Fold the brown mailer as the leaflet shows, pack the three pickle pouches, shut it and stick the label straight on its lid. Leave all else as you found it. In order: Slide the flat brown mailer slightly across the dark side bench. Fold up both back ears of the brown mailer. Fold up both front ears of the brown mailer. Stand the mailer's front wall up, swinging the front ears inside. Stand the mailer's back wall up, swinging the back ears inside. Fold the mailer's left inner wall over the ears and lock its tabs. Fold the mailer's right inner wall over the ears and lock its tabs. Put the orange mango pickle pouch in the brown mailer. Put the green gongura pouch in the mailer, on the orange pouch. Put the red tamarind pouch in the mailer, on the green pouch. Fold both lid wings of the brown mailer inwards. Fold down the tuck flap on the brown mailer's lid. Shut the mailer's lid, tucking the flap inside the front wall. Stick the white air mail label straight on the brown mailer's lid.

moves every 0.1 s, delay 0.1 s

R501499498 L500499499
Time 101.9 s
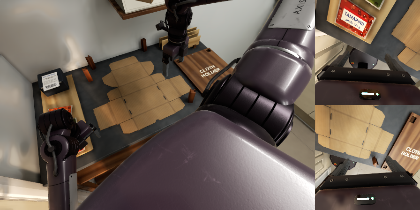C556 R517619378500600500563500578110e571521334 L428651299500600500563500578110e451621214 E449556

R501496498 L500497499
R500490498e499492502 L500490498e500490502
R500482498e498483502 L500482498e500481501
R501476498e499479501 L500476499e499477502
R501473498e499478500 L501474498e499478503
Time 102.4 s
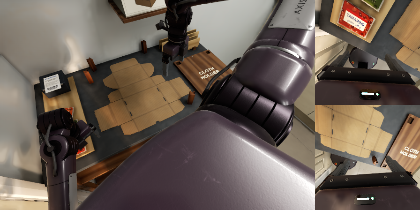C556 R517619378500600500563500578110e571522334 L428651299500600500563500578110e451622214 E449556

R500475498e499479501 L501476499e499479503
R500478499e499481501 L500479499e499479502
R501480499e499482502 L500480499e500479502
R501483498e498483503 L500483499e501479501
R500489498e498488503 L500490498e501484500
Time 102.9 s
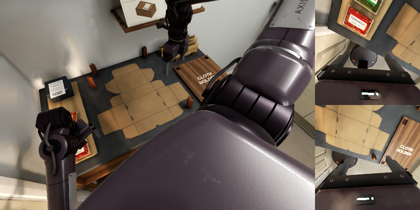C556 R517617378500600500563500578110e571522333 L428650299500600500563500578110e451622215 E449556

R500496498
hold
hold
hold
hold
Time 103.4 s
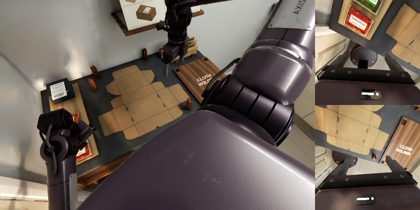C556 R517619378500600500563500578110e571522334 L428651299500600500563500578110e451621214 E449556

B501498497
B503490487
B505479474
B507469461
B509461451
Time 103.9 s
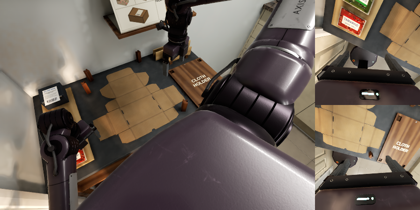C556 R518618379500600500563499578110e570522336 L429651300501600500563499578110e452621214 E449556

B510455443
B511451438
B511451437
B510453440
B509457445
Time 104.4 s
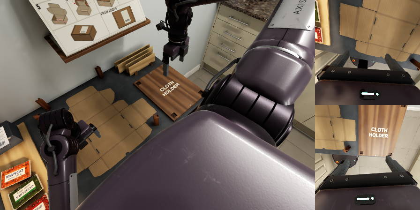C557 R517619377500600499563501578110e568521332 L428651298500600500563500578110e450621210 E449556

B508463453
B507471462
B505481475
B502492489
hold
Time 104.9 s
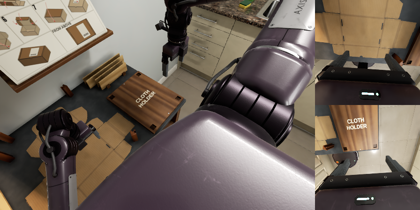C557 R516619376500600499563501578110e569521332 L427651297500600499563501578110e450621211 E449556

hold
hold
hold
hold
hold
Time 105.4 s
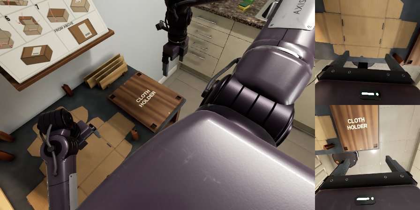C556 R517619378500600500563500578110e571522334 L428651299500600500563500578110e452621215 E449556

hold
hold
hold
hold
E513501
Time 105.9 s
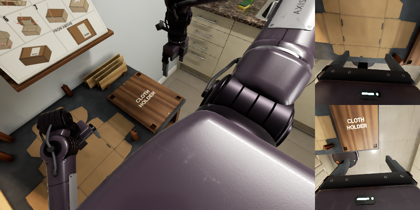C556 R517619378500600500563500578110e571522334 L428651299500600500563500578110e451621214 E449556

E539503
E572505
E603507
E625509
E635510
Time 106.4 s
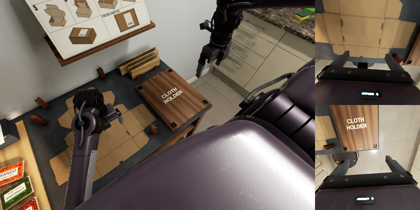C558 R563618364500600500584500554110e600521306 L453651318500600500584500554110e448620231 E467558

R500499498 E630509
E611508
E580506
hold
hold
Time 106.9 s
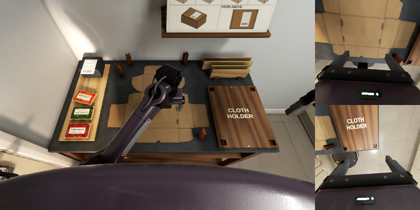C560 R627618304500600500600500496110e624520235 L511650329500600500600500496110e456619261 E502560

hold
hold
hold
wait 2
L490499503502500500460
L479500508504500500460
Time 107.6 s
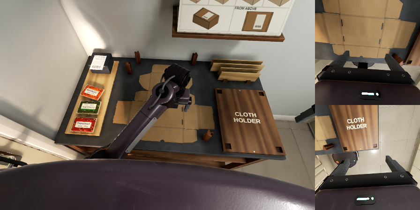C560 R630618299500600500600500491110e624520230 L515650329500600500600500492110e458619262 E505560

L468501513506500499460
L461501516507500499500
L456501518508500499460
L455501519509499499460
L455501519509499500460
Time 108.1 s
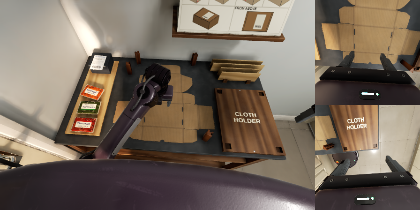C560 R630618299500600500600500492110e624520230 L497651337501599511600500491071e448622259 E505560

L455501520509500500460
L455501520509500499460
L455501519509500499472
L456501518508500500500
L459500517508499500500
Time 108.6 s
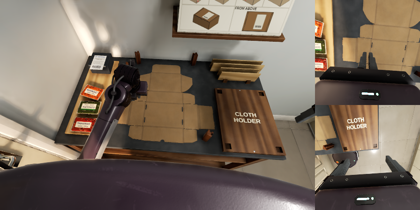C560 R630618299500600500600500491110e624520230 L473651348503596528600500492000e440623251 E505560

L467500514507499500500
L476500509505500500500
L487500505
L495499501
hold
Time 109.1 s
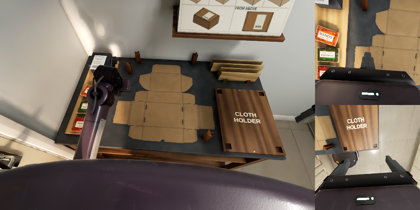C560 R630618299500600500600500491110e624520230 L458652355503593537600500492000e441624248 E505560

hold
hold
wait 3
L499499498
hold
hold
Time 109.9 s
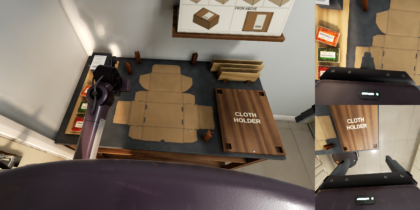C560 R630618299500600500600500491110e624520230 L457652355503593537600500492000e441624248 E505560

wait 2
R498501501501499500500
R496504504502498500500
R495507507503496501500
R493509511505494501500e505514502
R491511516507493501500e507520500
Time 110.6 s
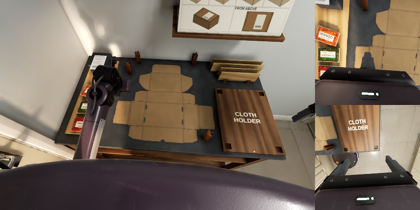C560 R629620301499600502600501495110e625522231 L457652355503593537600500492000e441624248 E505560

R488513519509492501500e507523500
R486515523510491500500e507526500
R484516526511491500500e507530501
R482516529513491500500e506533500
R480515532514490500500
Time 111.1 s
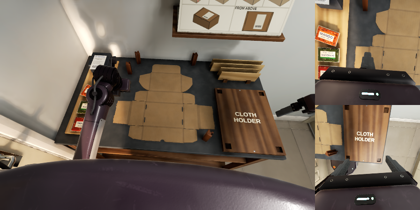C560 R623628314496598518599502511110e628535231 L457652355503593537600500492000e441624248 E505560

R477514533515491499500 L499500499
R476512535516493499500
R474510537516494498500
R474507537517495498500
R475504536517497497500e491547502
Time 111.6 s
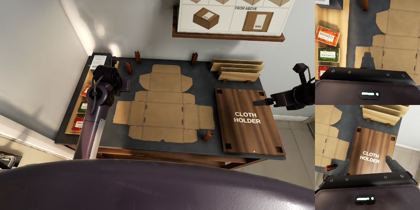C560 R611636333493589544596495526110e629557231 L457652355503593537600500492000e441624248 E505560

R476502534516500497500e486553502
R477501531514502497500e483551503
R479499529513503496500e480548504
R480499525511505496500e475547504
R482499521509507497500e471545504
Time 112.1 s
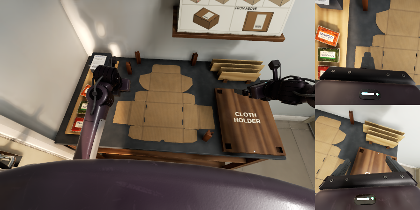C560 R599638353498574567596482523110e622583232 L457652355503593537600500492000e441624248 E505560

R484500516506509498500e469542505
R485502511503510499500e466540506
R485503507501510499500e463537506
R485506502498509500500e461533505
R483508498496509502500e461529506
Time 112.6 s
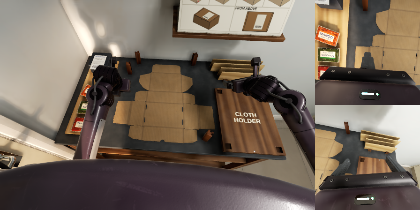C560 R590639361512567573597477505110e604606235 L458652355503593537600500492000e441624248 E505560

R482509495494509503500e461525506
R480510492492507503500e461521506
R479511490491506504500e462517506
R478511488491505505500e464513506
R477510487490503506500e465511505
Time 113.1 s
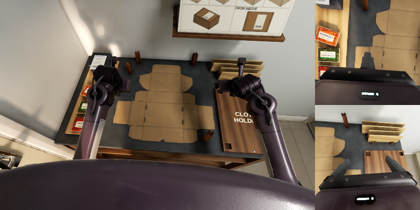C560 R581645358518577561598482493110e582619237 L458652355503593537600500492000e441624248 E505560

R476509487490502506500e467508506
R476508487491502506500e471506505
R477507487492501506500e474504504
R479506488493500506500
R482504490494500505500
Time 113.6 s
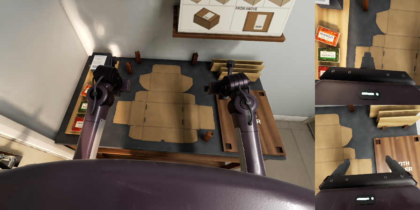C560 R568650352510588546599493492110e565623238 L458652355503593537600500492000e441624248 E505560

R485503492495500504500
R489501494496500504500
R492501495497500503500
hold
hold
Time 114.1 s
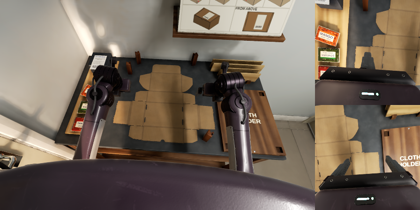C560 R560652348503593538600500492110e557624240 L458652355503593537600500492000e441624248 E505560

hold
hold
R500499499
R500499498
hold
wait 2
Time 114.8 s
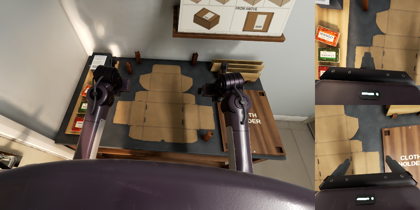C560 R560652348503593537600500492110e557624239 L458652355503593537600500492000e441624248 E505560

R496503498499499500460 L505504498
R490509497498499500460 L510510497499500500500
R484518496497500500460 L514519495497500500500
R481526496497500500500 L518525495497500500500
R481529499497500500500 L519528496497500500500
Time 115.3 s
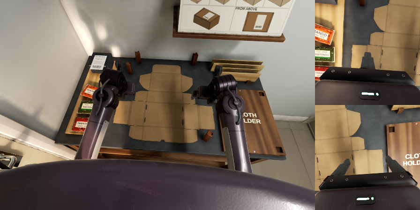C560 R555658347503594534600500493109e558624239 L463658354503594534600500492000e440624248 E505560

R482528501497500501460 L518528499497500500500
R486524505499500501460 L515524504
R490519508500500500460 L511520507
R493512508500500500460 L508513507
R496506506500500500460 L505506505
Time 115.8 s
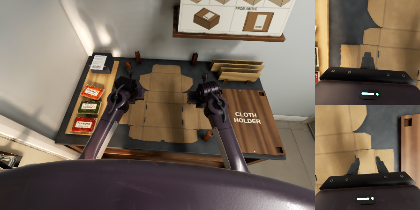C560 R547672349503595531600500493041e560623242 L471672355502595531600500492000e440623252 E505560

R498501503500500500466 L503501502500500500500
hold
hold
hold
R500500499 L499500499
R500505499e495506501 L499505500e501505502
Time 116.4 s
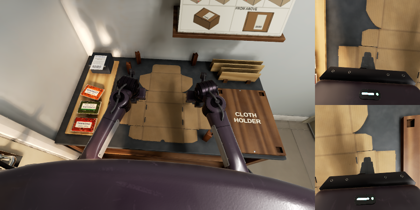C560 R547673351503595531600500493000e560623244 L472673357502595531600500492000e441623254 E505560

R500513499e496514501 L500513499e501513503
R499519499e499519502 L500519499e501519502
R500519499e500520502 L500519499e501520502
R500515499e499518502 L500516499e501518502
R500508499e499511502 L500508499e501511502
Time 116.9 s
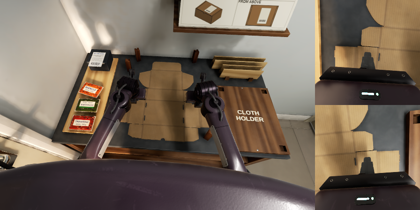C560 R547673351503595531600500493000e559623244 L472673357502595531600500492000e441623254 E505560

Re500503502 Le501503502
hold
hold
L500500499
hold
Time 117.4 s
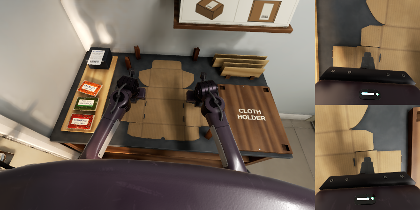C560 R547673351503595531600500493000e559623244 L472673357502595531600500492000e441623254 E505560

R500503499 L500503499
R500507499 L500507499
R499511500 L500510499
R499512500 L500512499
R500510500 L500510499
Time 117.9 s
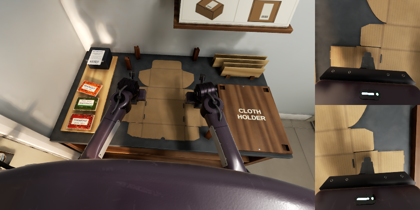C560 R547676351503595530600500493000e559623245 L472676357502595531600500492000e441623254 E505560

R500507499 L499507499
R499504501501499501500 L499504500
R499504503 L498504503499499500500
R497504507500500500500 L497504506
R496504511 L496504510
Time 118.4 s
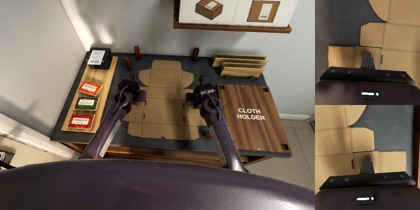C560 R546678353502595531600501493000e558623247 L472678359502595531600500493000e442623256 E505560

R495504512 L495504512
R495504511 L494504512
R496504510 L495504511
R496504508 L496504508
R498501506 L495501506
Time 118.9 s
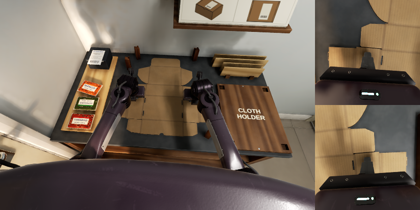C560 R545678358502595531600500493000e558622252 L470678364502595531600500493000e443622261 E505560

R501496505 L495496506
R507490510 L491490511501500500500
R513484515502500500500 L488484517502501500500
R518487519503500500500 L486487521503501500500
R520494522504500500500 L484494524504500500500
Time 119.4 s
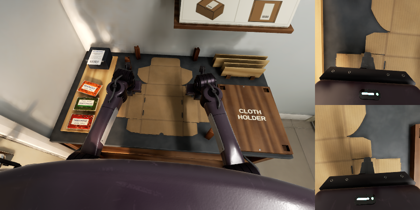C561 R549674363502595532600500493000e558620254 L466674369503595532600500493000e444621262 E505560

R517498520504500500500 L485498522504499500500
R514500516504500500500 L489500517504500500500
R508500508 L494500510
R503499501
hold
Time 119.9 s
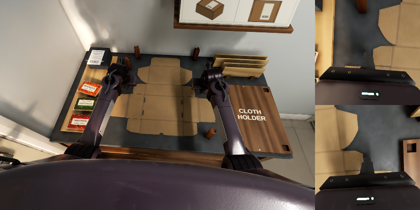C561 R556674372502593537600501493000e559618260 L460674379503593537600500493000e443619268 E505560

R500499499 L500499498
hold
Le495498504
Le488497507
Le484496508
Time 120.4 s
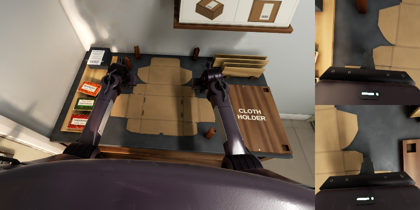C561 R556674372502593537600501493000e559618260 L460674379503593537600500493000e442619269 E505560

L499499499e484495509
Le484494510
Le484493511
Le484492512
L500499499500500499500e485491513
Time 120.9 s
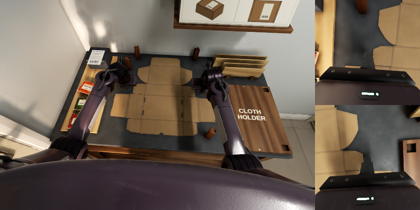C561 R556674372502593537600501493000e559618260 L460674379502593537600500493000e433616273 E505560

Le485489514
Le485488515
Le485487516
Le486486516
Le487485516
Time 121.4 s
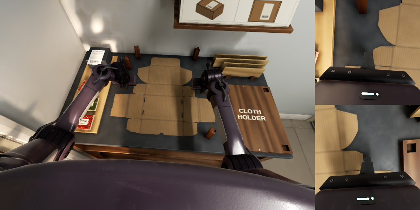C561 R556674372502593537600501493000e559618260 L460674379503593537600500493000e423611279 E505560

L501499499e488484516
Le489483517
Le490482517
Le491481516
Le493481516
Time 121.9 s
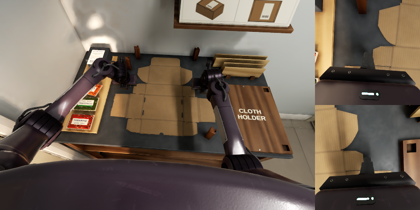C561 R556674372502593537600501493000e559618260 L460674379503593537600500493000e416602286 E505560

Le494480516
Le496480515
Le497480515
Le498480515
Re505499504 Le500485512
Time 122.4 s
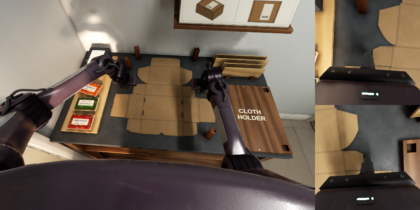C561 R556674372502593537600501493000e559618260 L460674379503593537600500493000e411592294 E505560

Re512497505
Re516495507 L500499498
R501499499e517494508
Re517494509
R500500499500500500500e517493510
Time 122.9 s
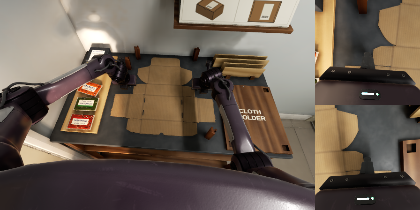C561 R556674372502593538600500493000e565617261 L460674379503593537600500493000e410588296 E505560

Re517491511
Re517490511
Re516489512
Re516488513
Re516486514
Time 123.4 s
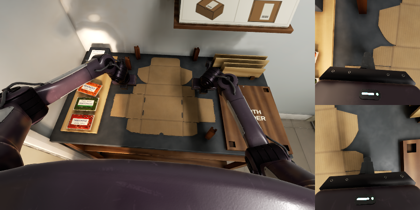C561 R556674372502593538600500493000e575613266 L460674379503593537600500493000e410588296 E505560

Re515485514
Re514484515
Re514484515
Re513483515
Re511482515
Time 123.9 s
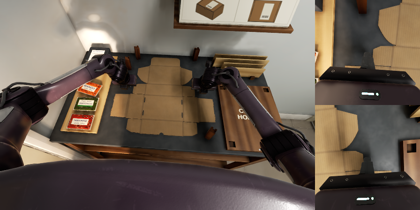C561 R556674372502593538600500493000e585605272 L460674379503593537600500493000e410587296 E505560

R500498499e509481515
Re508480515
Re507480515
Re506480515
Re504480515
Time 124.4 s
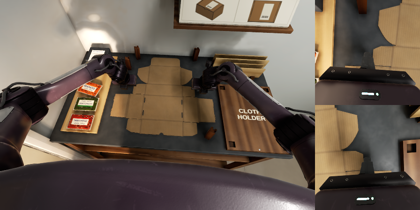C561 R556674372502593538600500493000e591595279 L460674379503593537600500493000e410588296 E505560

Re502480515
R500502498e500485512 L501502498
R500510496e497496506 L503510496
R500514496 L503514495
R500512497 L502512497
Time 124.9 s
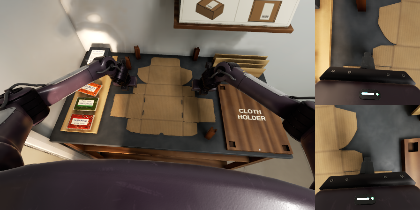C561 R556677371502593537600500493000e594587284 L460677378503593537600500493000e411588296 E505560

R498506498 L503507498
R493502499 L507502498
R491501499 L510501498
R491499499 L509499498
R493494499 L505494499
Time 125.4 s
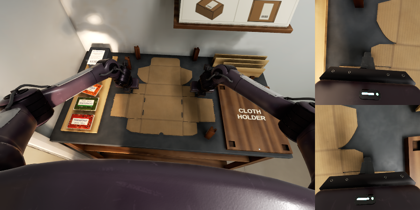C560 R555679372503593538600500493000e592588285 L463679378502593537600500493000e413590297 E505560

R494487499 L503487499
R493481500 L506482498
R491480499 L509480498
R488481499 L511480498
R486482500 L514482498
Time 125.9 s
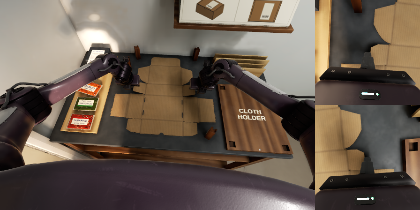C561 R553671371503593537600499493000e593587284 L464671377502593537600500493000e412588297 E505560

R490489500 L510490499
R502503499 L498504500
R510517499 L489517500e499500499
R511524499 L488524500
R507518499 L493518500
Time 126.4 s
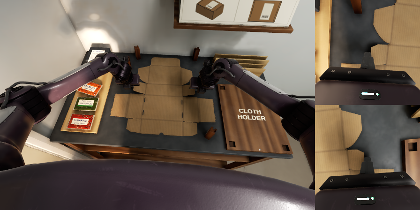C561 R553673371503593537600500493000e593587284 L463673378503593537600500493000e411588297 E505560

R500506498 L500506498
R495493498 L505493498
R492486498 L507486498
R489483500 L510484498
R486484500e494494508 L514484498
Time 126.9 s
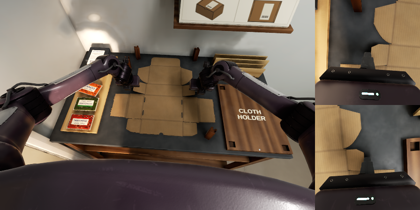C561 R552673371503593538600500493000e593588284 L464673377503593537600500493000e412588297 E505560

R483485500 L518484498
R480487500 L520487498
R477490500 L522491498
R475494500 L524494498
R478496501 L522495499
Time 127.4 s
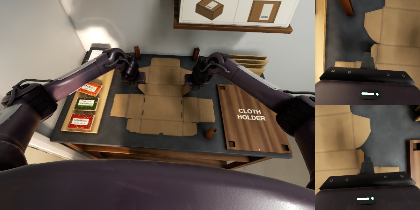C560 R544666372502593537600500493000e590586287 L473666377503593537600500493000e415588299 E505560

R477497501 L523497497
R477501500500500501500 L523501496500500499500
R481507499500500503500 L519507497500500498500
R485512499501500504500 L514512498500500496500
R488514500501500506500 L511514498500500494500
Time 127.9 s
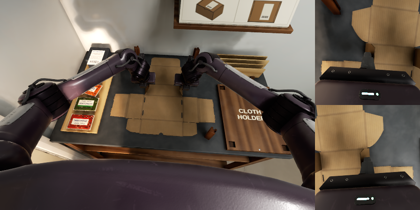C561 R532668373500593538600503493000e582588290 L485668376505593537600497493000e423590301 E505560

R491513500500500506500 L508513498500500493500
R494512499500500505500 L507513498500500494500
R495512499501500505500 L505512499500500496500
R496512499 L504511498500500497500e505501502
R498509499500500502500 L502509498500500498500
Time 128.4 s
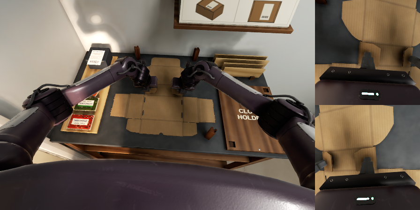C561 R528675373491592538599513493000e581591288 L489675376514592537599487493000e424593299 E505560

R498507499e495499503 L502507499
R500501498500500499500 L500501498500500501500
R503491497500500496500 L497491497500500503500
R506480494499498494500 L494480495499501506500
R508472489498496493500 L491472490498504508500
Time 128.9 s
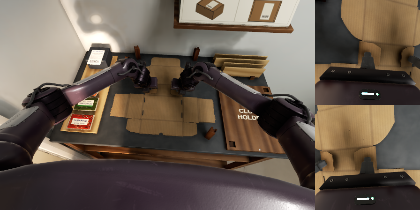C561 R528674372493592538599510493000e581591288 L488674375513592536599489493000e424592299 E505560

R507473483496493493500 L491472484497507507500
R505479479493490495500 L492479480495510506500
R504486476492487496500e503488505 L493486477493513505500e498489506
R504490475491486496500e504487506 L493489476492514505500e498487507
R505491473491486497500e504490504 L492491474491514505500
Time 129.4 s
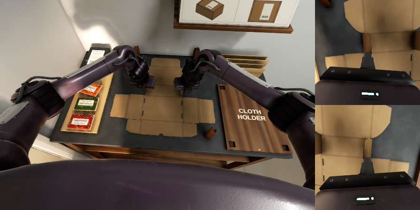C561 R531664362497596527599500511000e585586290 L484664366507596527597500475000e420588301 E505560

R507493471491486497500 L489494472491514504500
R513496469492487497500e511492498 L483496471492513503500e487488501
R520501465492488497500e519486497 L476501468493512503500e480481502
R526505462493489498500e524483494 L469504466493512504500e475477500
R529507461493489498500e526483490 L465507464493511504500e474478496
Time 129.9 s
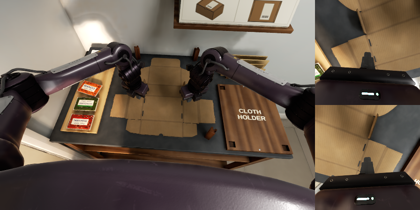C561 R539662345497599511593498536000e592580289 L474662350505599511588501452000e413581302 E505560

R530509460493490498500e523488487 L466509465494510503500e475485491
R527511463494491498500e520495485 L469511466495509502500
R521514467496493498500 L475513470496507502500
R513517473497496499500 L483517475497504501500
R508518479 L490518480
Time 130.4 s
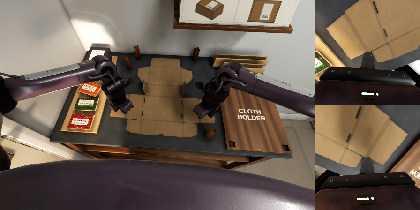C560 R552669326500600501586500551000e605575281 L458668333501600501578500438000e399575296 E505560

R504515485 L495515486
R501510491500499500500 L498510491
L499504496
hold
R500499499
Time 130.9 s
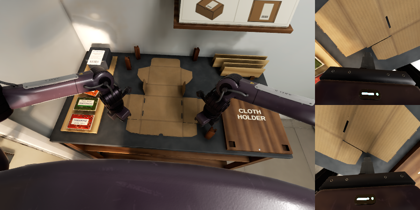C561 R554675320500600500585500552000e607577277 L456675327501600500578499438000e396577293 E505560

hold
hold
hold
L501499499
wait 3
R498507497500501500500 L501507497500501500500
R497515494 L501514495
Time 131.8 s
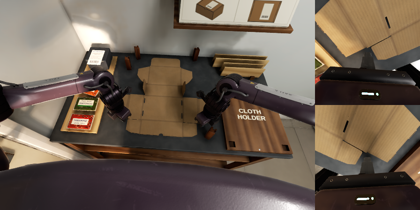C561 R554675320500600500585500552000e607577277 L456674327501600500578500438000e396577293 E505560

R498514495 L500514496
R498509498 L501510498
R495504499 L505504498
R491502499 L509501499
R490500499 L509499499
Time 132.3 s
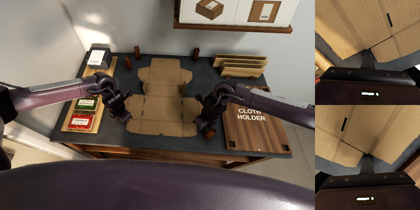C560 R553680320501600500586499551000e606580278 L457680327500600500578500437000e398580293 E505560

R494497500 L506496499
R494490499 L504489500
R493484499 L505483499
R492481499 L508481498
R490480500 L510481498
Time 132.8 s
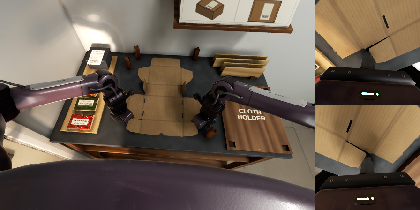C561 R551676319501600500586499551000e606579278 L459676326500600500578500437000e398579294 E505560

R487481501e496493508 L513481498e506492509
R487485501e496490510 L513485498e507490511
R497498500e499491506 L503499499e502492506
R508512499e503497498 L491513500e497498499
R511522499e503504495 L488521500
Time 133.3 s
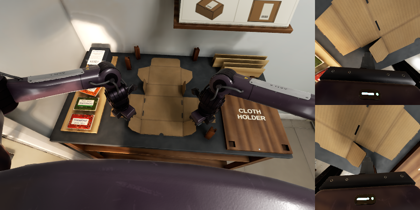C560 R547669320501600500586499551000e605575282 L462668326499600500578500437000e399574297 E505560

R509523499 L491523500
R503512498 L497512499
R497498499 L503498498
R493489499 L507489498
R490485500 L510485498
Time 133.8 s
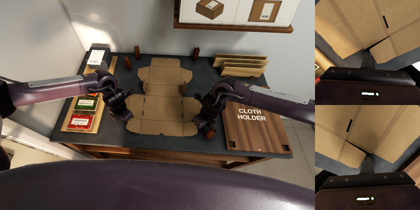C561 R551677319500600500586500551000e606577279 L458677326500600500578500437000e398576295 E505560

R487483500 L513483498
R483484500 L517484498
R480487501 L520487498
R477489501 L522490498
R475493501e487496514 L524493498e516496513
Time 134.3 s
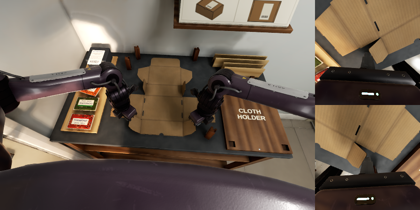C560 R546668320501600500586499551000e604575283 L464668326499600500578501437000e401574299 E505560

R478495501e485492516 L522495498e518492515
R478496501e484495515 L522496498500500500500e519495513
R476500500e482497514 L524500496e520498512
R479506499500500502500e484497511 L521506496500500498500e517498510
R483511500501500504500e491501505 L517511497500500496500e510501504
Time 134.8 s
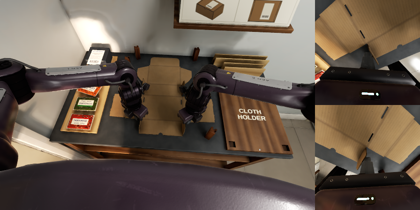C561 R533666320500600500586500551000e595573290 L477666325500600500578500437000e410572304 E505560

R487513500501500506500 L512513499500500494500
R490514499500500507500 L509513499500500494500
R492513500501500506500 L507513498500500494500
R493513500501500505500 L507513498500500495500
R496512499500500503500 L504512499499500496500
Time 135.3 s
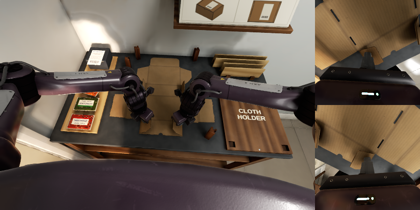C561 R526674321490599501585508551000e594576290 L484673324510599499577492437000e411575304 E505560

R498510499500500502500 L503510499
R498508499 L502508499500500499500
R499505499 L501505499
R502493499500500498500 L498493499501500502500
R505481499500500496500 L495481499501500505500
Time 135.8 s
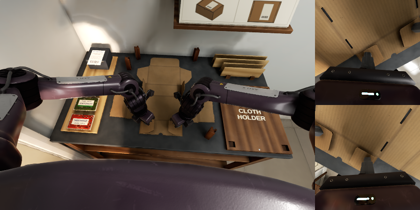C560 R524678321486599501585511551000e594578289 L485678324514599499577488437000e412578303 E505560

R508466499500499493500 L493466501500501507500
R510460497499498492500e498477511 L492459501500502508540e506477512
R508465494500494493500e497474512 L497465503501506507540e510474514
R506476491500490495500e497477510 L502477506501510505540e515477513
R503488488500486497500e499485505 L507488509500514503540e516485511
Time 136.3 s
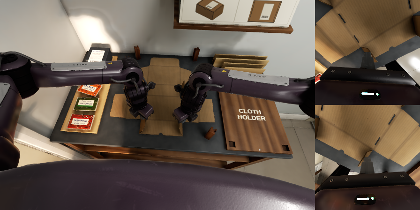C561 R528662320497600501583502555000e594569293 L482662325503600500574498433000e414568307 E505560

R502496486500483499500 L511495511500517501540e517493508
R501500486500482500500 L513498512500518500540e518496507
R501500486500482500500 L513499511500518500540e517496506
R500500486500482500500 L512499511500519500534e518496506
R500499485500482500500 L512499511500519500500
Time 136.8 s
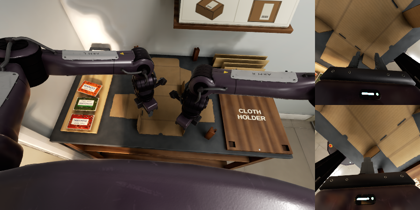C561 R529660313499600501562500578000e595564293 L488659331500600500550500414051e422563312 E505560

R501499486500482500500 L513498511501518500500
R501499486500482500500 L513498511501518499500
R500500486500482499500 L512499512500518499500
R500500486500483499500 L512500511500517500500
R500501487500483500500 L512502510501516500500
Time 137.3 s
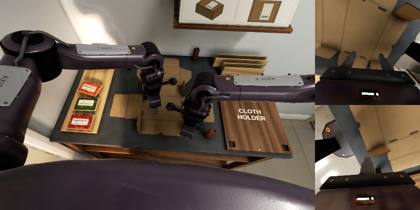C561 R529660306500600500532500595000e596563293 L495659338501600500517499401070e431561314 E505560

R501504488500485500500 L510507509500515500500
R501511492500489500500 L507519506500511500500
R500517497500493500500 L504530503500506500500
R499518500 L501531501501503500500
R499516501 L500526499
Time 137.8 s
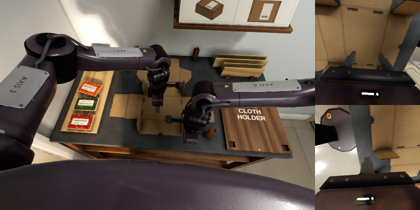C561 R530664301500600500508500600000e596565292 L500667343500600499493499400070e440564315 E505560

R499509501 L499514498
hold
L499499499
hold
hold
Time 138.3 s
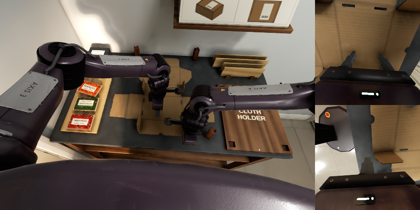C561 R530669302500600500507500600000e595568292 L500674343500600500492500400070e442568314 E505560

hold
hold
R499499499
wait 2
L498500499
hold
R499500500502500500500 L499499499501500500500
R499499500506500500500e500497501 L500498499503500500500
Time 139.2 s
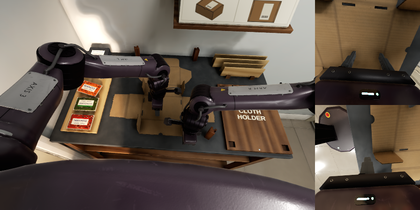C561 R530669302500600500508500600000e595567292 L500675343500600500493500400070e442569314 E505560

R500499499510500499500 L500498499506500499500
R500499499514500499500 L500498498508500499500
R500499498517500499500 L499498499509500499500
R499499499518500499500 L499498499510500499500
R499499499515500499500 L499498499509500500500
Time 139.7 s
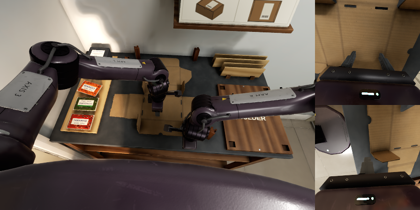C561 R530668302501598521507479597000e596568291 L500674343501599512492512401070e438568314 E505560

R499498499512500499500 L500498499507500500500
R500499499508500499500
R500499499 L499499499502500500500
L499499500501500500500
hold
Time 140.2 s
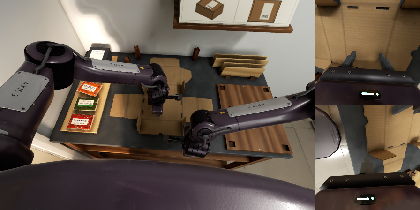C561 R530668302503592539507461592000e595571291 L500673343501597522493522403070e436568314 E505560

L500499499
Re505505495
R499499499e514517484
Re518527474
R500500499e517529471
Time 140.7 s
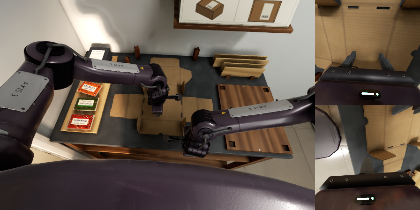C561 R530668302503592539507461592000e598574288 L500673343502597522493522403070e436568313 E505560

Re514527470
Re511525471
Re509523470
Re506522470
Re504520471
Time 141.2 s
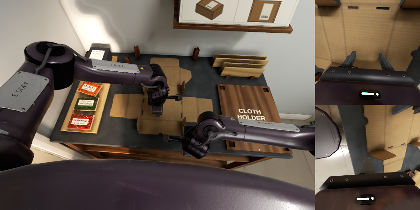C561 R529668302503592539507461592000e604590271 L500673343502597522493522403070e436568314 E505560

Re504518471
Re502517472
Re501521464
Re501515467
Re499512473
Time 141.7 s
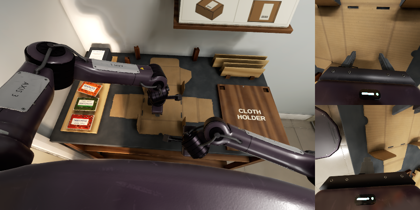C561 R530669302503592539507461592000e605600254 L500674343502597522493522403070e436568314 E505560

Re498514466
Re498510472
Re499506479
Re499505480
Re498505482
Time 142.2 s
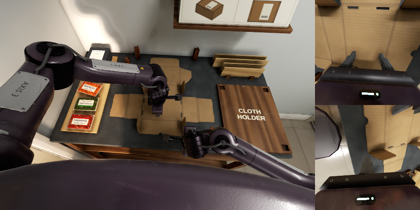C560 R529668302503592539507461592000e604605241 L500673343502597522493522403070e436568314 E505560

Re497505483
Re497504485
hold
hold
hold
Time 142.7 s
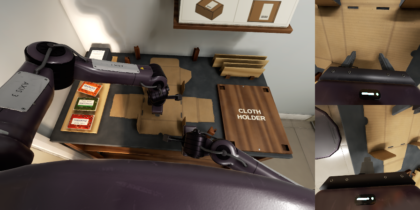C560 R529668302503592539507461592000e603607233 L500673343502597522493522403070e436568314 E505560

hold
hold
hold
Le493515495
Le488530489
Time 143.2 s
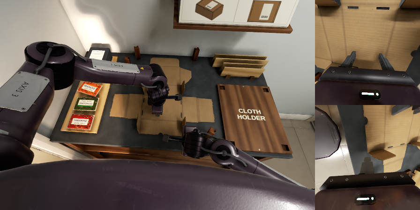C560 R529668302503592539507461592000e603606233 L500673343502597522493523403070e436568314 E505560

Le488533486
Le491531485
Le494531484
Le496531482
Le499530481
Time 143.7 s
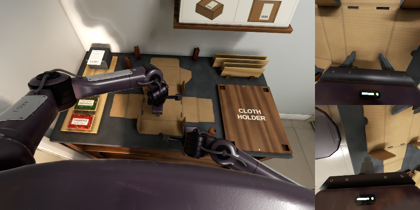C560 R530668302503592539507461592000e603607233 L500673343502598522493522403070e430584306 E505560

Le501529480
Le504528479
Le506526478
Le507525477
R500500499 Le509524476
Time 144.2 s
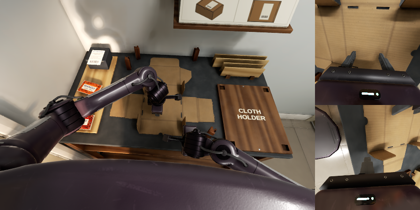C560 R529668302503592539507461592000e603607233 L500673343502598522493522403070e431600295 E505560

Le510522476
Le511520476
Le511518475
Le511516476
Le509514478
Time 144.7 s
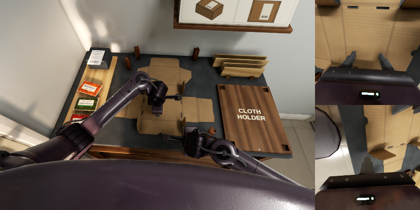C560 R530668302503592539507461592000e603607233 L500674343502598522493522403070e436613281 E505560

Le508512479
Le506509480
Le504507483
Le503506485
hold
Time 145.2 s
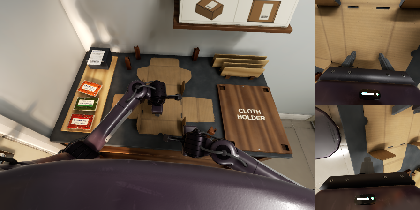C560 R530668303503592539507461592000e603607233 L500673343502598522493522403070e441619269 E505560

hold
hold
hold
hold
R496498501497499501500 L499500500498500500500
R497499501493499501500 L499500500496500500500
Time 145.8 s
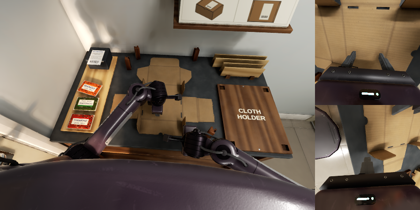C560 R530668302503592539507461592000e603607233 L500673343502597522493522403070e441620267 E505560

R500501499489500500500 L498500499494500500500
R501501500487500500500 L498501499492499500500
R501501500485500500500 L499501500491499501500
R501501501484500500500e422513495 L499501501491500501500
R500500501485500500500 L499500501492500500500
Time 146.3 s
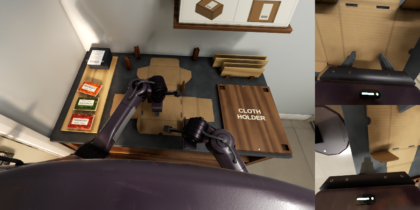C560 R529669303500598519506481598000e567621215 L499674344501600510494510401070e450619268 E505560

R499499501488500500500 L499500500494500500500
R499502502493500500500 L500504499496500501500
R500510502 L500511499
R500510502 L500515498
R500505501 L499516498
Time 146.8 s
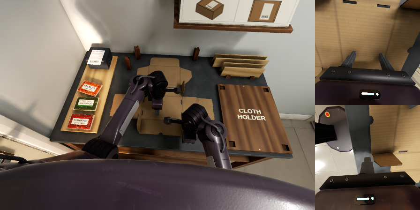C560 R529671304500600500506500600000e549623219 L499677344500600499493499400070e455617271 E505560

R500500503 L499511499
R500500508
R500495512 L499511498
R501487512
R501483513
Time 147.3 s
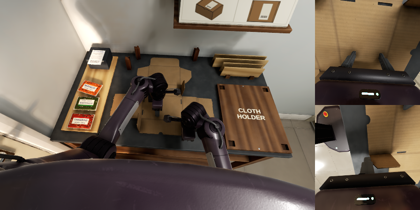C560 R530672308500600500506500600000e549623223 L500679346500600500494500400070e454616274 E505560

R500482516
R500483520
R501485523
R501488525
R501492526e502500522
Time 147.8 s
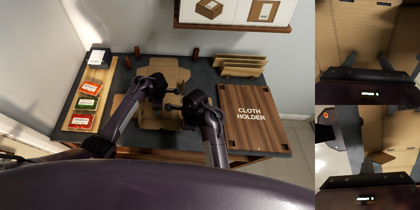C560 R530663316500600499506501600000e543623232 L500679346500600500494500400070e454616274 E505560

R502496527e506499522
R502501528
R502506528
R503510527
R502511519 Le496503496
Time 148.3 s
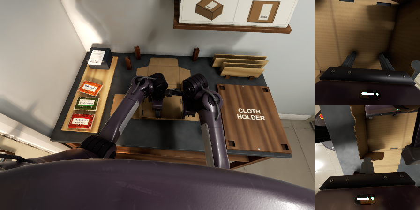C560 R531660330500600500506500600000e544622245 L500679346500600500494500400070e454616274 E505560

R502509508
Le497504494
L499498497500501500490
L499476497
L499466499
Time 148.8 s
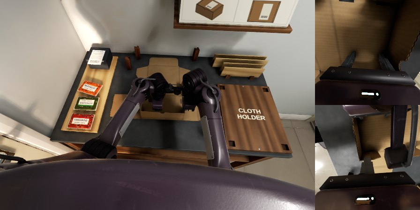C560 R531661335500600500506500600000e545622249 L500679345500600500494500400070e455617271 E505560

L500479499e506501492
Le499502494
hold
Le498501497
L500498499500500500490
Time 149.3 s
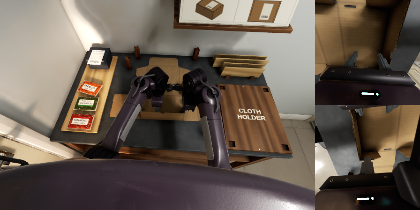C560 R531661335500600500506500600000e544622248 L499670344500600500493500400060e457618267 E505560

L500481497
L499461495500500500486e504500496
L499463483
L499478469
L498493468
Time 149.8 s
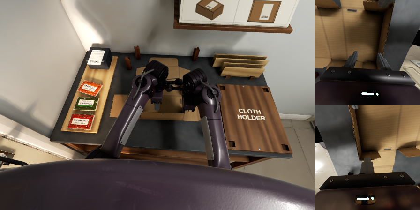C560 R531661335500600500506500600000e544622248 L499658341501600500493500400060e458620262 E505560

L499504474
L499516485
L500525494500500500484
L500524498
L500517498
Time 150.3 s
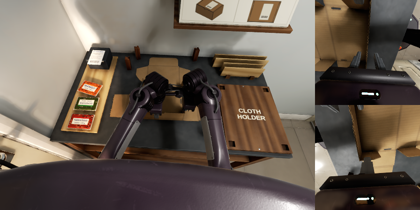C560 R531661335500600501506499600000e545622248 L498662330500600500493500400032e454622253 E505560

L500509499
hold
hold
L500499499500500500470
hold
hold
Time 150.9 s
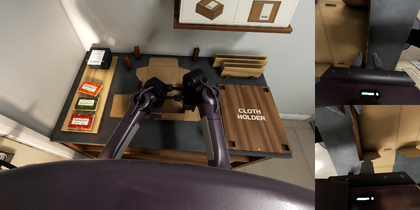C560 R531661335500600500506500600000e545622248 L498667330500600500493500400030e453623252 E505560

hold
hold
hold
hold
R501506499 L500506499
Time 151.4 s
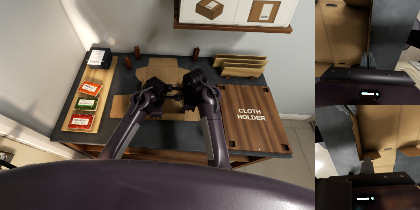C560 R531661335500600500506500600000e544622248 L498667330501600500495500400003e453623253 E505560

R501505499500500500540 L501512499
R501499503500500500540 L501513499
R501492510500500500540 L500514499
R502489524500500500540
R503491535500500500540e506491532
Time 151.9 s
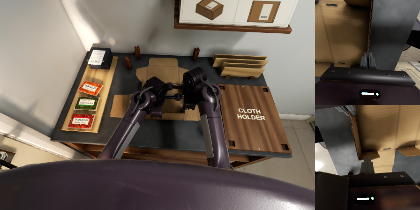C560 R532659337500600500506500600005e544621252 L498667331501600500495500400003e453623254 E505560

R503496544500500500540e509487538
R503502549500500500540
R503505550501500500540
R503507548501500500533
R503512538
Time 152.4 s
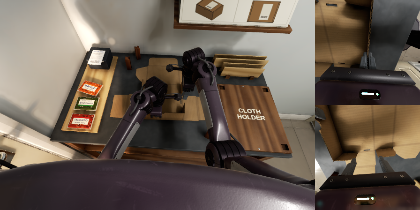C560 R533658361500600500506500600077e548612273 L498667331501600500495500400003e453623254 E505560

R502517527
R501519515
R501517506
R501511501
hold
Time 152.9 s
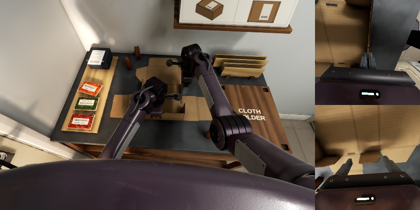C560 R534667373500600500506500600095e550602286 L498667330501600500495500400003e453623253 E505560

hold
hold
hold
R500501501
R501502501
hold
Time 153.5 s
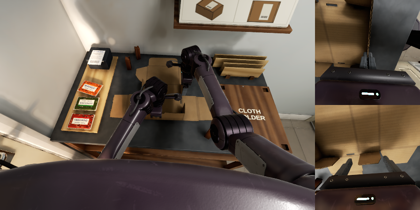C560 R534668374500600500506500600095e550602286 L498667331501600500495500400003e453623254 E505560

hold
hold
R498510503500498500500
R497519503500497500500
R498515498500498500500
R499504492
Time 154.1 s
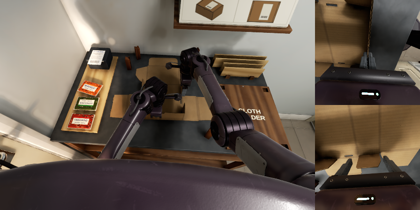C560 R533672374500600500504500600095e550600288 L498667331501600500495500400003e453623254 E505560

R500494490
R501487491
R501486489
R501486486
R500489483
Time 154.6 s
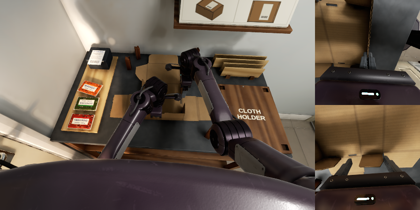C560 R533668370500600502503498600096e550606282 L498667330501600500495500400003e453623253 E505560

R500492481498500500492
R500495481
R500497481497500500484
R500499481
R501501480497500500486
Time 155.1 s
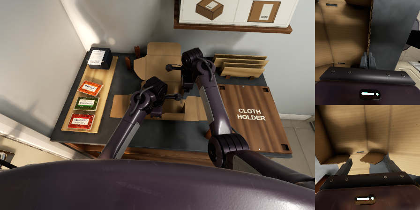C560 R533662363499600503503497600088e549612274 L498667330501600500495500400003e453623253 E505560

R501504479
R501506479
R500508478
R500510478
R501511482
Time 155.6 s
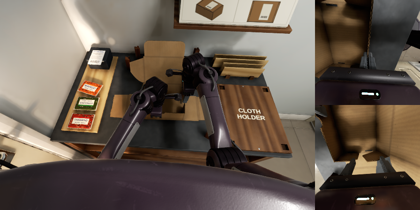C560 R533660354499600503503497600074e548616266 L498667331501600500495500400003e453623254 E505560

R501511488
hold
R501509495
hold
hold
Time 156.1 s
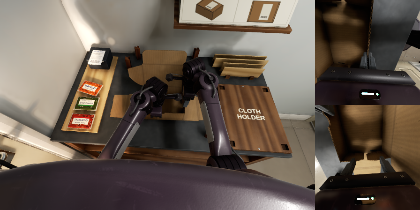C560 R532661350499600503503497600073e548618262 L498667331501600500495500400003e453623254 E505560

L501507499
L500501499500502501513
L501500499
L501500499
L500500499500501500500
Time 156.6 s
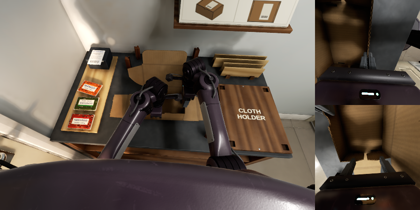C560 R532661349499600503503498600074e547618261 L498667330501600500494500400008e453623253 E505560

L500498500
L500489500
L499480500500499500485
L494476502501496500500
L488478504501492499500
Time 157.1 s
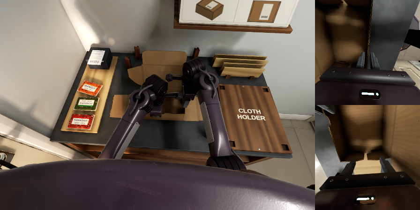C560 R532661349499600502503498600074e547618260 L498662330501600500494500400016e454623253 E505560

L481486506502488498500
L476494507503485497500
L474498508503483497500
L473499508503482497500
L473499509503482496500
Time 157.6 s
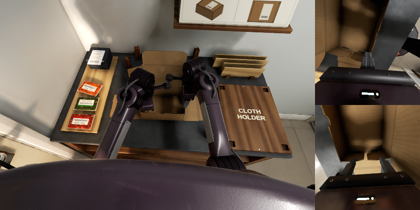C560 R532661349499600502503498600074e547618261 L487655333505600505518504402000e452623250 E505560

L474500508503483496500
L474500509503483497500
L473500509503483497500
L474500509504483497500
L475501508503482497500
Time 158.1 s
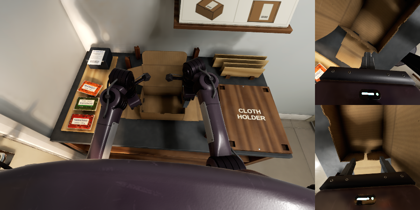C560 R532661349499600502503498600074e547618261 L472655339509599513550507414000e450624246 E505560

L476503508503482497500
L478505508503483497500
L478506509503483497500
L478507509504483497500
L478507508504482497500
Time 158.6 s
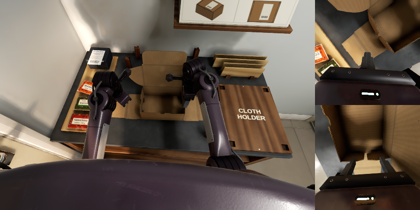C560 R532661349499600502503498600074e547618261 L459657343509597522576507436000e449624243 E505560

L479506508503482497500
L478506508503483497500
L478506509503483497500
L478507508503483497500
L479506508503483497500
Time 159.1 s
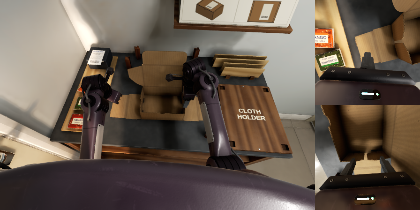C560 R532661349500600502503498600074e547618261 L447661348507595530594505465000e450624243 E505560

L479507508503483497500
L481509507503485497500
L485514505503489498500
L490519503502493499500
L495519501
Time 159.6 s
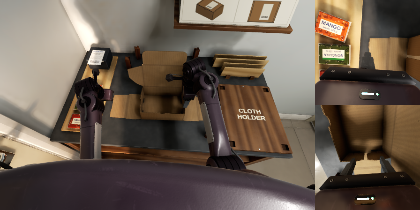C560 R532661349500600502503498600074e547618261 L436666352503593537600500493000e453623244 E505560

L499516500500499500500
L500509500
hold
hold
hold
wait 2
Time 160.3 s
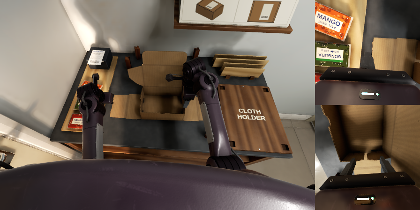C560 R532661349500600502503498600074e547618261 L434673353502593537600499496000e455623245 E505560

L501500500
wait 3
L502507500
L503515500
L502515500e505499503
L501510500e505500503
L505505500
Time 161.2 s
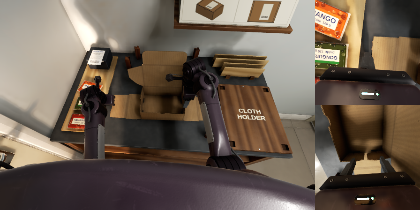C560 R532661349500600502503498600074e547618261 L435678353502593537600499496000e456623245 E505560

L508502499
L508500499
L506497499
L504491500
L505485500
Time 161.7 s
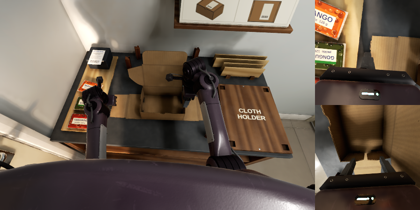C560 R533661349500600502503498600074e547618261 L436678353502593537600500496000e456623245 E505560

L507483500
L508482500
L510482499
L512482499
L515482499
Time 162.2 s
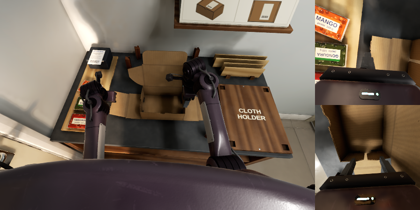C560 R533661349500600502504498600074e548618261 L438669353501593537600500497000e453623244 E505560

L518482499
L520482499
L518486500
L501501500
L483517501
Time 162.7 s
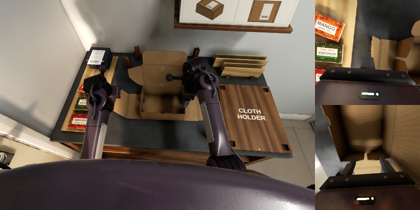C560 R533661349500600502504498600074e547618261 L446660353501593537600500497000e447624244 E505560

L476529500
L479532500
L487527500
L495519500
L502508499
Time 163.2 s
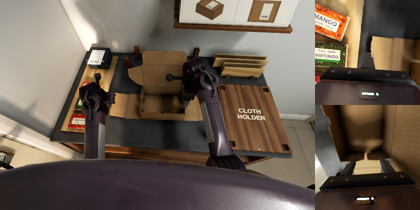C560 R532661349500600502504498600074e547618261 L436674353502593537600499496000e456623245 E505560

L507499499
L507490500
L506484500
L508480500
L512477499
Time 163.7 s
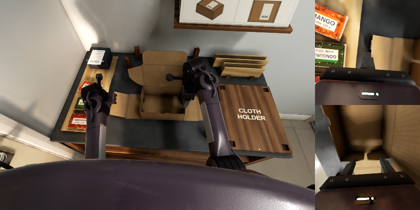C560 R533661349500600502504498600074e547618261 L438673353502593537600499496000e455623244 E505560

L517475499
L520474499
L528470500
L536467499500500500520
L538470499
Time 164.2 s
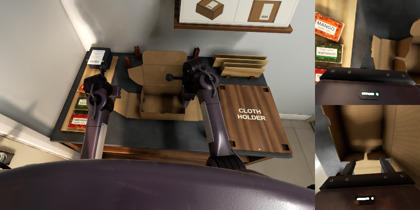C560 R533661349500600502504498600074e547618261 L448659353502593537600500496000e447624245 E505560

L536476499500500500540
L535483499500500500540
L535490498500500500540
L535499498500501499540
L534506499500501499540
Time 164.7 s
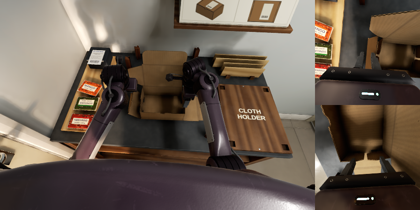C560 R533661349500600502504498600074e547618261 L467647352501593537600500497028e435623254 E505560

L531511499500500500538
L524516499
L518520499
L514522499500500499492
L509522501
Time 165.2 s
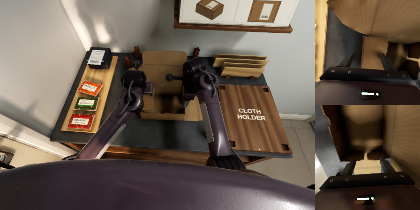C560 R532661349499600502504498600074e547618261 L481654352501593537600500497080e437622257 E505560

L506521503500501500482
L504518503
L503516501500500500488
L501517500
L498518499500500501490
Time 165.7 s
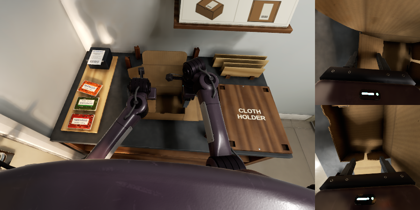C560 R532661349499600502504498600074e547618261 L485665353502593537600499496051e443623254 E505560

L495519499
L497520499500500500490e511501492
L496515500500500499492
L497511499500500500488
L495507500
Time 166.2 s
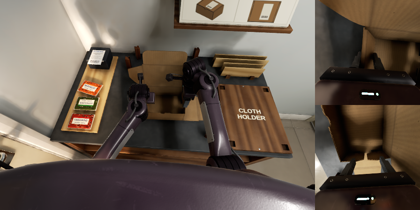C560 R532661349500600502504498600074e547618261 L483673353502593538600500496032e446624251 E505560

L493500501500500500468
L494498500
L494498500
L496500500
L501499500
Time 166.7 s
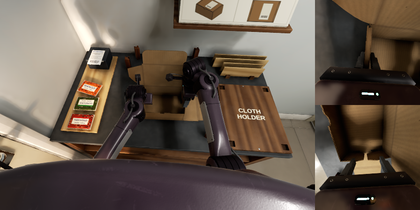C560 R532661349499600502503498600074e547618261 L479674353503593537600499496009e446624249 E505560

hold
hold
L501506500500500500507
L501512500
L501518500
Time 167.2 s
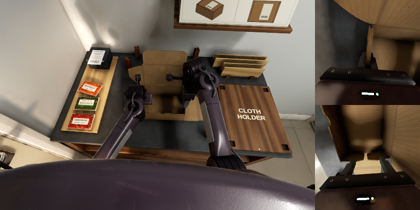C560 R533661349500600502504498600074e547618261 L480675353502593537600500496009e446624250 E505560

L501524500
L501525500
L501518500500499499507
hold
hold
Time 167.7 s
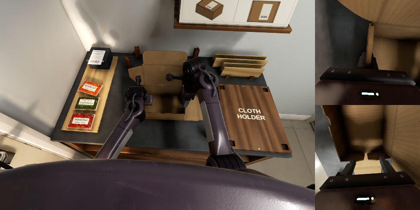C560 R533661350500600501503499600073e547618263 L480677354502593538600500496010e447624251 E505560

hold
hold
L501517499
L501520499
hold
L501520500500500500500
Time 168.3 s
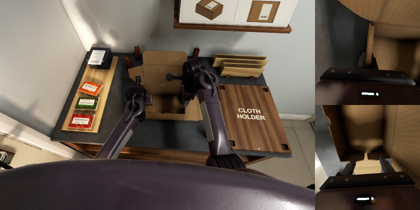C560 R533661350500600501503499600073e547618263 L480678354502593537600500496010e448624251 E505560

hold
hold
L501510500500500500490
R501508499 L501501500
R502501498499501500500 L501499500
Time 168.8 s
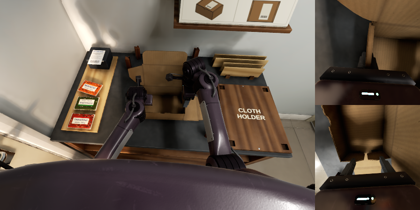C560 R532661349500600501503499600073e547618262 L480677353501593537600500496010e447624251 E505560

R503494497499503500460
R506488496501506501460
R509485495502510502460
R512490494503514503500
R513496494503516503460
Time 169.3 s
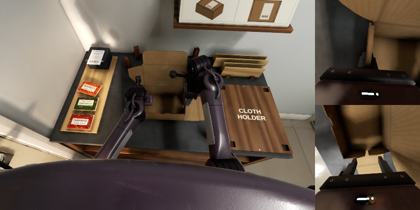C560 R535656347498600503515498599057e546619258 L480677352502593537600500496009e447624248 E505560

R514499495503517503460
R515500495503517503465
R515500495504517503500
R514499495504516503500
R514499495503516503500
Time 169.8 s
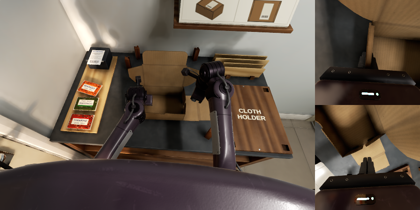C560 R543655344494599511546493588000e547621251 L480677352502593537600500496009e446624248 E505560

R515500495503517503500
R515501496503517503500
R515502498503516503500
R517504500504517503500
R517505502504517503500
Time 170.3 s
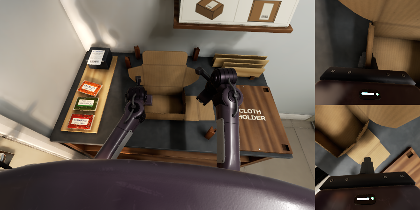C560 R552656343492598519572492569000e547622245 L480677352502593537600500496009e446624249 E505560

R518506503503517503500
R518506503503517503500
R518506502504516503500
R518506502504516503500
R517506502503517503500
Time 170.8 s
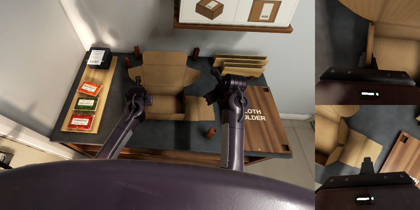C560 R562659345494596528591494542000e548623242 L480677352502593537600500496009e446624249 E505560

R517506502503517503500
R518506503504517503500
R518506503504516503500
R517507502503515502500
R516510501502514502500
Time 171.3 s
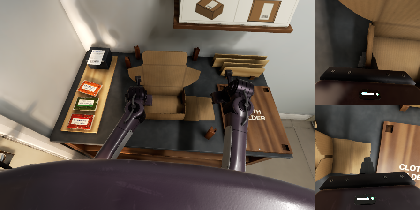C560 R572663347498594535599498511000e548623241 L480677352502593537600500496009e446624249 E505560

R512515501502510502500
R507518501502506501500
R504518500501503500500
R501515499
R500508499
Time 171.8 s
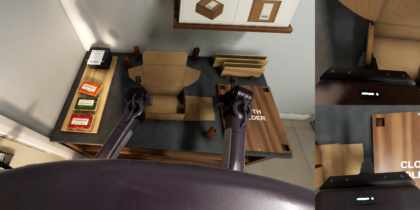C560 R577672347501593537600500497000e547623241 L480677352502593537600500496009e446624249 E505560

hold
hold
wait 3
R499498498 L499500499
hold
hold
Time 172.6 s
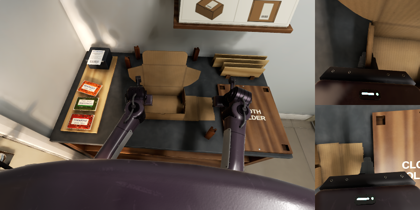C560 R577673347501593538600500497000e547623241 L479677352502593537600500496009e446624249 E505560

L499500499
hold
R500501499
R500507499500501500500
R500514500
R500514500
R499510500
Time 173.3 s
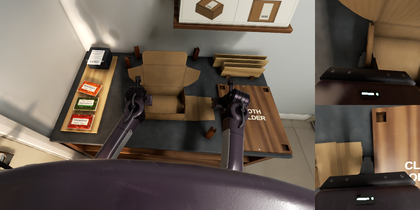C560 R577678347501593537600500496000e547623241 L479677352502593537600500496009e446624249 E505560

R495504499
R492502499
R492500499
R494497500
R495491500
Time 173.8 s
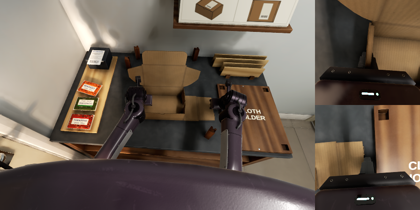C560 R575679347502593537600500496000e547623240 L479677352501593536600500496009e446624249 E505560

R496485499
R495483498
R493482499
R491482499
R490482499
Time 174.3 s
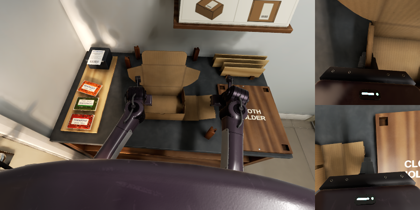C560 R573671348502593538600500496000e548623240 L479677352501593537600500496009e446624249 E505560

R486481500
R483481500
R481482499
R483486499
R500501499
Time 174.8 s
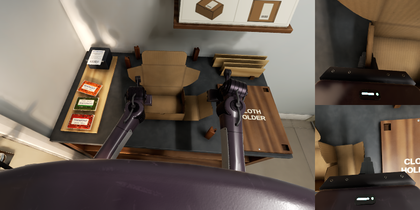C560 R567661348502593538600500496000e551624239 L479677352501593536600500496009e446624249 E505560

R518517499
R524529499
R521533498
R513527498
R505518499
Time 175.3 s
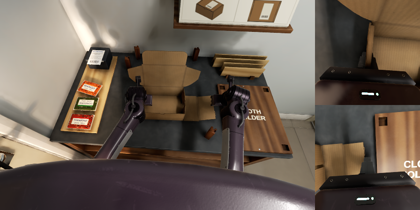C560 R575673347501593537600500496000e547623240 L479677352501593536600500496009e446624249 E505560

R498508499
R494499499
R494491499
R496484499
R492479499
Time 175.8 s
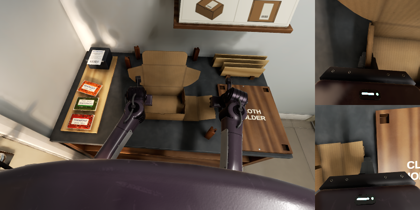C560 R574674348502593537600500496000e547623240 L479677352502593537600500496009e446624249 E505560

R488476500
R485476500
R481475500
R472470500
R464467501500500500520
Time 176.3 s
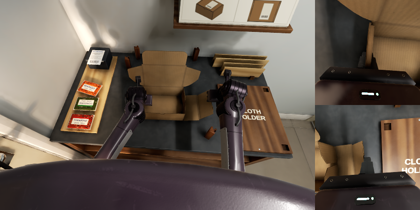C560 R566661348502593537600500496000e550624239 L479677352501593537600500496009e446624249 E505560

R463470501
R466476500500500501540
R466483500500500501539
R465489500500500500540
R466498500500499500532
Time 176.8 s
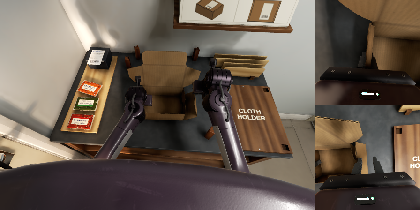C560 R547648349502593537600500495039e559623243 L479677352501593537600500496009e446624249 E505560

R468505501500499501534
R470512501
R475516500500500500500
R482520499
R488521500500500500492
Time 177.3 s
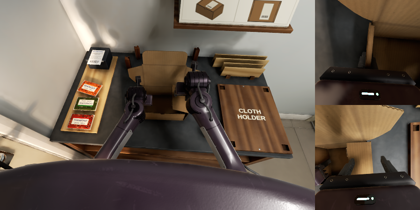C560 R531653349501593537600500496080e561622247 L480677352502593537600500496009e447624249 E505560

R492521501
R494520503500499500482
R496519502
R497516501501500500482
R500517499e492500498
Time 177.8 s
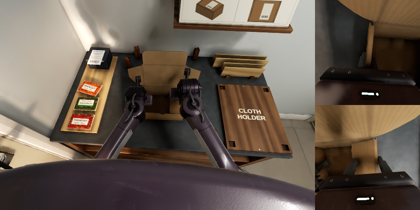C560 R527664351501593538600501496056e557623246 L480677352502593536600500496009e447624249 E505560

R503517499500500500490
R505517499
R505519498500500500491
R506514499
R504510498500500500488
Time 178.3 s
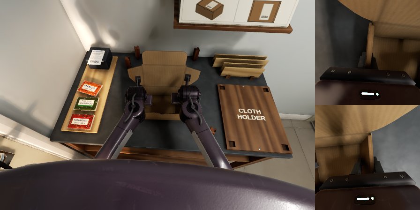C560 R529673351501593538600501496033e554623244 L479678352501593536600500496009e447624249 E505560

R506504499
R507503499499500499490
R507502499499500498490
R507501499500500497490
R505502499500500497490
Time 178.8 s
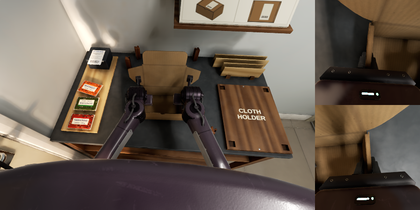C560 R531674351499593538600503496020e552623243 L480678352502593536600500496009e447624249 E505560

R504502499500500497491
R503502499500500498492
R502502499499500498494
R500502499499500499495
R500502499500500500495
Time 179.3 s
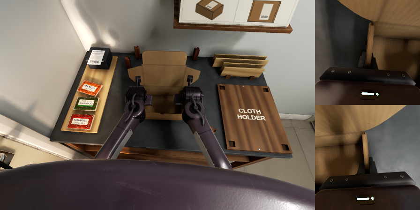C560 R532674351501592538600500496009e554623243 L479678352501593536600500496009e447624249 E505560

hold
hold
R500508499500500500507
R500513499
R500519498
R500524498
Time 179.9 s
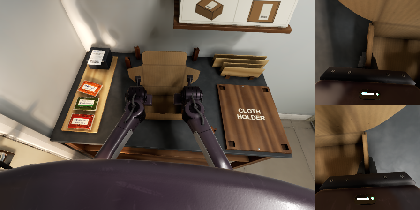C560 R532674352501592538600500496009e554623244 L479678353501593536600500497009e447624250 E505560

R501529498
R501523499499501500507
R501522498
hold
R501520499501500500500
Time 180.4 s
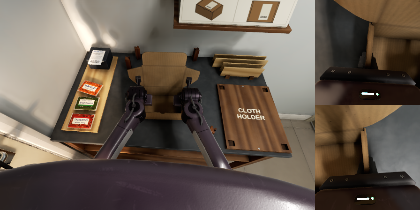C560 R532678352502593537600500496010e553623246 L479678354501593536600500497009e447624251 E505560

hold
hold
R501510499
R501501499501500500515 L501499501501501500515
R500499499
R500499500 L500499500
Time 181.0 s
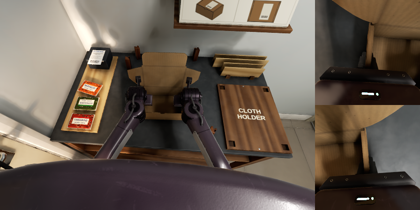C560 R532677351502593536600500496010e553623244 L480677353501593536600500496009e447624250 E505560

hold
hold
hold
R500499499501500500514 L500499499501500500516
R500490498 L500490498
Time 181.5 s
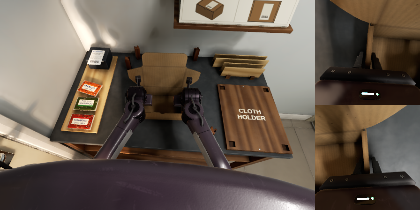C560 R532677350501593537600500496024e553623243 L479677352502593537600500496024e447624249 E505560

R500477497 L499477497
R500462497 L499461496
R500457496 L500456496
R501471497e512499505 L500471497
R500490499e510499503 L500490499
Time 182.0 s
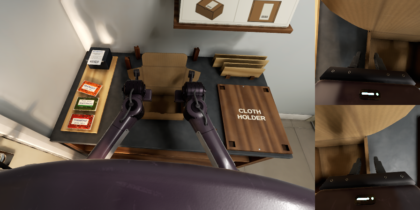C560 R532665349501593538600500496038e557623243 L479665351502593538600500496040e440623251 E505560

Re509499502
Re508499502
Re507499503
Re506498505
Re506498506
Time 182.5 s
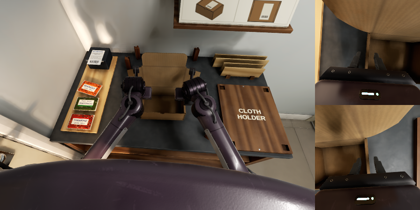C560 R532661349502593538600500496038e563623244 L479660351502593538600500496040e439623252 E505560

Re506498508
Re506498509
Re506497511
Re507496512
Re508495514
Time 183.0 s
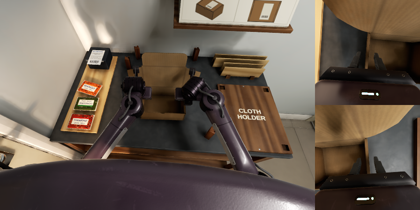C560 R532661349502593538600500496038e567621248 L479660351502593537600500496040e439623252 E505560

Re509494516
Re510493517
Re512491518
R500497499e511490517 L499497499500499500540
R501482497502499501500e500497508 L495485497500497500540
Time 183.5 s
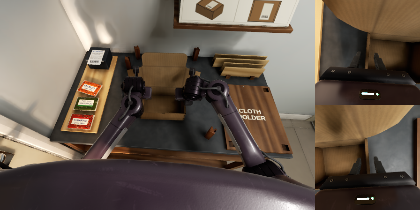C560 R532661349502593538600500496038e574618256 L479660351502593538600500496040e439623252 E505560

R503467496505498501500e490504498 L489474496499494499540
R506468496509496501500 L480478495499489499540
R508474496512494501500 L473489495499485499540
R511479496514492501500 L470496495498483499540
R511481496516491501500 L469499495498482499500
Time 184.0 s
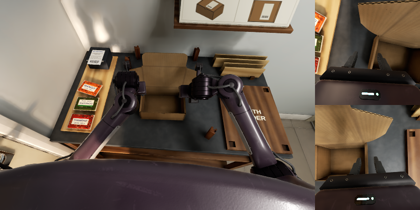C560 R535647348498587549600502502038e581616254 L471652349497593536599499512067e431622256 E505560

R510482496516491502500 L469500495499482499500
R510481495516491502500 L468500495498482499500
R510482497514490502500 L467500496498482499500
R510483501511489502500 L466500499498482500500
R511485506506486501500e520477495 L463501507498481500500
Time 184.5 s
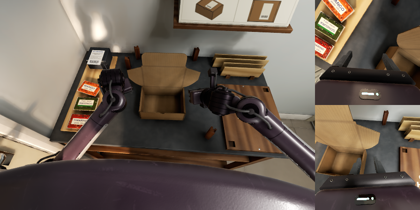C560 R540638346485569570598501520038e610599243 L454652347488595530589497545092e422620256 E505560

R512487510502484501500e515480503 L461502516499481499500
R514489512500483501500e511483507 L460504524499482499500
R513490510499482501500 L458504528498482499500
R513489510498482501500 L457504529498482499500
R513488510498482501500 L456504529499483499500
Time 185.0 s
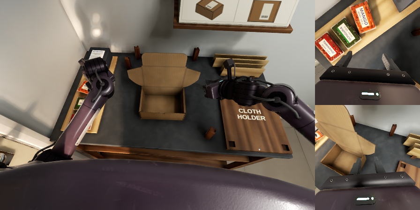C560 R547631351462565566587502549038e618588243 L432653357480596521567498574092e423618264 E505560

R513488510498482501500 L456503530499483499500
R513488509498482501500 L458504529499482499500
R513489509498483501500e497490526 L463509525499484500500
R513490509498484501500e496489528 L471515520500488500500
R511491507499486500500 L482519512500493500500
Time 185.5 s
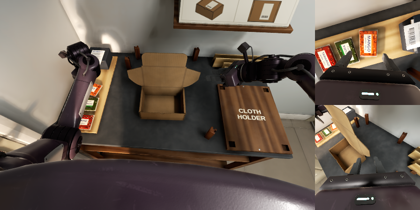C561 R555625357442567546566506575038e618583253 L409657373477597510539500592092e429611282 E505560

R507493504499490500500 L492519504500497500500
R503495501500495500500 L497511500
L499503499501500501500
R500499498500500500500
hold
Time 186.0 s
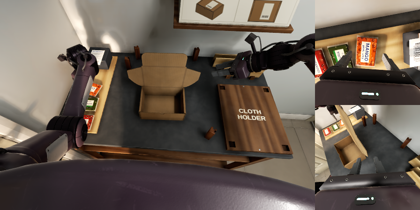C561 R559622359435567536553507584038e617580261 L404665377476597508533500594092e432608286 E505560

hold
hold
hold
L499506498
L499514498
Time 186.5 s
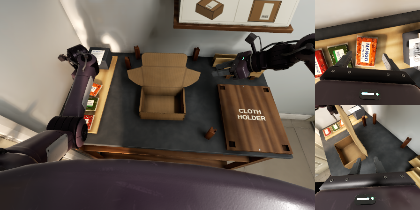C561 R559622359435567536553507584038e617580261 L404665377476597508533500594092e433608286 E505560

L499520498
L498522498
L499519498
L500512499
R499499498 L500505499
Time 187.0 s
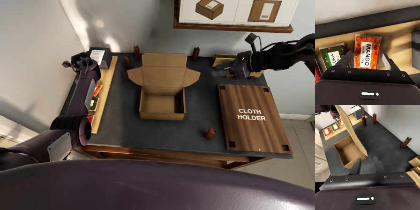C561 R559622359435567536554507584038e617580261 L404675376476597508533500594092e435608287 E505560

hold
L499500498500501500500
L499500498500501500497
hold
hold
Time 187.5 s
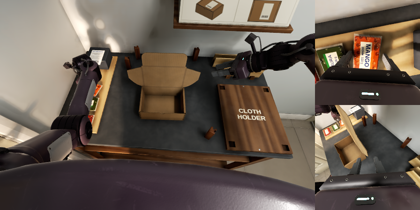C561 R559622359435567536554507584038e617580261 L404676377476597509534500594092e436608287 E505560

hold
L500500498500500500497
hold
L500500499500500500497
hold
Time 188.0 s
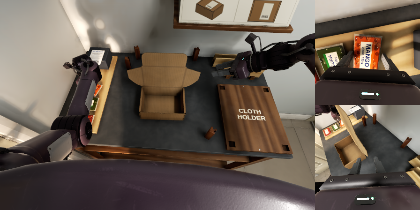C561 R559622359435567536553507584038e617580261 L404676377475597509534500594087e436608287 E505560

L499500499500500499497
hold
L499500499500500500497
hold
L499500498500500500497
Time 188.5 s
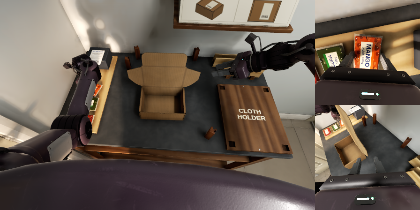C561 R559622359435567536553507584038e617580261 L404676377476597509534500594078e436608287 E505560

hold
L499500499500500500497
hold
hold
L499500499500499500497
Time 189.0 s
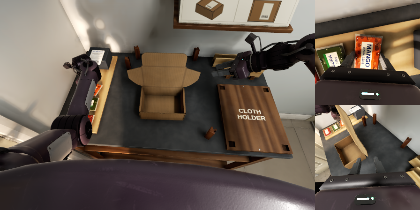C561 R559622359435567536553507584038e617580261 L404676377476597509534500594073e436608287 E505560

hold
L500500499500500500500
hold
L499498498
L499489498
L500477498
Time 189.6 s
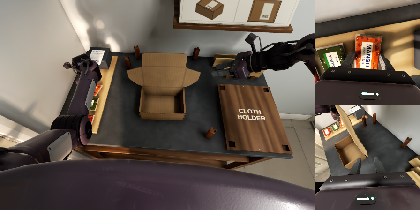C561 R559622359435567536553507584038e617580261 L404676376476597508533500594072e436608287 E505560

L503464495501503500500
L508458489500506500500
L515461484500510500500
L520469480500513500500
L525481478500515500500
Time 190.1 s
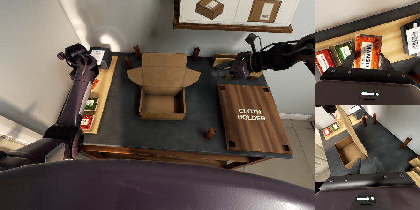C561 R559622359435567536553507584038e617580261 L409657371477597512544499590072e429611280 E505560

L527490477500516500500
L528495477499517500500
L527497478499518500500
L528499478500518500500
L528499477500518500500
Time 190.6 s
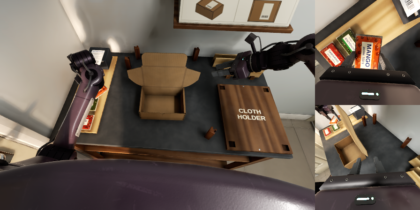C561 R559622359435567536553507584038e617580261 L424653359482597518570500571072e425617267 E505560

L528498477500518500500
L528498478500517500500
L529498478500517500500e507506478
L530499479500518500500e510506478
L534499484500517499500e510504487
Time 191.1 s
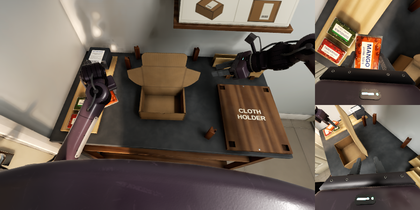C560 R559622360435567536553507584038e617580261 L440652348489597523590500543072e425621253 E505560

L540499491500516499500e510502497
L545499497500516500500
L550499501500516500500
L551499502500515500500
L551499503500515500500
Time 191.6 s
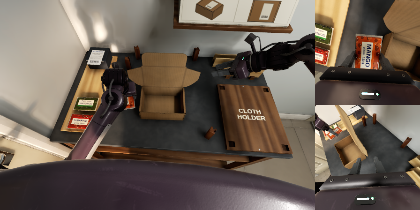C560 R559622360435567536554507584038e616580261 L465653345496597526599500513072e430622252 E505560

L551499503500512499500
L550500503500508499500
L550502504500505499500
L547504505
L539513505
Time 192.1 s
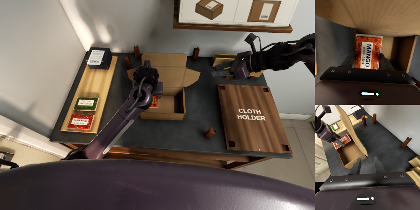C560 R559622360435567536554507584038e616580261 L493654347501597525600500496072e440621262 E505560

L529523504
L517534502
L508540501
L502537500
L500529499
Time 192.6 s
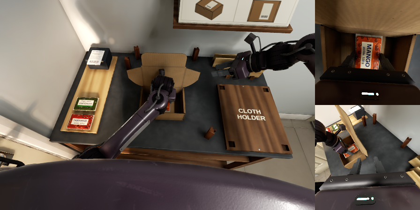C560 R558622359435567536553507584038e616580261 L505670349501597525600500496072e451620264 E505560

L499518498
L499510499501500500516
hold
L498500499500500500500
hold
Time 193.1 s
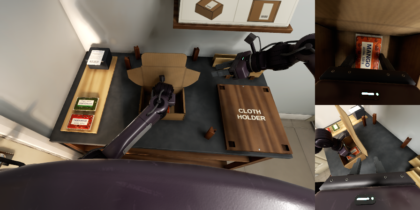C560 R558622360435567536554507584038e616580261 L506678350501597526600500496074e453620262 E505560

hold
L499500499
hold
hold
hold
L499487498
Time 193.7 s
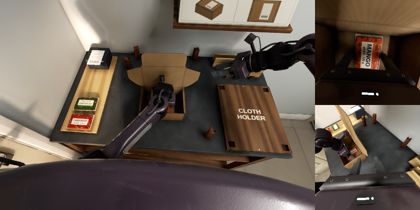C560 R558622360435567536554507584038e616580261 L505678350501597526600500496088e453620262 E505560

L499474497
L498462497
L497454496500500500507
L492456496500497500500
L484464496500494500500
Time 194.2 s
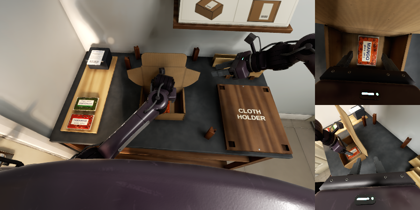C560 R558622360435567536553507584038e616580261 L505662348501597526600500496088e449620265 E505560

L472477496500490500500
L460489497499485500500
L454497498499483500500
L452499497500482500500
L451500497500481500500
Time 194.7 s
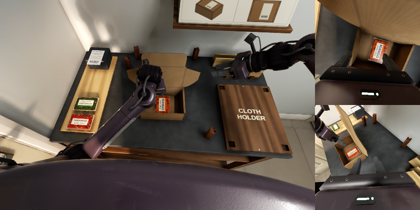C560 R558622360435567536553507584038e616580261 L489652347496597525598500518095e437620266 E505560

L451500497500481500500
L452500497500482501500
L452500497500482501500
L451500498500482500500
L452500498500482500500
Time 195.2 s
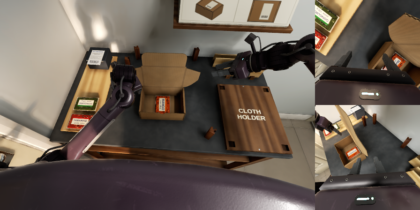C560 R559622360435567536553507584038e616580261 L462652346487597522586500551095e424619262 E505560

L456501499500482500500
L459502501500482500500
L461503502500482501500
L463503503500482501500
L465503504500482500500
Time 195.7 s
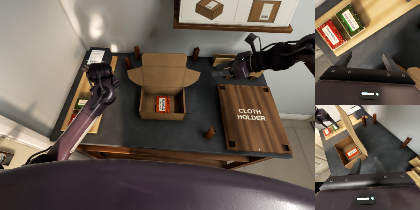C560 R559622360435567536554507584038e617580261 L439653347480597516563500578095e418618259 E505560

L465503503500481500500
L464503503500481500500
L464503503500482500500
L465503503500482500500
L466504503500483500500
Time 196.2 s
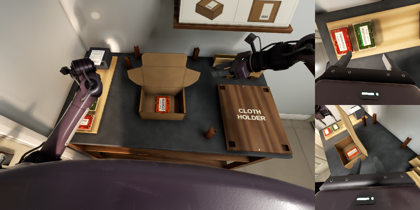C560 R559622360435567536553507584038e617580261 L419655349476597508532500595095e416616262 E505560

L470509503500485501500
L477515502500487501500
L486519500500492500500
L494519500
L498511499
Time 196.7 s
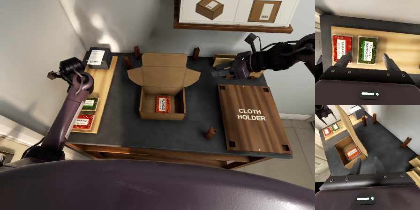C561 R559622359435567536554507584038e617580261 L405662351475597501506500600095e418616265 E505560

L499503499
hold
L500499499500499500500
hold
hold
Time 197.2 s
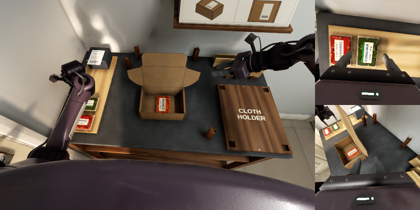C560 R559622359435567536554507584038e617580261 L405665351474597501505500600095e420616265 E505560

L499506499
L499514499
L500520499
L500523499
L500519499
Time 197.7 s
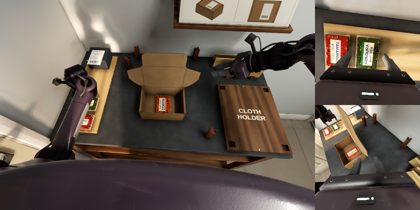C560 R559622360435567536554507584038e617580261 L404672351475597501505501600095e424618265 E505560

L500512499
L500506499
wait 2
L499500499500500500497
L499500499500500500496
hold
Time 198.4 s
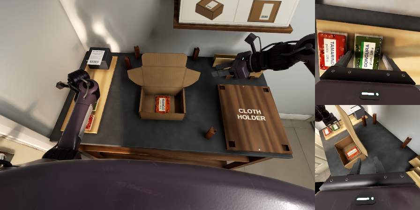C560 R559622360435567536554507584038e617580261 L404677351474597501505500600095e428619265 E505560

hold
L500500499500499500497
hold
L500500499500500500497
hold
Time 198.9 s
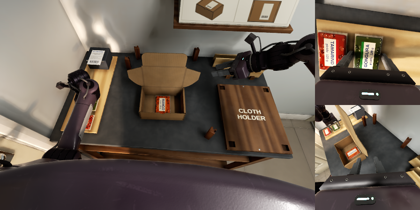C560 R559622360435567536554507584038e617580261 L404677351474597501504500600085e428619265 E505560

L499500499500500500497
hold
L499500499500500500497
hold
L500500499500500500497
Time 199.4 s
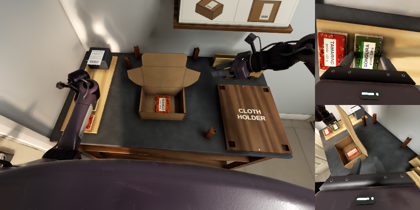C560 R559622360435567536553507584038e616580261 L404677351474597501505500600079e428619265 E505560

hold
L500500499500500500497
hold
hold
L499500498500500500497
hold
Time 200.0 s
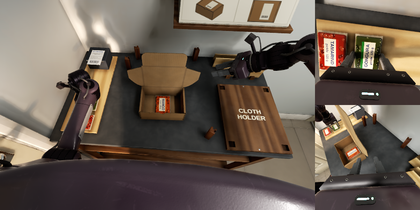C560 R559622360435567536553507584038e617580261 L404677351474597501505500600074e428619265 E505560

L499500499
hold
L499498499
L499489499
L500476499500501500500
L504464499500504500500
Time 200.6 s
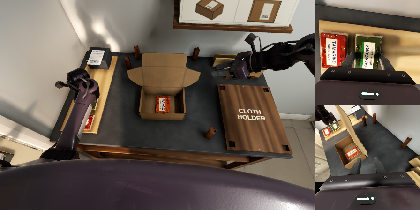C561 R559622359435567536553507584038e617580261 L404673351474597501505500600072e427618265 E505560

L510457498500508499500
L516461496500512500500
L521470495500516500500
L523481495500517500500
L522490495500517500500e500501496
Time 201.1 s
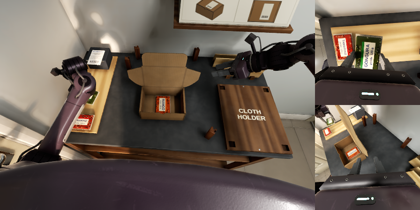C560 R559622359435567536553507584038e617580261 L413655350475597507526500597072e415616262 E505560

L522497495500518500500e503503495
L522498496500518500500
L522498495500518500500
L522498495500518499500
L522499495500518499500
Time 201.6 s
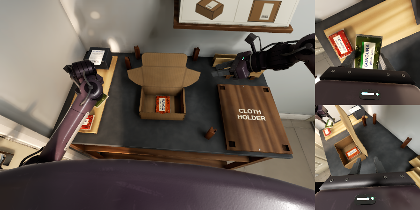C561 R559622360435567536553507584038e617580261 L425653347479597515557500582072e416617258 E505560

L522499494500517500500
L523498495500517500500
L522498495500518500500
L523498495500518500500
L524499495500518500500
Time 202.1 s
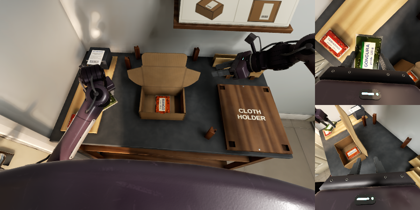C560 R559622360435567536553507584038e617580261 L438653345485597521582500558072e420620253 E505560

L528499496500518500500
L534498498500517499500
L541499500500517499500
L545499502501518500500
L547499502501518500500
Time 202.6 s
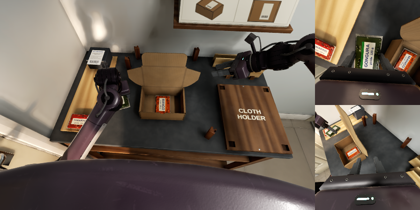C560 R559622360435567536554507584038e617580261 L457653344493597524596500527072e426621252 E505560

L547499502500517500500
L548499503500516499500
L548499503500513499500
L549500503500508500500
L548502505501504500500
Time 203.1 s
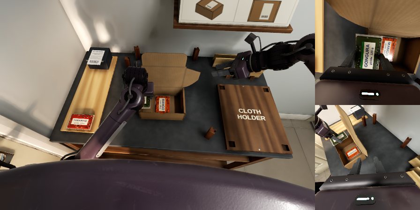C560 R559622360435567536553507584038e616580261 L484653346500597525600500499072e436622258 E505560

L544508505
L537516504500500499500
L525527503
L514535502
L506534500
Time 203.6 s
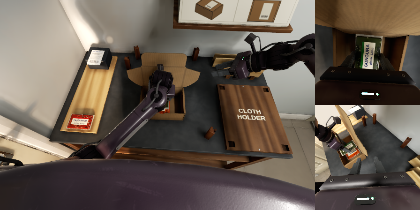C561 R558622359435567536553507584038e616580261 L504663349501597526600500496072e448620265 E505560

L502528500
L499519499
L499510499500500500516
L498503499
L498500499
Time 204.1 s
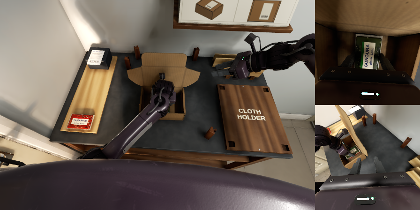C560 R558622360435567536554507584038e616580261 L506674349501597525600500496072e453620263 E505560

hold
hold
hold
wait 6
L499488498
L499475497
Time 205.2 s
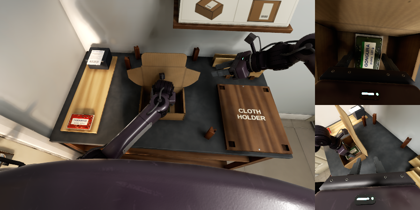C560 R558622360435567536553507584038e616580261 L505674349501597526600500496088e453620263 E505560

L498463496
L496458494500499500507
L488462492500496500500
L478470489500493500500
L466483484500488500500
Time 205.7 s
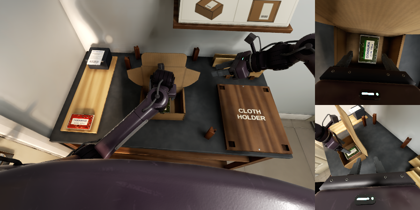C560 R558622360435567536553507584038e616580261 L503656347500597526600500499095e446620267 E505560

L457494481500484500500
L453499480499483500500
L452499480499483500500
L452500480500482500500
L452501480500482500500
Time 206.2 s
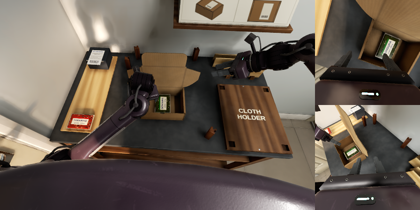C560 R559622360435567536553507584038e616580261 L481651338493597525596500527095e426619262 E505560

L451500479500482500500
L451500480500482501500
L452500481500482501500
L454501483499482500500
L457502488499483500500
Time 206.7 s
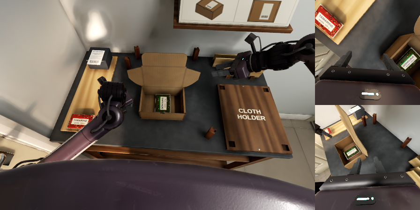C560 R559622360435567536553507584038e617580262 L455651327485597521581499558095e408615251 E505560

L460502493500483501500
L463502497500482501500
L464503499500482500500
L464504500500482500500
L465504500500482500500
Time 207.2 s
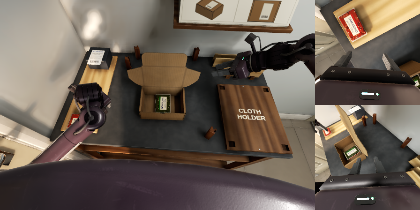C560 R559622360435567536554507584038e616580262 L433653324479597515557499582095e403613244 E505560

L465503501500482501500
L465503500500483501500
L465503500500483500500
L467505500500483500500
L471510500500485500500
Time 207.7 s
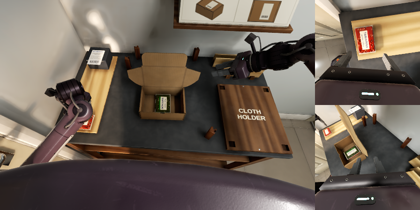C560 R559622360435567536554507584038e617580262 L414655325476597507526500597095e403613242 E505560

L477516500500488500500
L487519499500493501500
L494518499500497501500
L498511499
hold
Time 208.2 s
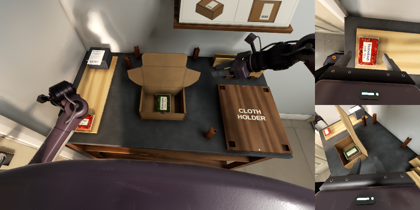C560 R559622360435567536554507584038e617580261 L404663325475597502508500600095e409616242 E505560

hold
hold
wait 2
L500499500
hold
hold
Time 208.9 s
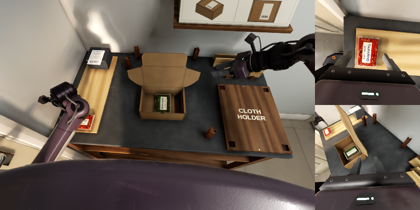C560 R559622360435567536554507584038e617580262 L403664325474597502508500600095e410616242 E505560

hold
L500507499
L500515500
L500520501
L500522501
L500519500
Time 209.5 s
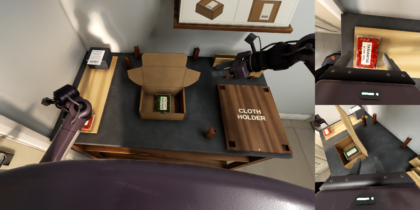C560 R559622360435567536554507584038e617580262 L403670326474597502508500600095e416619242 E505560

L500514499
L499507498
hold
L499500499
L500500499500500500497
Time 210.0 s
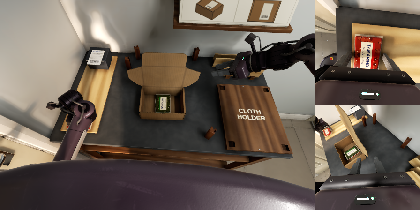C560 R559622360435567536553507584038e616580262 L403677326474597502508500600095e423621242 E505560

L500500499500500500496
hold
hold
L499500499500500500497
hold
L499500499500500500497
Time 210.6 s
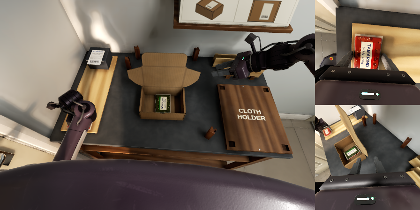C560 R559622360435567536554507584038e616580262 L403677326474597502508500600088e423621242 E505560

hold
L500500499500500500497
hold
L499500499500500500497
hold
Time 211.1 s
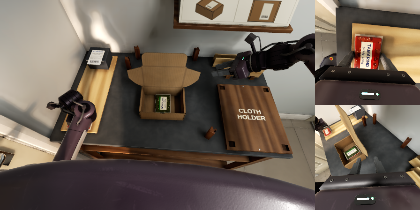C560 R559622360435567536553507584038e617580262 L403677326474597502508500600082e423621242 E505560

L499500499500500500497
hold
L500500499500500500497
hold
hold
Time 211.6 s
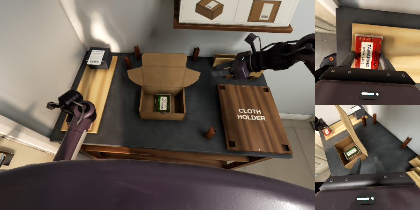C560 R559622360435567536553507584038e617580262 L403677326474597502508500600074e423621242 E505560

L499500499500500500497
hold
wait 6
L499489500
L500476501
L505463503500504500500
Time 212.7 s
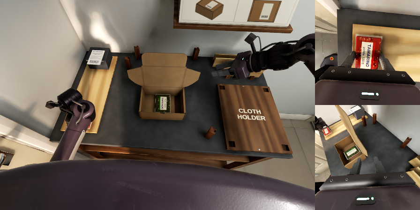C560 R559622360435567536553507584038e616580261 L403673326474597502508500600072e421621242 E505560

L511457505500508499500
L517461509500512499500
L522470511500516500500e485491515
L525481512500518500500
L524491511500518500500
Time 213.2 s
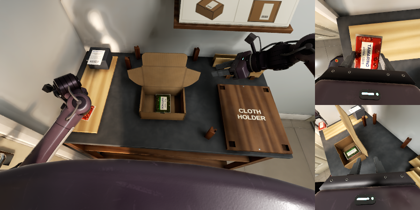C560 R559622360435567536554507584038e617580262 L412655331475597507529500596072e405614246 E505560

L524496510500518500500
L524498509500519499500
L524498509501519499500
L524498509501518500500
L524498509500518500500
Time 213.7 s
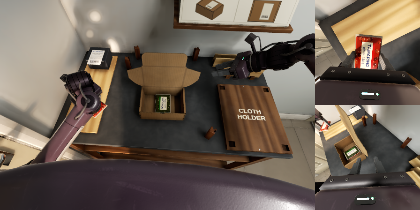C560 R559622360435567536553507584038e617580261 L425653336480597516560500580072e410616249 E505560

L524498509500519500500
L524499508501519500500
L525498508500518500500
L526498508500518500500
L529498508500518499500
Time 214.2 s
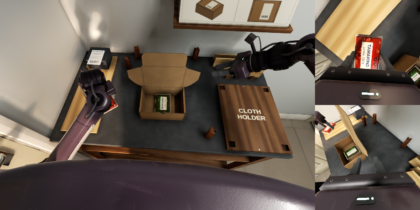C560 R559622360435567536553507584038e617580261 L439653342486597521584500554072e418619251 E505560

L535499506500518499500e523506501
L541499504501519500500e523505501
L546499502501519500500e520504505
L549498502500518500500
L550499502500517499500
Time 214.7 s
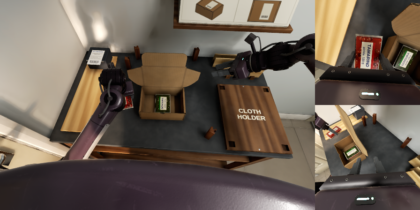C560 R559622360435567536554507584038e616580261 L462653345494597525598500520072e428622252 E505560

L550499503500516499500
L550500503500513500500
L550501504501509500500
L549504505
L546508505500501499500
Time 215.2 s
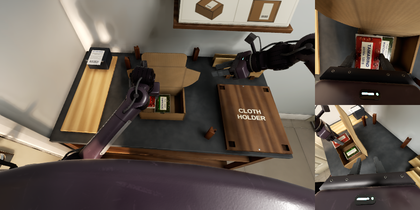C560 R559622360435567536554507584038e616580261 L490653347500597526600501496072e438621261 E505560

L536518504
L525527504
L513530502
L504528500
L500520499
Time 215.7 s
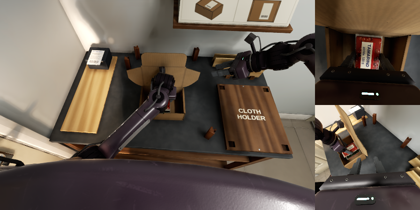C561 R558622359435567536553507584038e616580261 L505666349501597525600500496072e450620265 E505560

L499511499500500499516
hold
hold
hold
L498500499
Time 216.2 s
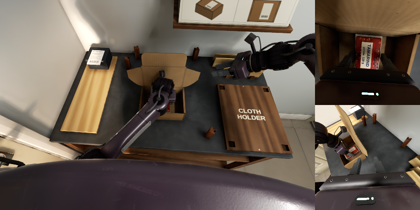C560 R558622360435567536554507584038e616580261 L505671349502597525600499496088e452620263 E505560

hold
hold
hold
R499497499 L499496499
R499490499e499491503 L499490499e502490502
R499481499e499482502 L499482499e503481502
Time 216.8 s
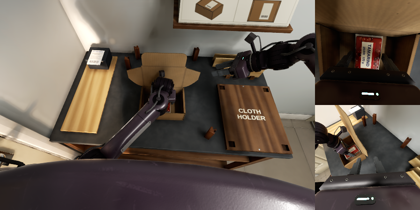C561 R558622360435567536553507584038e616580261 L505670349501597525600500496088e452620263 E505560

R499477498e499479502 L499477499501500500500e503477502
R499478498e498480502 L499478499e502478502
R499482499e498481503 L499482499e503479502
R498489499e498488503 L499490499e503486502
L499497499
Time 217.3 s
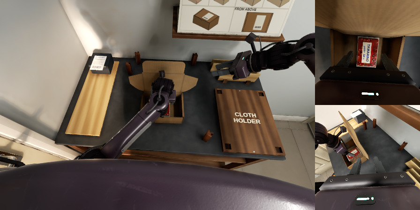C560 R559622360435567536554507584038e616581262 L505671350501597526600500496088e452621263 E505560

R499500499
R499499499
hold
hold
R499500499 L498493497
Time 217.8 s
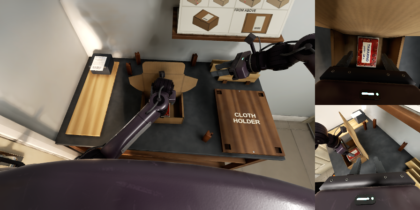C560 R558622360435567536553507584038e616580261 L505671349501597526600500496088e452620263 E505560

R498501499 L496484495501500500497
R497502499 L490477495504502499500
R497503498501500500500 L482475496508504499500
R497503498 L473478497512505498500
R497503499 L468482499515506497500
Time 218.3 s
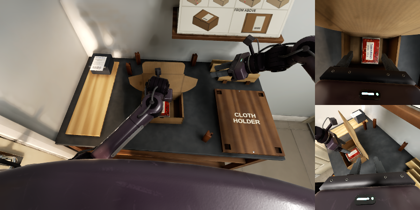C561 R558624359435566536553507584038e616581261 L500661348504594534600499492085e444621260 E505560

R497505499 L465484500517507497497
R497506499501500499500 L465484500517507497500
R497506499 L465483500517507498497
R497507499501500500500 L465483500517506498500
R496508500 L467484501516507497497
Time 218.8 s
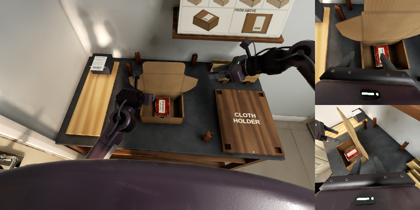C560 R557627360435567537553505584038e616582261 L481652348515578560598498478079e434623238 E505560

R496508500501500500500 L469485502514509497500
R496508500 L475488506510511498497
R496508500501500500500 L482490509506514499500
R496508500 L487492511502517499497
R496508500501500499500 L489494512500519499500e495506544
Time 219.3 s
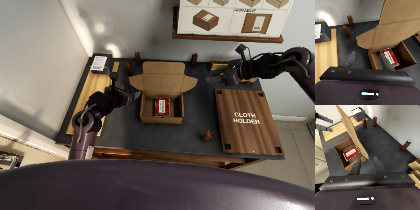C560 R555632361435566538553504585038e614584261 L468645352532565569591500458070e440622226 E505560

R496507500 L491494512499519499497e484504550
R496506499501500500500 L490493512499519500500
R497505499 L490492511499519500497e468493550
R498504498501500500500 L491492511499519500500e457486546
R498504498 L490493511499519500497e455481543
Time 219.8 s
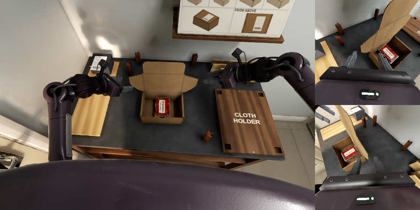C560 R554636361435565539553503585038e614586260 L463642359554565553571499429064e431623250 E505560

R498503499 L490493510499519500500e461477541
R498502500 L491494508500516500497e469477534
R498503499501500500500 L492495506500512500500e476480526
L495496503500507500497e485486517
hold
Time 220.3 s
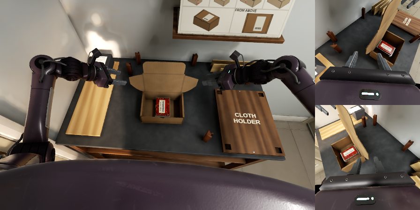C561 R553639360435565539553502585038e614586260 L458639364567565535547498412055e412612268 E505560

L500499499500500500497
hold
L500500499500500500497
hold
L500499499500500500497
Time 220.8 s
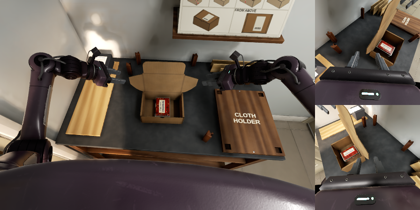C560 R553639361435565539553502585038e613587260 L458639364568565534547498412049e410610270 E505560

L501499499
L501499499500500500497
hold
L500500498500500500497
hold
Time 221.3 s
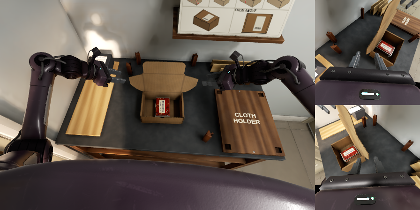C560 R553638361435565539553502585038e613587260 L459639365568565534546498411040e410610270 E505560

R498501500 L502501500
R490509505 L510508504e498496506
R482516509499500500492 L518516508499500500490e495493508
R479519512 L520519510e496493510
R481518510500501500476 L519518508500500500484e501497508
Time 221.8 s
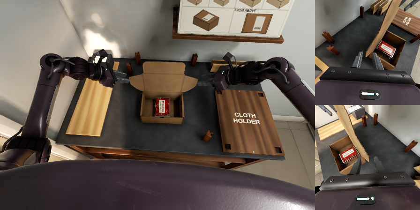C560 R548644364435565539553503585038e610589263 L464644367568566533546497411030e409609272 E505560

R485510498 L514510497
R490501487500500499467 L510500487501500500484
R492497483 L508497482
R493499486 L506499485500499500500
R495500492 L504500492
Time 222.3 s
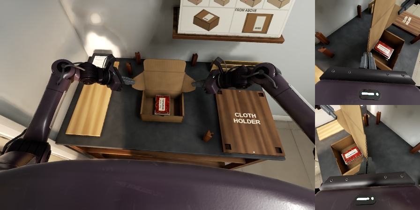C560 R542647361436566539554503584002e608592263 L470647364568565534546497412002e409610269 E505560

R495499496500501500500 L504499497500499500500
R493500495501507500500 L506499495501493501500
R492499492502514500500 L507499491502486501500
R491500490502516500500 L508499489502484501500
R491500491502516500500 L508499490501484500500
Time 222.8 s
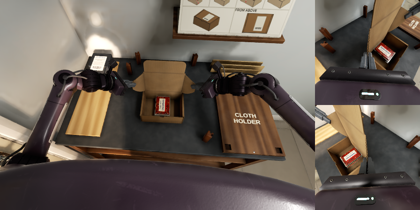C561 R540647358443565550567501574002e610594255 L472647361561565545561499420002e409613259 E505560

R490500492502516500500 L508500492501483500500
R490500493502517500500 L508500493502483500500
R490500494502517500500 L508499493502484500500
R490500494502516501500 L509499493502484500500
R490500494503516501500 L509499494502483499500
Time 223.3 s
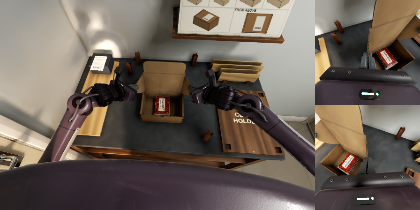C560 R537648355464564568588499547002e609599246 L475648358542564565584501445002e415619243 E505560

R490500494503516501500 L509499494502483499500
R490500495502516501500 L508499495502484499500
R490500496502516501500e484512503 L508499496501484499500
R490500497502517501500 L508499496501483499500
R490500497502517501500 L508500496502483499500
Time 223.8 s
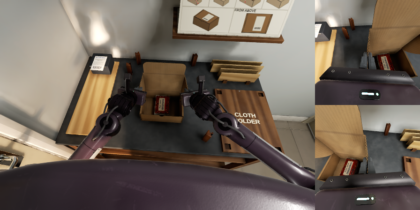C560 R533648353486561578598499519002e601607244 L478648356521561576596501473002e420620236 E505560

R491501498502517501500 L508500497502483498500
R492502496504515501500 L507500496503484498500
R494505491510508501500 L504504492509491499500
R497509487516502500500 L501507487516497499500
R499511485518500499500 L500510484518500499500
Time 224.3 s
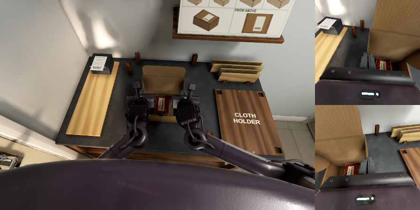C561 R529650350507551585600501491002e591612251 L482650352499551586600499502002e429623240 E505560

R499512485518500499500e492506494 L499510486518501500500
R499513488518500499500e488508495 L499512488518500500500
R500515489518500499500e484510494 L500513490518500500500
R500515490518501499500 L500513491518500500500
R499513490516500500500 L500512491516500500514
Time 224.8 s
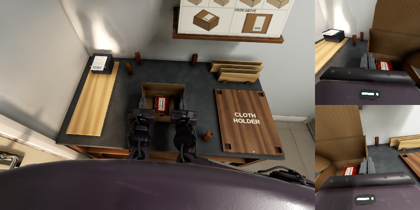C560 R529657344508518598600502492002e586615248 L482657346500519598600497500002e426622234 E505560

R499508493509500500500 L500506494509500500500
Re494503495
R500501498500500500500 L501498499
hold
hold
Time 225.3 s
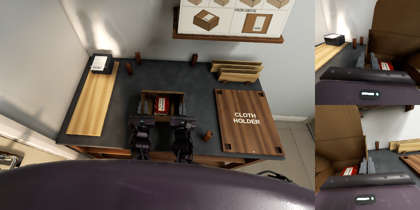C560 R529660343508506599600503492002e580619246 L482660344500507600600497500016e430622233 E505560

L501499497
L500499492
L500498485
L502495479
L504489476498500500484
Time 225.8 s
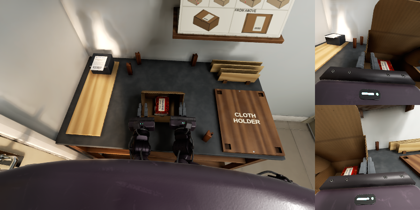C560 R529660342508506599600503492002e580619246 L482659340500507600600497500016e429622231 E505560

L507480478496501501500
L510471482494502501500
L513463487492502501500e491496494
L516458490492502502500e498499497
L517457496493502502500e507502499
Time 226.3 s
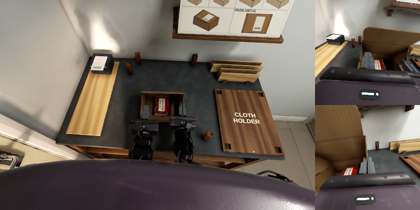C560 R529660343508506600600503492002e580619246 L487645331503519598600499498000e424619225 E505560

L516459503494501501500e516505503
L516461512e522507510
L515466520499500500500
L511477524
L508487524
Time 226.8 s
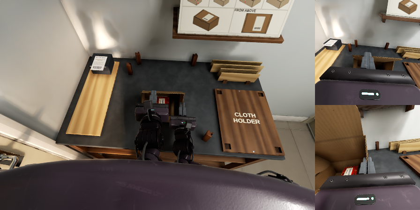C560 R529660343508506600600503492002e580619246 L496624337504526596600500496000e432622228 E505560

L504496520
L501501513
L499502506
L499500501
hold
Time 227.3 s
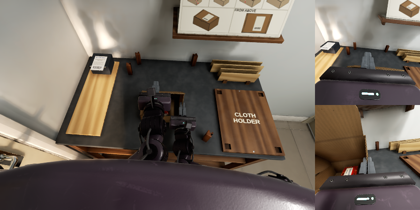C560 R529660343508506600600503492002e580619246 L497623345504526597600500496000e437623234 E505560

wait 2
L500501497
L499505490
L498510483
L498512482
L499514484
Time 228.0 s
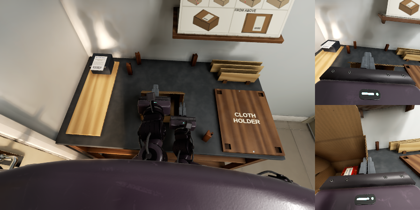C560 R529660343507506600600503492002e580619246 L497626341504526596600500496000e436623231 E505560

L499518485
L499522486
L499523489
L500522492
L500522496
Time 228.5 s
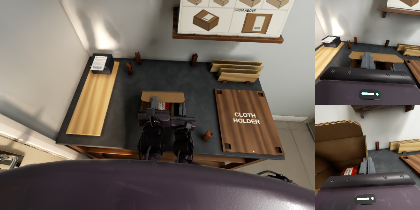C560 R529660343507506600600503492002e580619246 L497634334504525597600500496000e432622226 E505560

L500522500e498500504
L499520503
R500499500499501500512 L499517505
L500511504
hold
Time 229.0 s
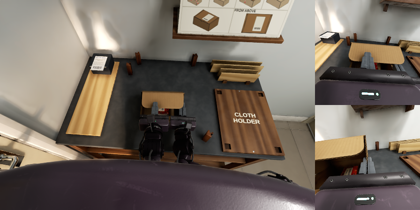C560 R529660343508506600600503492002e580619246 L497645334504525597600500496000e432622227 E505560

hold
R499500498
R498499491e500502492
R499498485e502503483
R502497481497500500500e508500479
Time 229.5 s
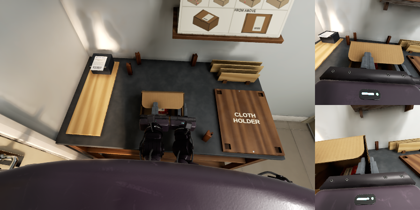C560 R529660341508507599600503491014e580619244 L497646334504526597600500496000e432622227 E505560

R507495481494500500500e515496479
R515492489490499501500e526490486
R521491497485499501500
R524490502483499500500
R523490504482499500530
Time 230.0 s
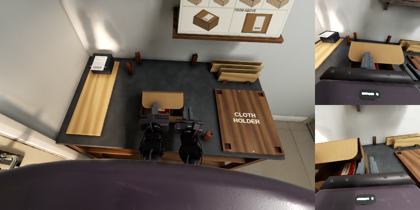C560 R535657335507523597600503492014e591615236 L497646335504526597600500496000e432622228 E505560

R517491508481499501500
R510493512481499501500
R504495516482499501500
R499496519482499501500
R497497519481499500500
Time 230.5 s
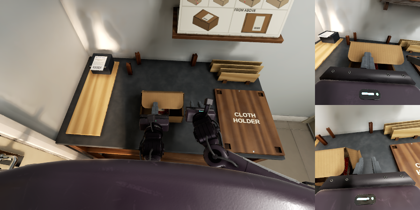C560 R543653341505555584600501493032e604606239 L497646334504526597600500496000e432622228 E505560

R496496519481499500500e469523498
R498497518481499500500e446536495
R498499517481499500500
R491499518481499500500
R481500519481499501500
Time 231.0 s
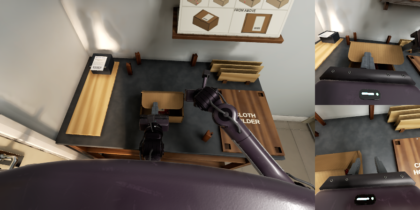C560 R542651352504581559600500494044e584618242 L497646334504526597600500496000e432622228 E505560

R468502520482499501500
R458503518483499501500
R452502513487499500500
R450501508491499500500
R449501503
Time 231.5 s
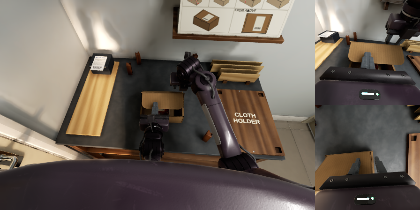C560 R524653361502595530600500496044e555618262 L497646334504526597600500496000e432622227 E505560

R450501499
R459501497 L500500499
R471501498
R485500499
hold
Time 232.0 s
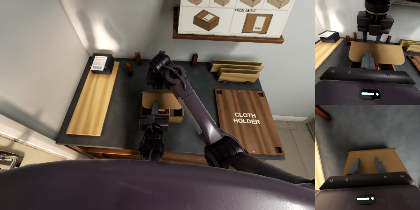C560 R501654362502596527600499496044e546613271 L497646334504526597600500496000e432622227 E505560

hold
hold
hold
R500505495499500500500 L500501499
R500510491 L500503499
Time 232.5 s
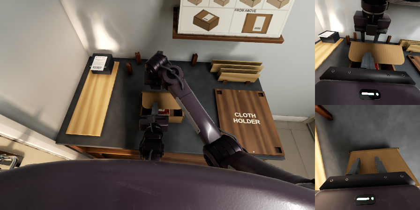C560 R499654362501596527600500496044e546612271 L497646334504526597600500496000e432622227 E505560

R500509491499500500500 L500511501
R500506492499500500500 L501519503
R500506492498500500500 L501522505
R500508492 L501521505
R500509492497499500500 L501518505
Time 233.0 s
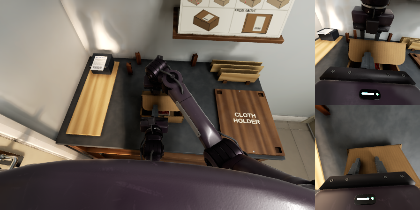C560 R499658359501597525600500496044e546614269 L497653335504526596600500496000e433622228 E505560

R501509492 L501516504
R501510491497500500500 L501515502
R501511491497500500500 L500514499
R501512492496500500500 L500514497
R501513493496500500500 L500515497
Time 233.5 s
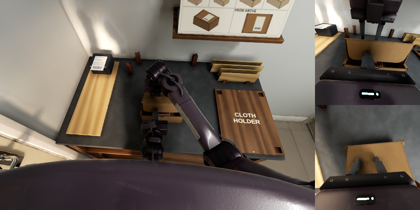C560 R499661356501598522600500496044e546615268 L497664336504526596600500496000e436623229 E505560

R501510494 L500508498
R501507496 L501501500
hold
hold
L500491489
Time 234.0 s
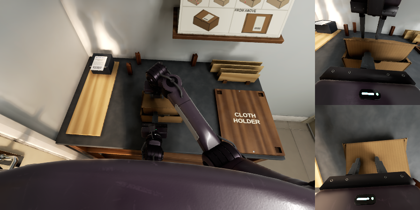C560 R499664355500598519600500496044e545615267 L497669334504527596600500496000e437623229 E505560

L500486479e491497489
L500489484e494498493
Re501497505 L500496494e498500499
L500498498
R501505498498500500500 L490492491
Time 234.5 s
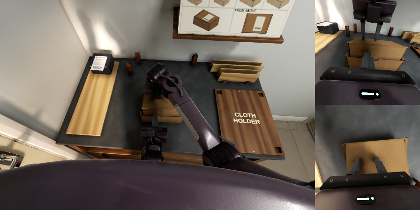C560 R499665354501598519600500497044e545615268 L497665328504526596600500496000e434622226 E505560

R501510496497501500500 L479485482
R501512495497501500500 L482487484
R501513496 L493494493
R501512497498500500500
R502511498498500500500
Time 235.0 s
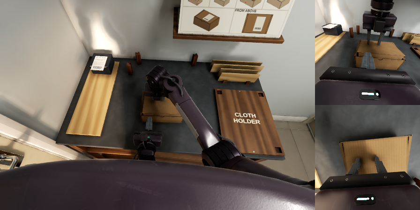C560 R499669353501599515600500496044e545614268 L490660323504526596600500496000e427619221 E505560

R502508499498500500500
L500500499
hold
hold
hold
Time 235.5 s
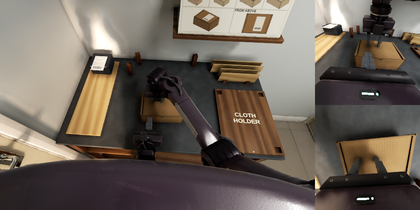C560 R499671353501599512600500496044e544614269 L490661323504526597600500496000e427619221 E505560

hold
hold
L501499500
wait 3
R501503499
Re503497506
L500499499500500500528
R504494499 L494497501500499497500
R507483498 L485495502499499494500
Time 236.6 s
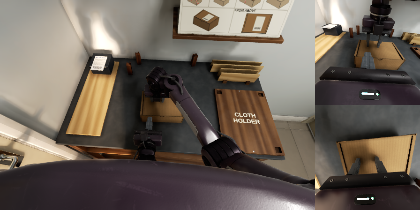C560 R499671353501599512600500496044e544613271 L490660323504526597600500496000e427619222 E505560

R505481499e499499502 L486496501499499494500
Re500495509
Re501492513 L499499499
R501499500e502491514 L501499500
Re503490514
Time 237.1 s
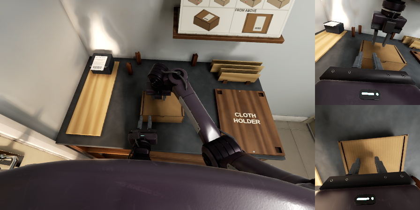C560 R501666353501599513600500496044e545612272 L486659324504527596600493498028e423618220 E505560

Re504489515
Re505488517
Re506487518
Re507486519
Re508484519
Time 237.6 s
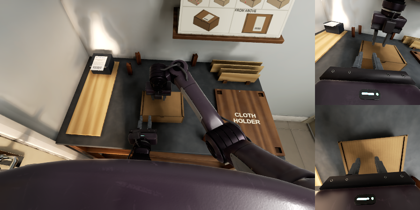C560 R501666353501599513600500496044e548607280 L486659324504527596600493498028e423618220 E505560

Re508483518
Re509483518
Re509482517
Re508481516
Re507481515
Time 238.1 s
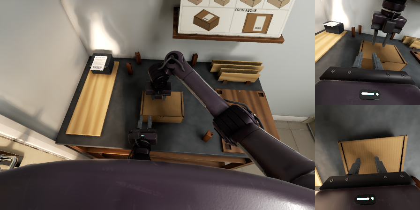C560 R501666353501599513600500496044e553598289 L486659324504527596600493498028e422618220 E505560

Re506481515
Re505480514
Re504479513
Re503479512
Re501479512
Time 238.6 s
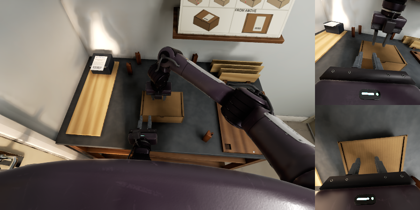C560 R501666353501599512600500496044e556587297 L486659324504527596600493498028e422618220 E505560

Re500478511
Re499477510
Re496477510
Re495477509
R506495498500500500484e502479507 L494498500500500497500
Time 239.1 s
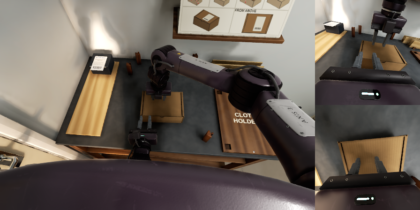C560 R501666353501599512600500496044e557575302 L486659324504527596600493498028e422618220 E505560

R521484497499500500500e520482504 L477495504499499490500
R537478497498500500500e535486501 L463493507498498485500
R547479497497500500500e542487497 L459491508498498482500
R552483496497500501500 L459491508498498482500
R554485496497500501500 L459491509498498482500
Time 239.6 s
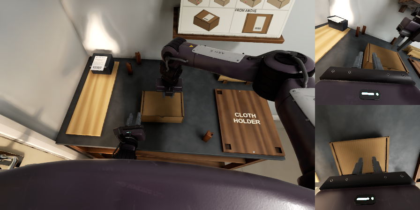C560 R515658352501600510600499496028e570566304 L472657327507528596596473501028e409612219 E505560

R554485496497500500500 L460492511498497482500
R552485496 L463493516498497482500e472480509
R547486496498500500500 L466495521499497482500e476484513
R538487497497500500500e521488490 L468498527498497481500e483489514
R526490498e512487495 L471499530498498481500
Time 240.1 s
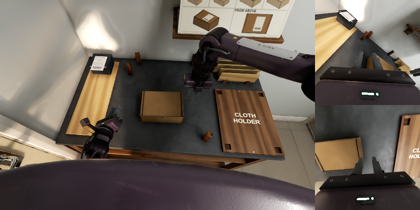C560 R543651350500600505600500495028e592560296 L450653335513528595581442506028e392601223 E505560

R512495498 L471499531498498482500
L471498531498497482500
L471498531498497481500
L472498530498498481500
L472498530498498482500
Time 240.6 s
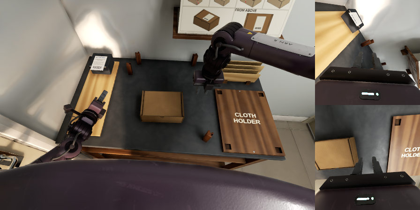C560 R550648349500600504600500496028e596557294 L434652353518526595555417513028e388598229 E505560

L471498530498498482500
L471498531498497482500
L472498531498497482500
L473498530498498482500e505506524
L475500530498498484500
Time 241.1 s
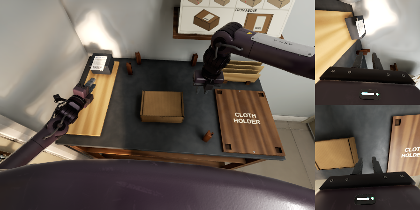C560 R550648349500600504600500496028e596557294 L418652371522523595523404518028e389601238 E505560

L481503532498498488500
L489506532499499491500
L496509532
L501511530
L503507524
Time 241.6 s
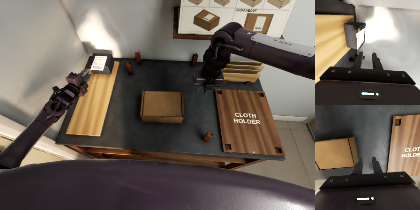C561 R550648349501600504600500496028e597557294 L409655389525520595502402520028e396606254 E505560

L503504515
L501501506
hold
hold
hold
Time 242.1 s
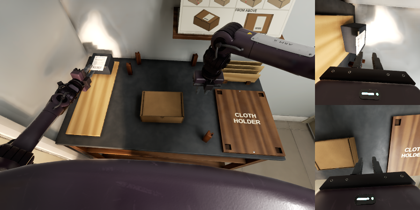C561 R550648349500600504600500495028e597557294 L410658397525520595502402520028e400607263 E505560

hold
hold
R501500499
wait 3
R502503498e498504501 L501502498e500502504
R502511499e498512501 L501510498e500510504
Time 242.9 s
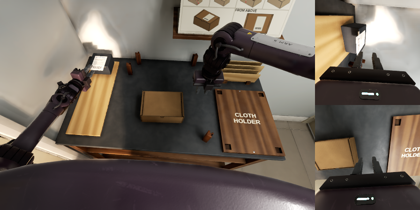C561 R550648349500600504600500496028e596557294 L410658397525520595502402521028e400607263 E505560

R501518499e497519502 L501517499e502518504
R500520499e497521502 L501519500e502521504
R500517499e498519501 L501516499e501519503
R501510499e498512501 L501509498e501512502
R501502498
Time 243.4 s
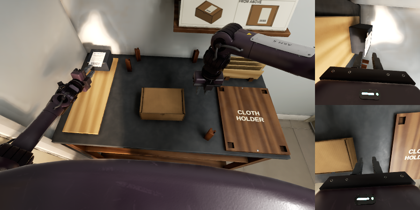C561 R550648349500600504600500496028e596557294 L410658397525520595502402521028e400606263 E505560

hold
hold
L501500499
hold
L501500502
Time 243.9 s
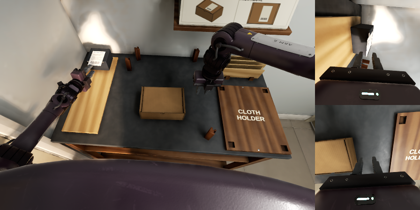C561 R550648349500600504600500495028e596557294 L410658397525520595502402521028e400606263 E505560

L501500506
L502501511500499499500
L502501516
L502501517
L502501516
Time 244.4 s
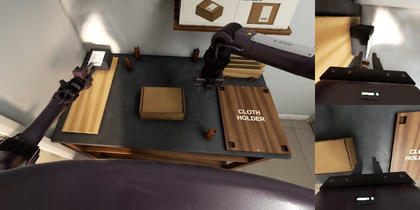C561 R550648349500600504600500496028e597557294 L410659402524520595501402521028e404606269 E505560

L502500512
L502499508
L501499504
L501498501
hold
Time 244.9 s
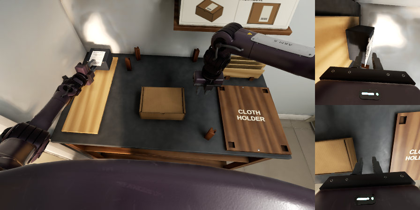C561 R550648349500600504600500496028e597557294 L410660409524520595501402521028e408604278 E505560

L501499498499500500472
hold
L500498498
hold
hold
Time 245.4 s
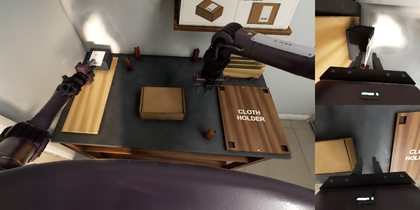C561 R550648349500600504600500495028e597557294 L410660409524521595501402522024e408604278 E505560

hold
hold
L501501498500500500500
hold
hold
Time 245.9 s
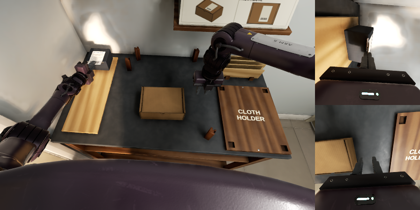C561 R550648349500600504600500496028e596557294 L410659409524520595501402521000e408604278 E505560

L501498494
L500494489
L500486481
L499477474
L503473470
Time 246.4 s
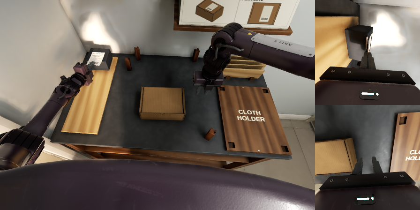C561 R550648349500600504600500496028e597557293 L410657405524521595501402521000e404605271 E505560

L508474467e478496464
L520480467e484497466
L532487469e493501471
L540493470e500505475
L544495470501499500500e505507478
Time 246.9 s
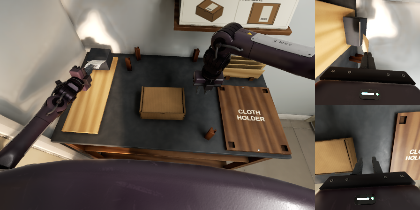C561 R550648349500600504600500496028e597557294 L418646389524521595501402522000e394605251 E505560

L546497470
R501499499 L546497470
L545497471500500500500
L545497471500499500500e513509486
L545497471
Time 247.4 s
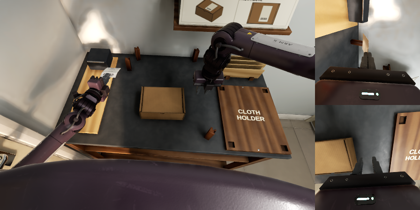C560 R550648349500600504600500496028e596557294 L442644372523521595501402521000e398609239 E505560

L545497471
L545497470
L544497470
L545496471500499500500e523511489
L545497472e526511491
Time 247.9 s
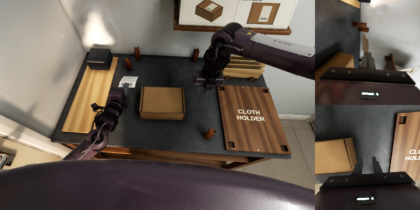C560 R550648350500600504600500496028e596557294 L466643356522521595501402521000e407614230 E505560

L546498476e530512493
L548500481e535513496
L550501486e539512501
L551502490e540511505
L546506493e538508507
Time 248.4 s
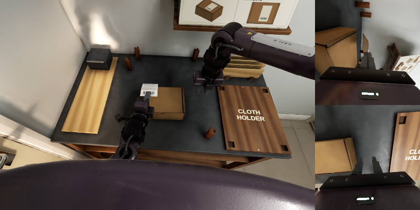C560 R550648350500600504600500496028e596557295 L493643345521521595501402522000e424620226 E505560

L537511494e532506506
L523516494e521503504
L511522494e512501503
L502522495e506500502
L499518495e503501501
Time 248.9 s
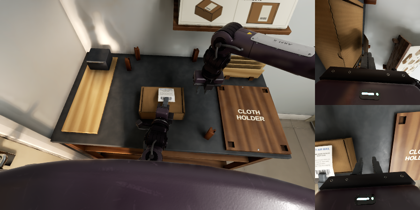C560 R550648350500600504600500495028e596557294 L510650342521521595501402521000e438623228 E505560

L499514495e502501501
L499509496e502500501
L499504497e501500502
hold
hold
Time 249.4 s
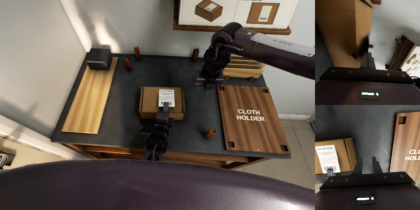C560 R550648350500600504600500495028e596557294 L510657340521521595500402521000e439623227 E505560

hold
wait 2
L498499499
hold
L498500499
hold
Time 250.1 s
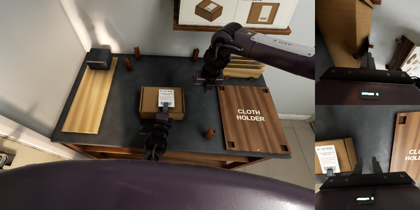C560 R550648350500600504600500496028e596557294 L510657340521521595501402521000e439623227 E505560

hold
R490501501
R479502504
R467504508
R459505510
R454506510500499500500
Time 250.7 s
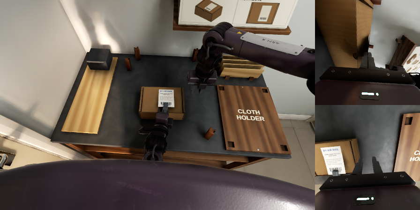C560 R542649352500600504600500496028e589558298 L509657340521521595501402521000e438623228 E505560

R454506511
R457508509
R461510507
R469513504e463506505
R477515502 L500499499
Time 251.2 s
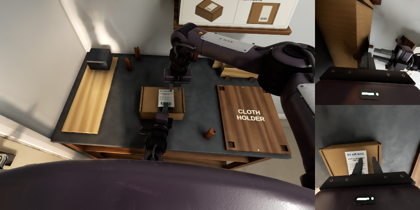C560 R518654358500600503600500496028e566563305 L510657340521521595501402521000e439623227 E505560

R485514501
R492513499
R497510499
R500506499 L500499499501500500514
L500498498
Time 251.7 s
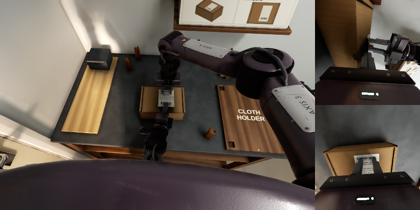C560 R511661359500600503600500496028e557566305 L510657340521521595501402521000e439623227 E505560

L500497498
L500497497
hold
hold
L500499499
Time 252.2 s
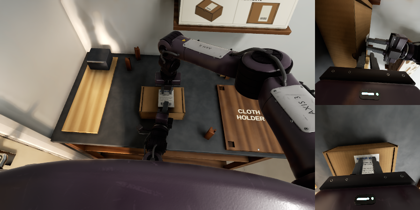C560 R511661359500600503600500496028e556566306 L510656340521520596501402521014e439623228 E505560

L500499495
L499498488
L495495481
L490491476
R500498497 L481487474
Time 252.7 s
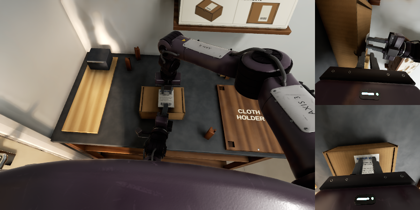C560 R510661359500600503600500496028e556566306 L509655335521520596501402521014e437622224 E505560

R500493493 L473483475500500500540
R500492481 L465480480500499500540e464486485
R500496470 L460479486500499500540
R500502477 L458479493500500500540
R500507490 L459480499501500500539
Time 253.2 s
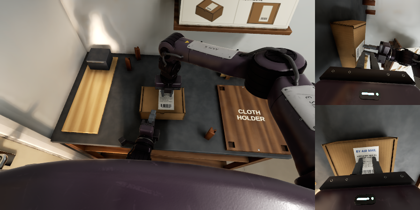C560 R510659352500600504600500496028e564565305 L493646323521521595500402522021e419615214 E505560

R500509498 L466485502
R500508500 L475489502
L487494500
R501505499
R501498497
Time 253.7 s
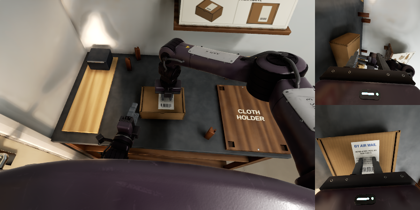C560 R511662350500600504600500496028e564567305 L477639324521521596500402521054e405607213 E505560

R501492492
R500491480
R499495469e515498498
R500502476
R501506491
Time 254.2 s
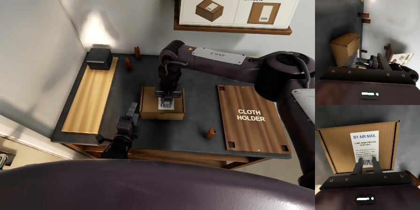C560 R510659341500600504600500496028e570566303 L477639323521521596500402521060e405606212 E505560

R500510498
R500509500
R500506499
hold
hold
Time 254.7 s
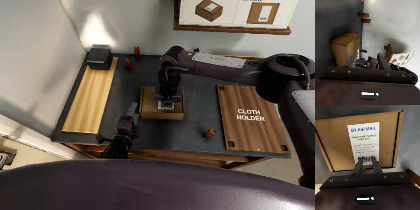C560 R510662340500600504600500496028e570568304 L477639324521520596500402521060e405607213 E505560

hold
hold
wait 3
R504497499501500500500
R510489500503500500532
R524482502508500500500 L501499500
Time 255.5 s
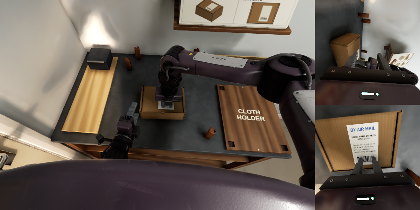C560 R511661340500600504600500496028e571567303 L477639324521521596500402521060e405607212 E505560

R538479502513500500500
R548482502517500500500
R552486503518500499500e554489474
R552488504518500499500e551489469
R550489504517500500500e548491463
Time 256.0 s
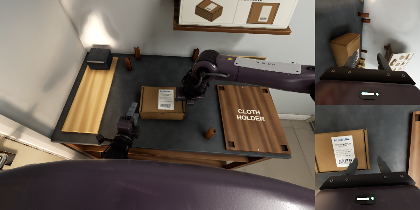C560 R534652342501595532600500496060e595562295 L477639324521521596500402521060e405607213 E505560

R541491503514500500500e539494465
R529493502511500499500e526495474
R515496500506500499500
R504498500
hold
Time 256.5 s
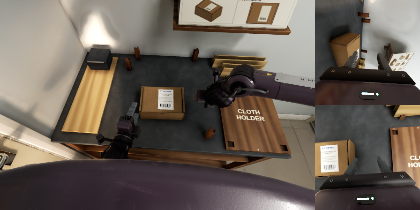C560 R550649343502587550600500497060e613559279 L477639324521520596500402521060e405607213 E505560

L499500499
hold
hold
R499499498
hold
hold
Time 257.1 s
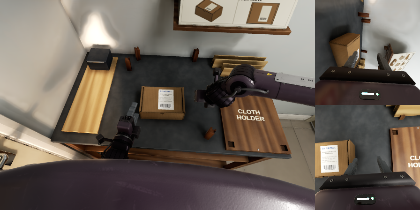C560 R550648343502587550600500496060e613558279 L477639324521521596500402521060e405607213 E505560

hold
hold
hold
hold
hold
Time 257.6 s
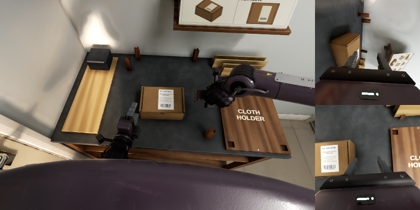C560 R550648343502587550600500496060e613559279 L477639324521521596500402521060e405607213 E505560

hold
hold
hold
hold
hold
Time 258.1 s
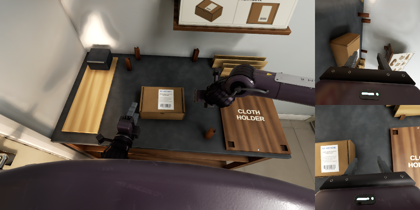C560 R550649343502587550600500496060e613559279 L477639324521521596500402521060e405607213 E505560

done
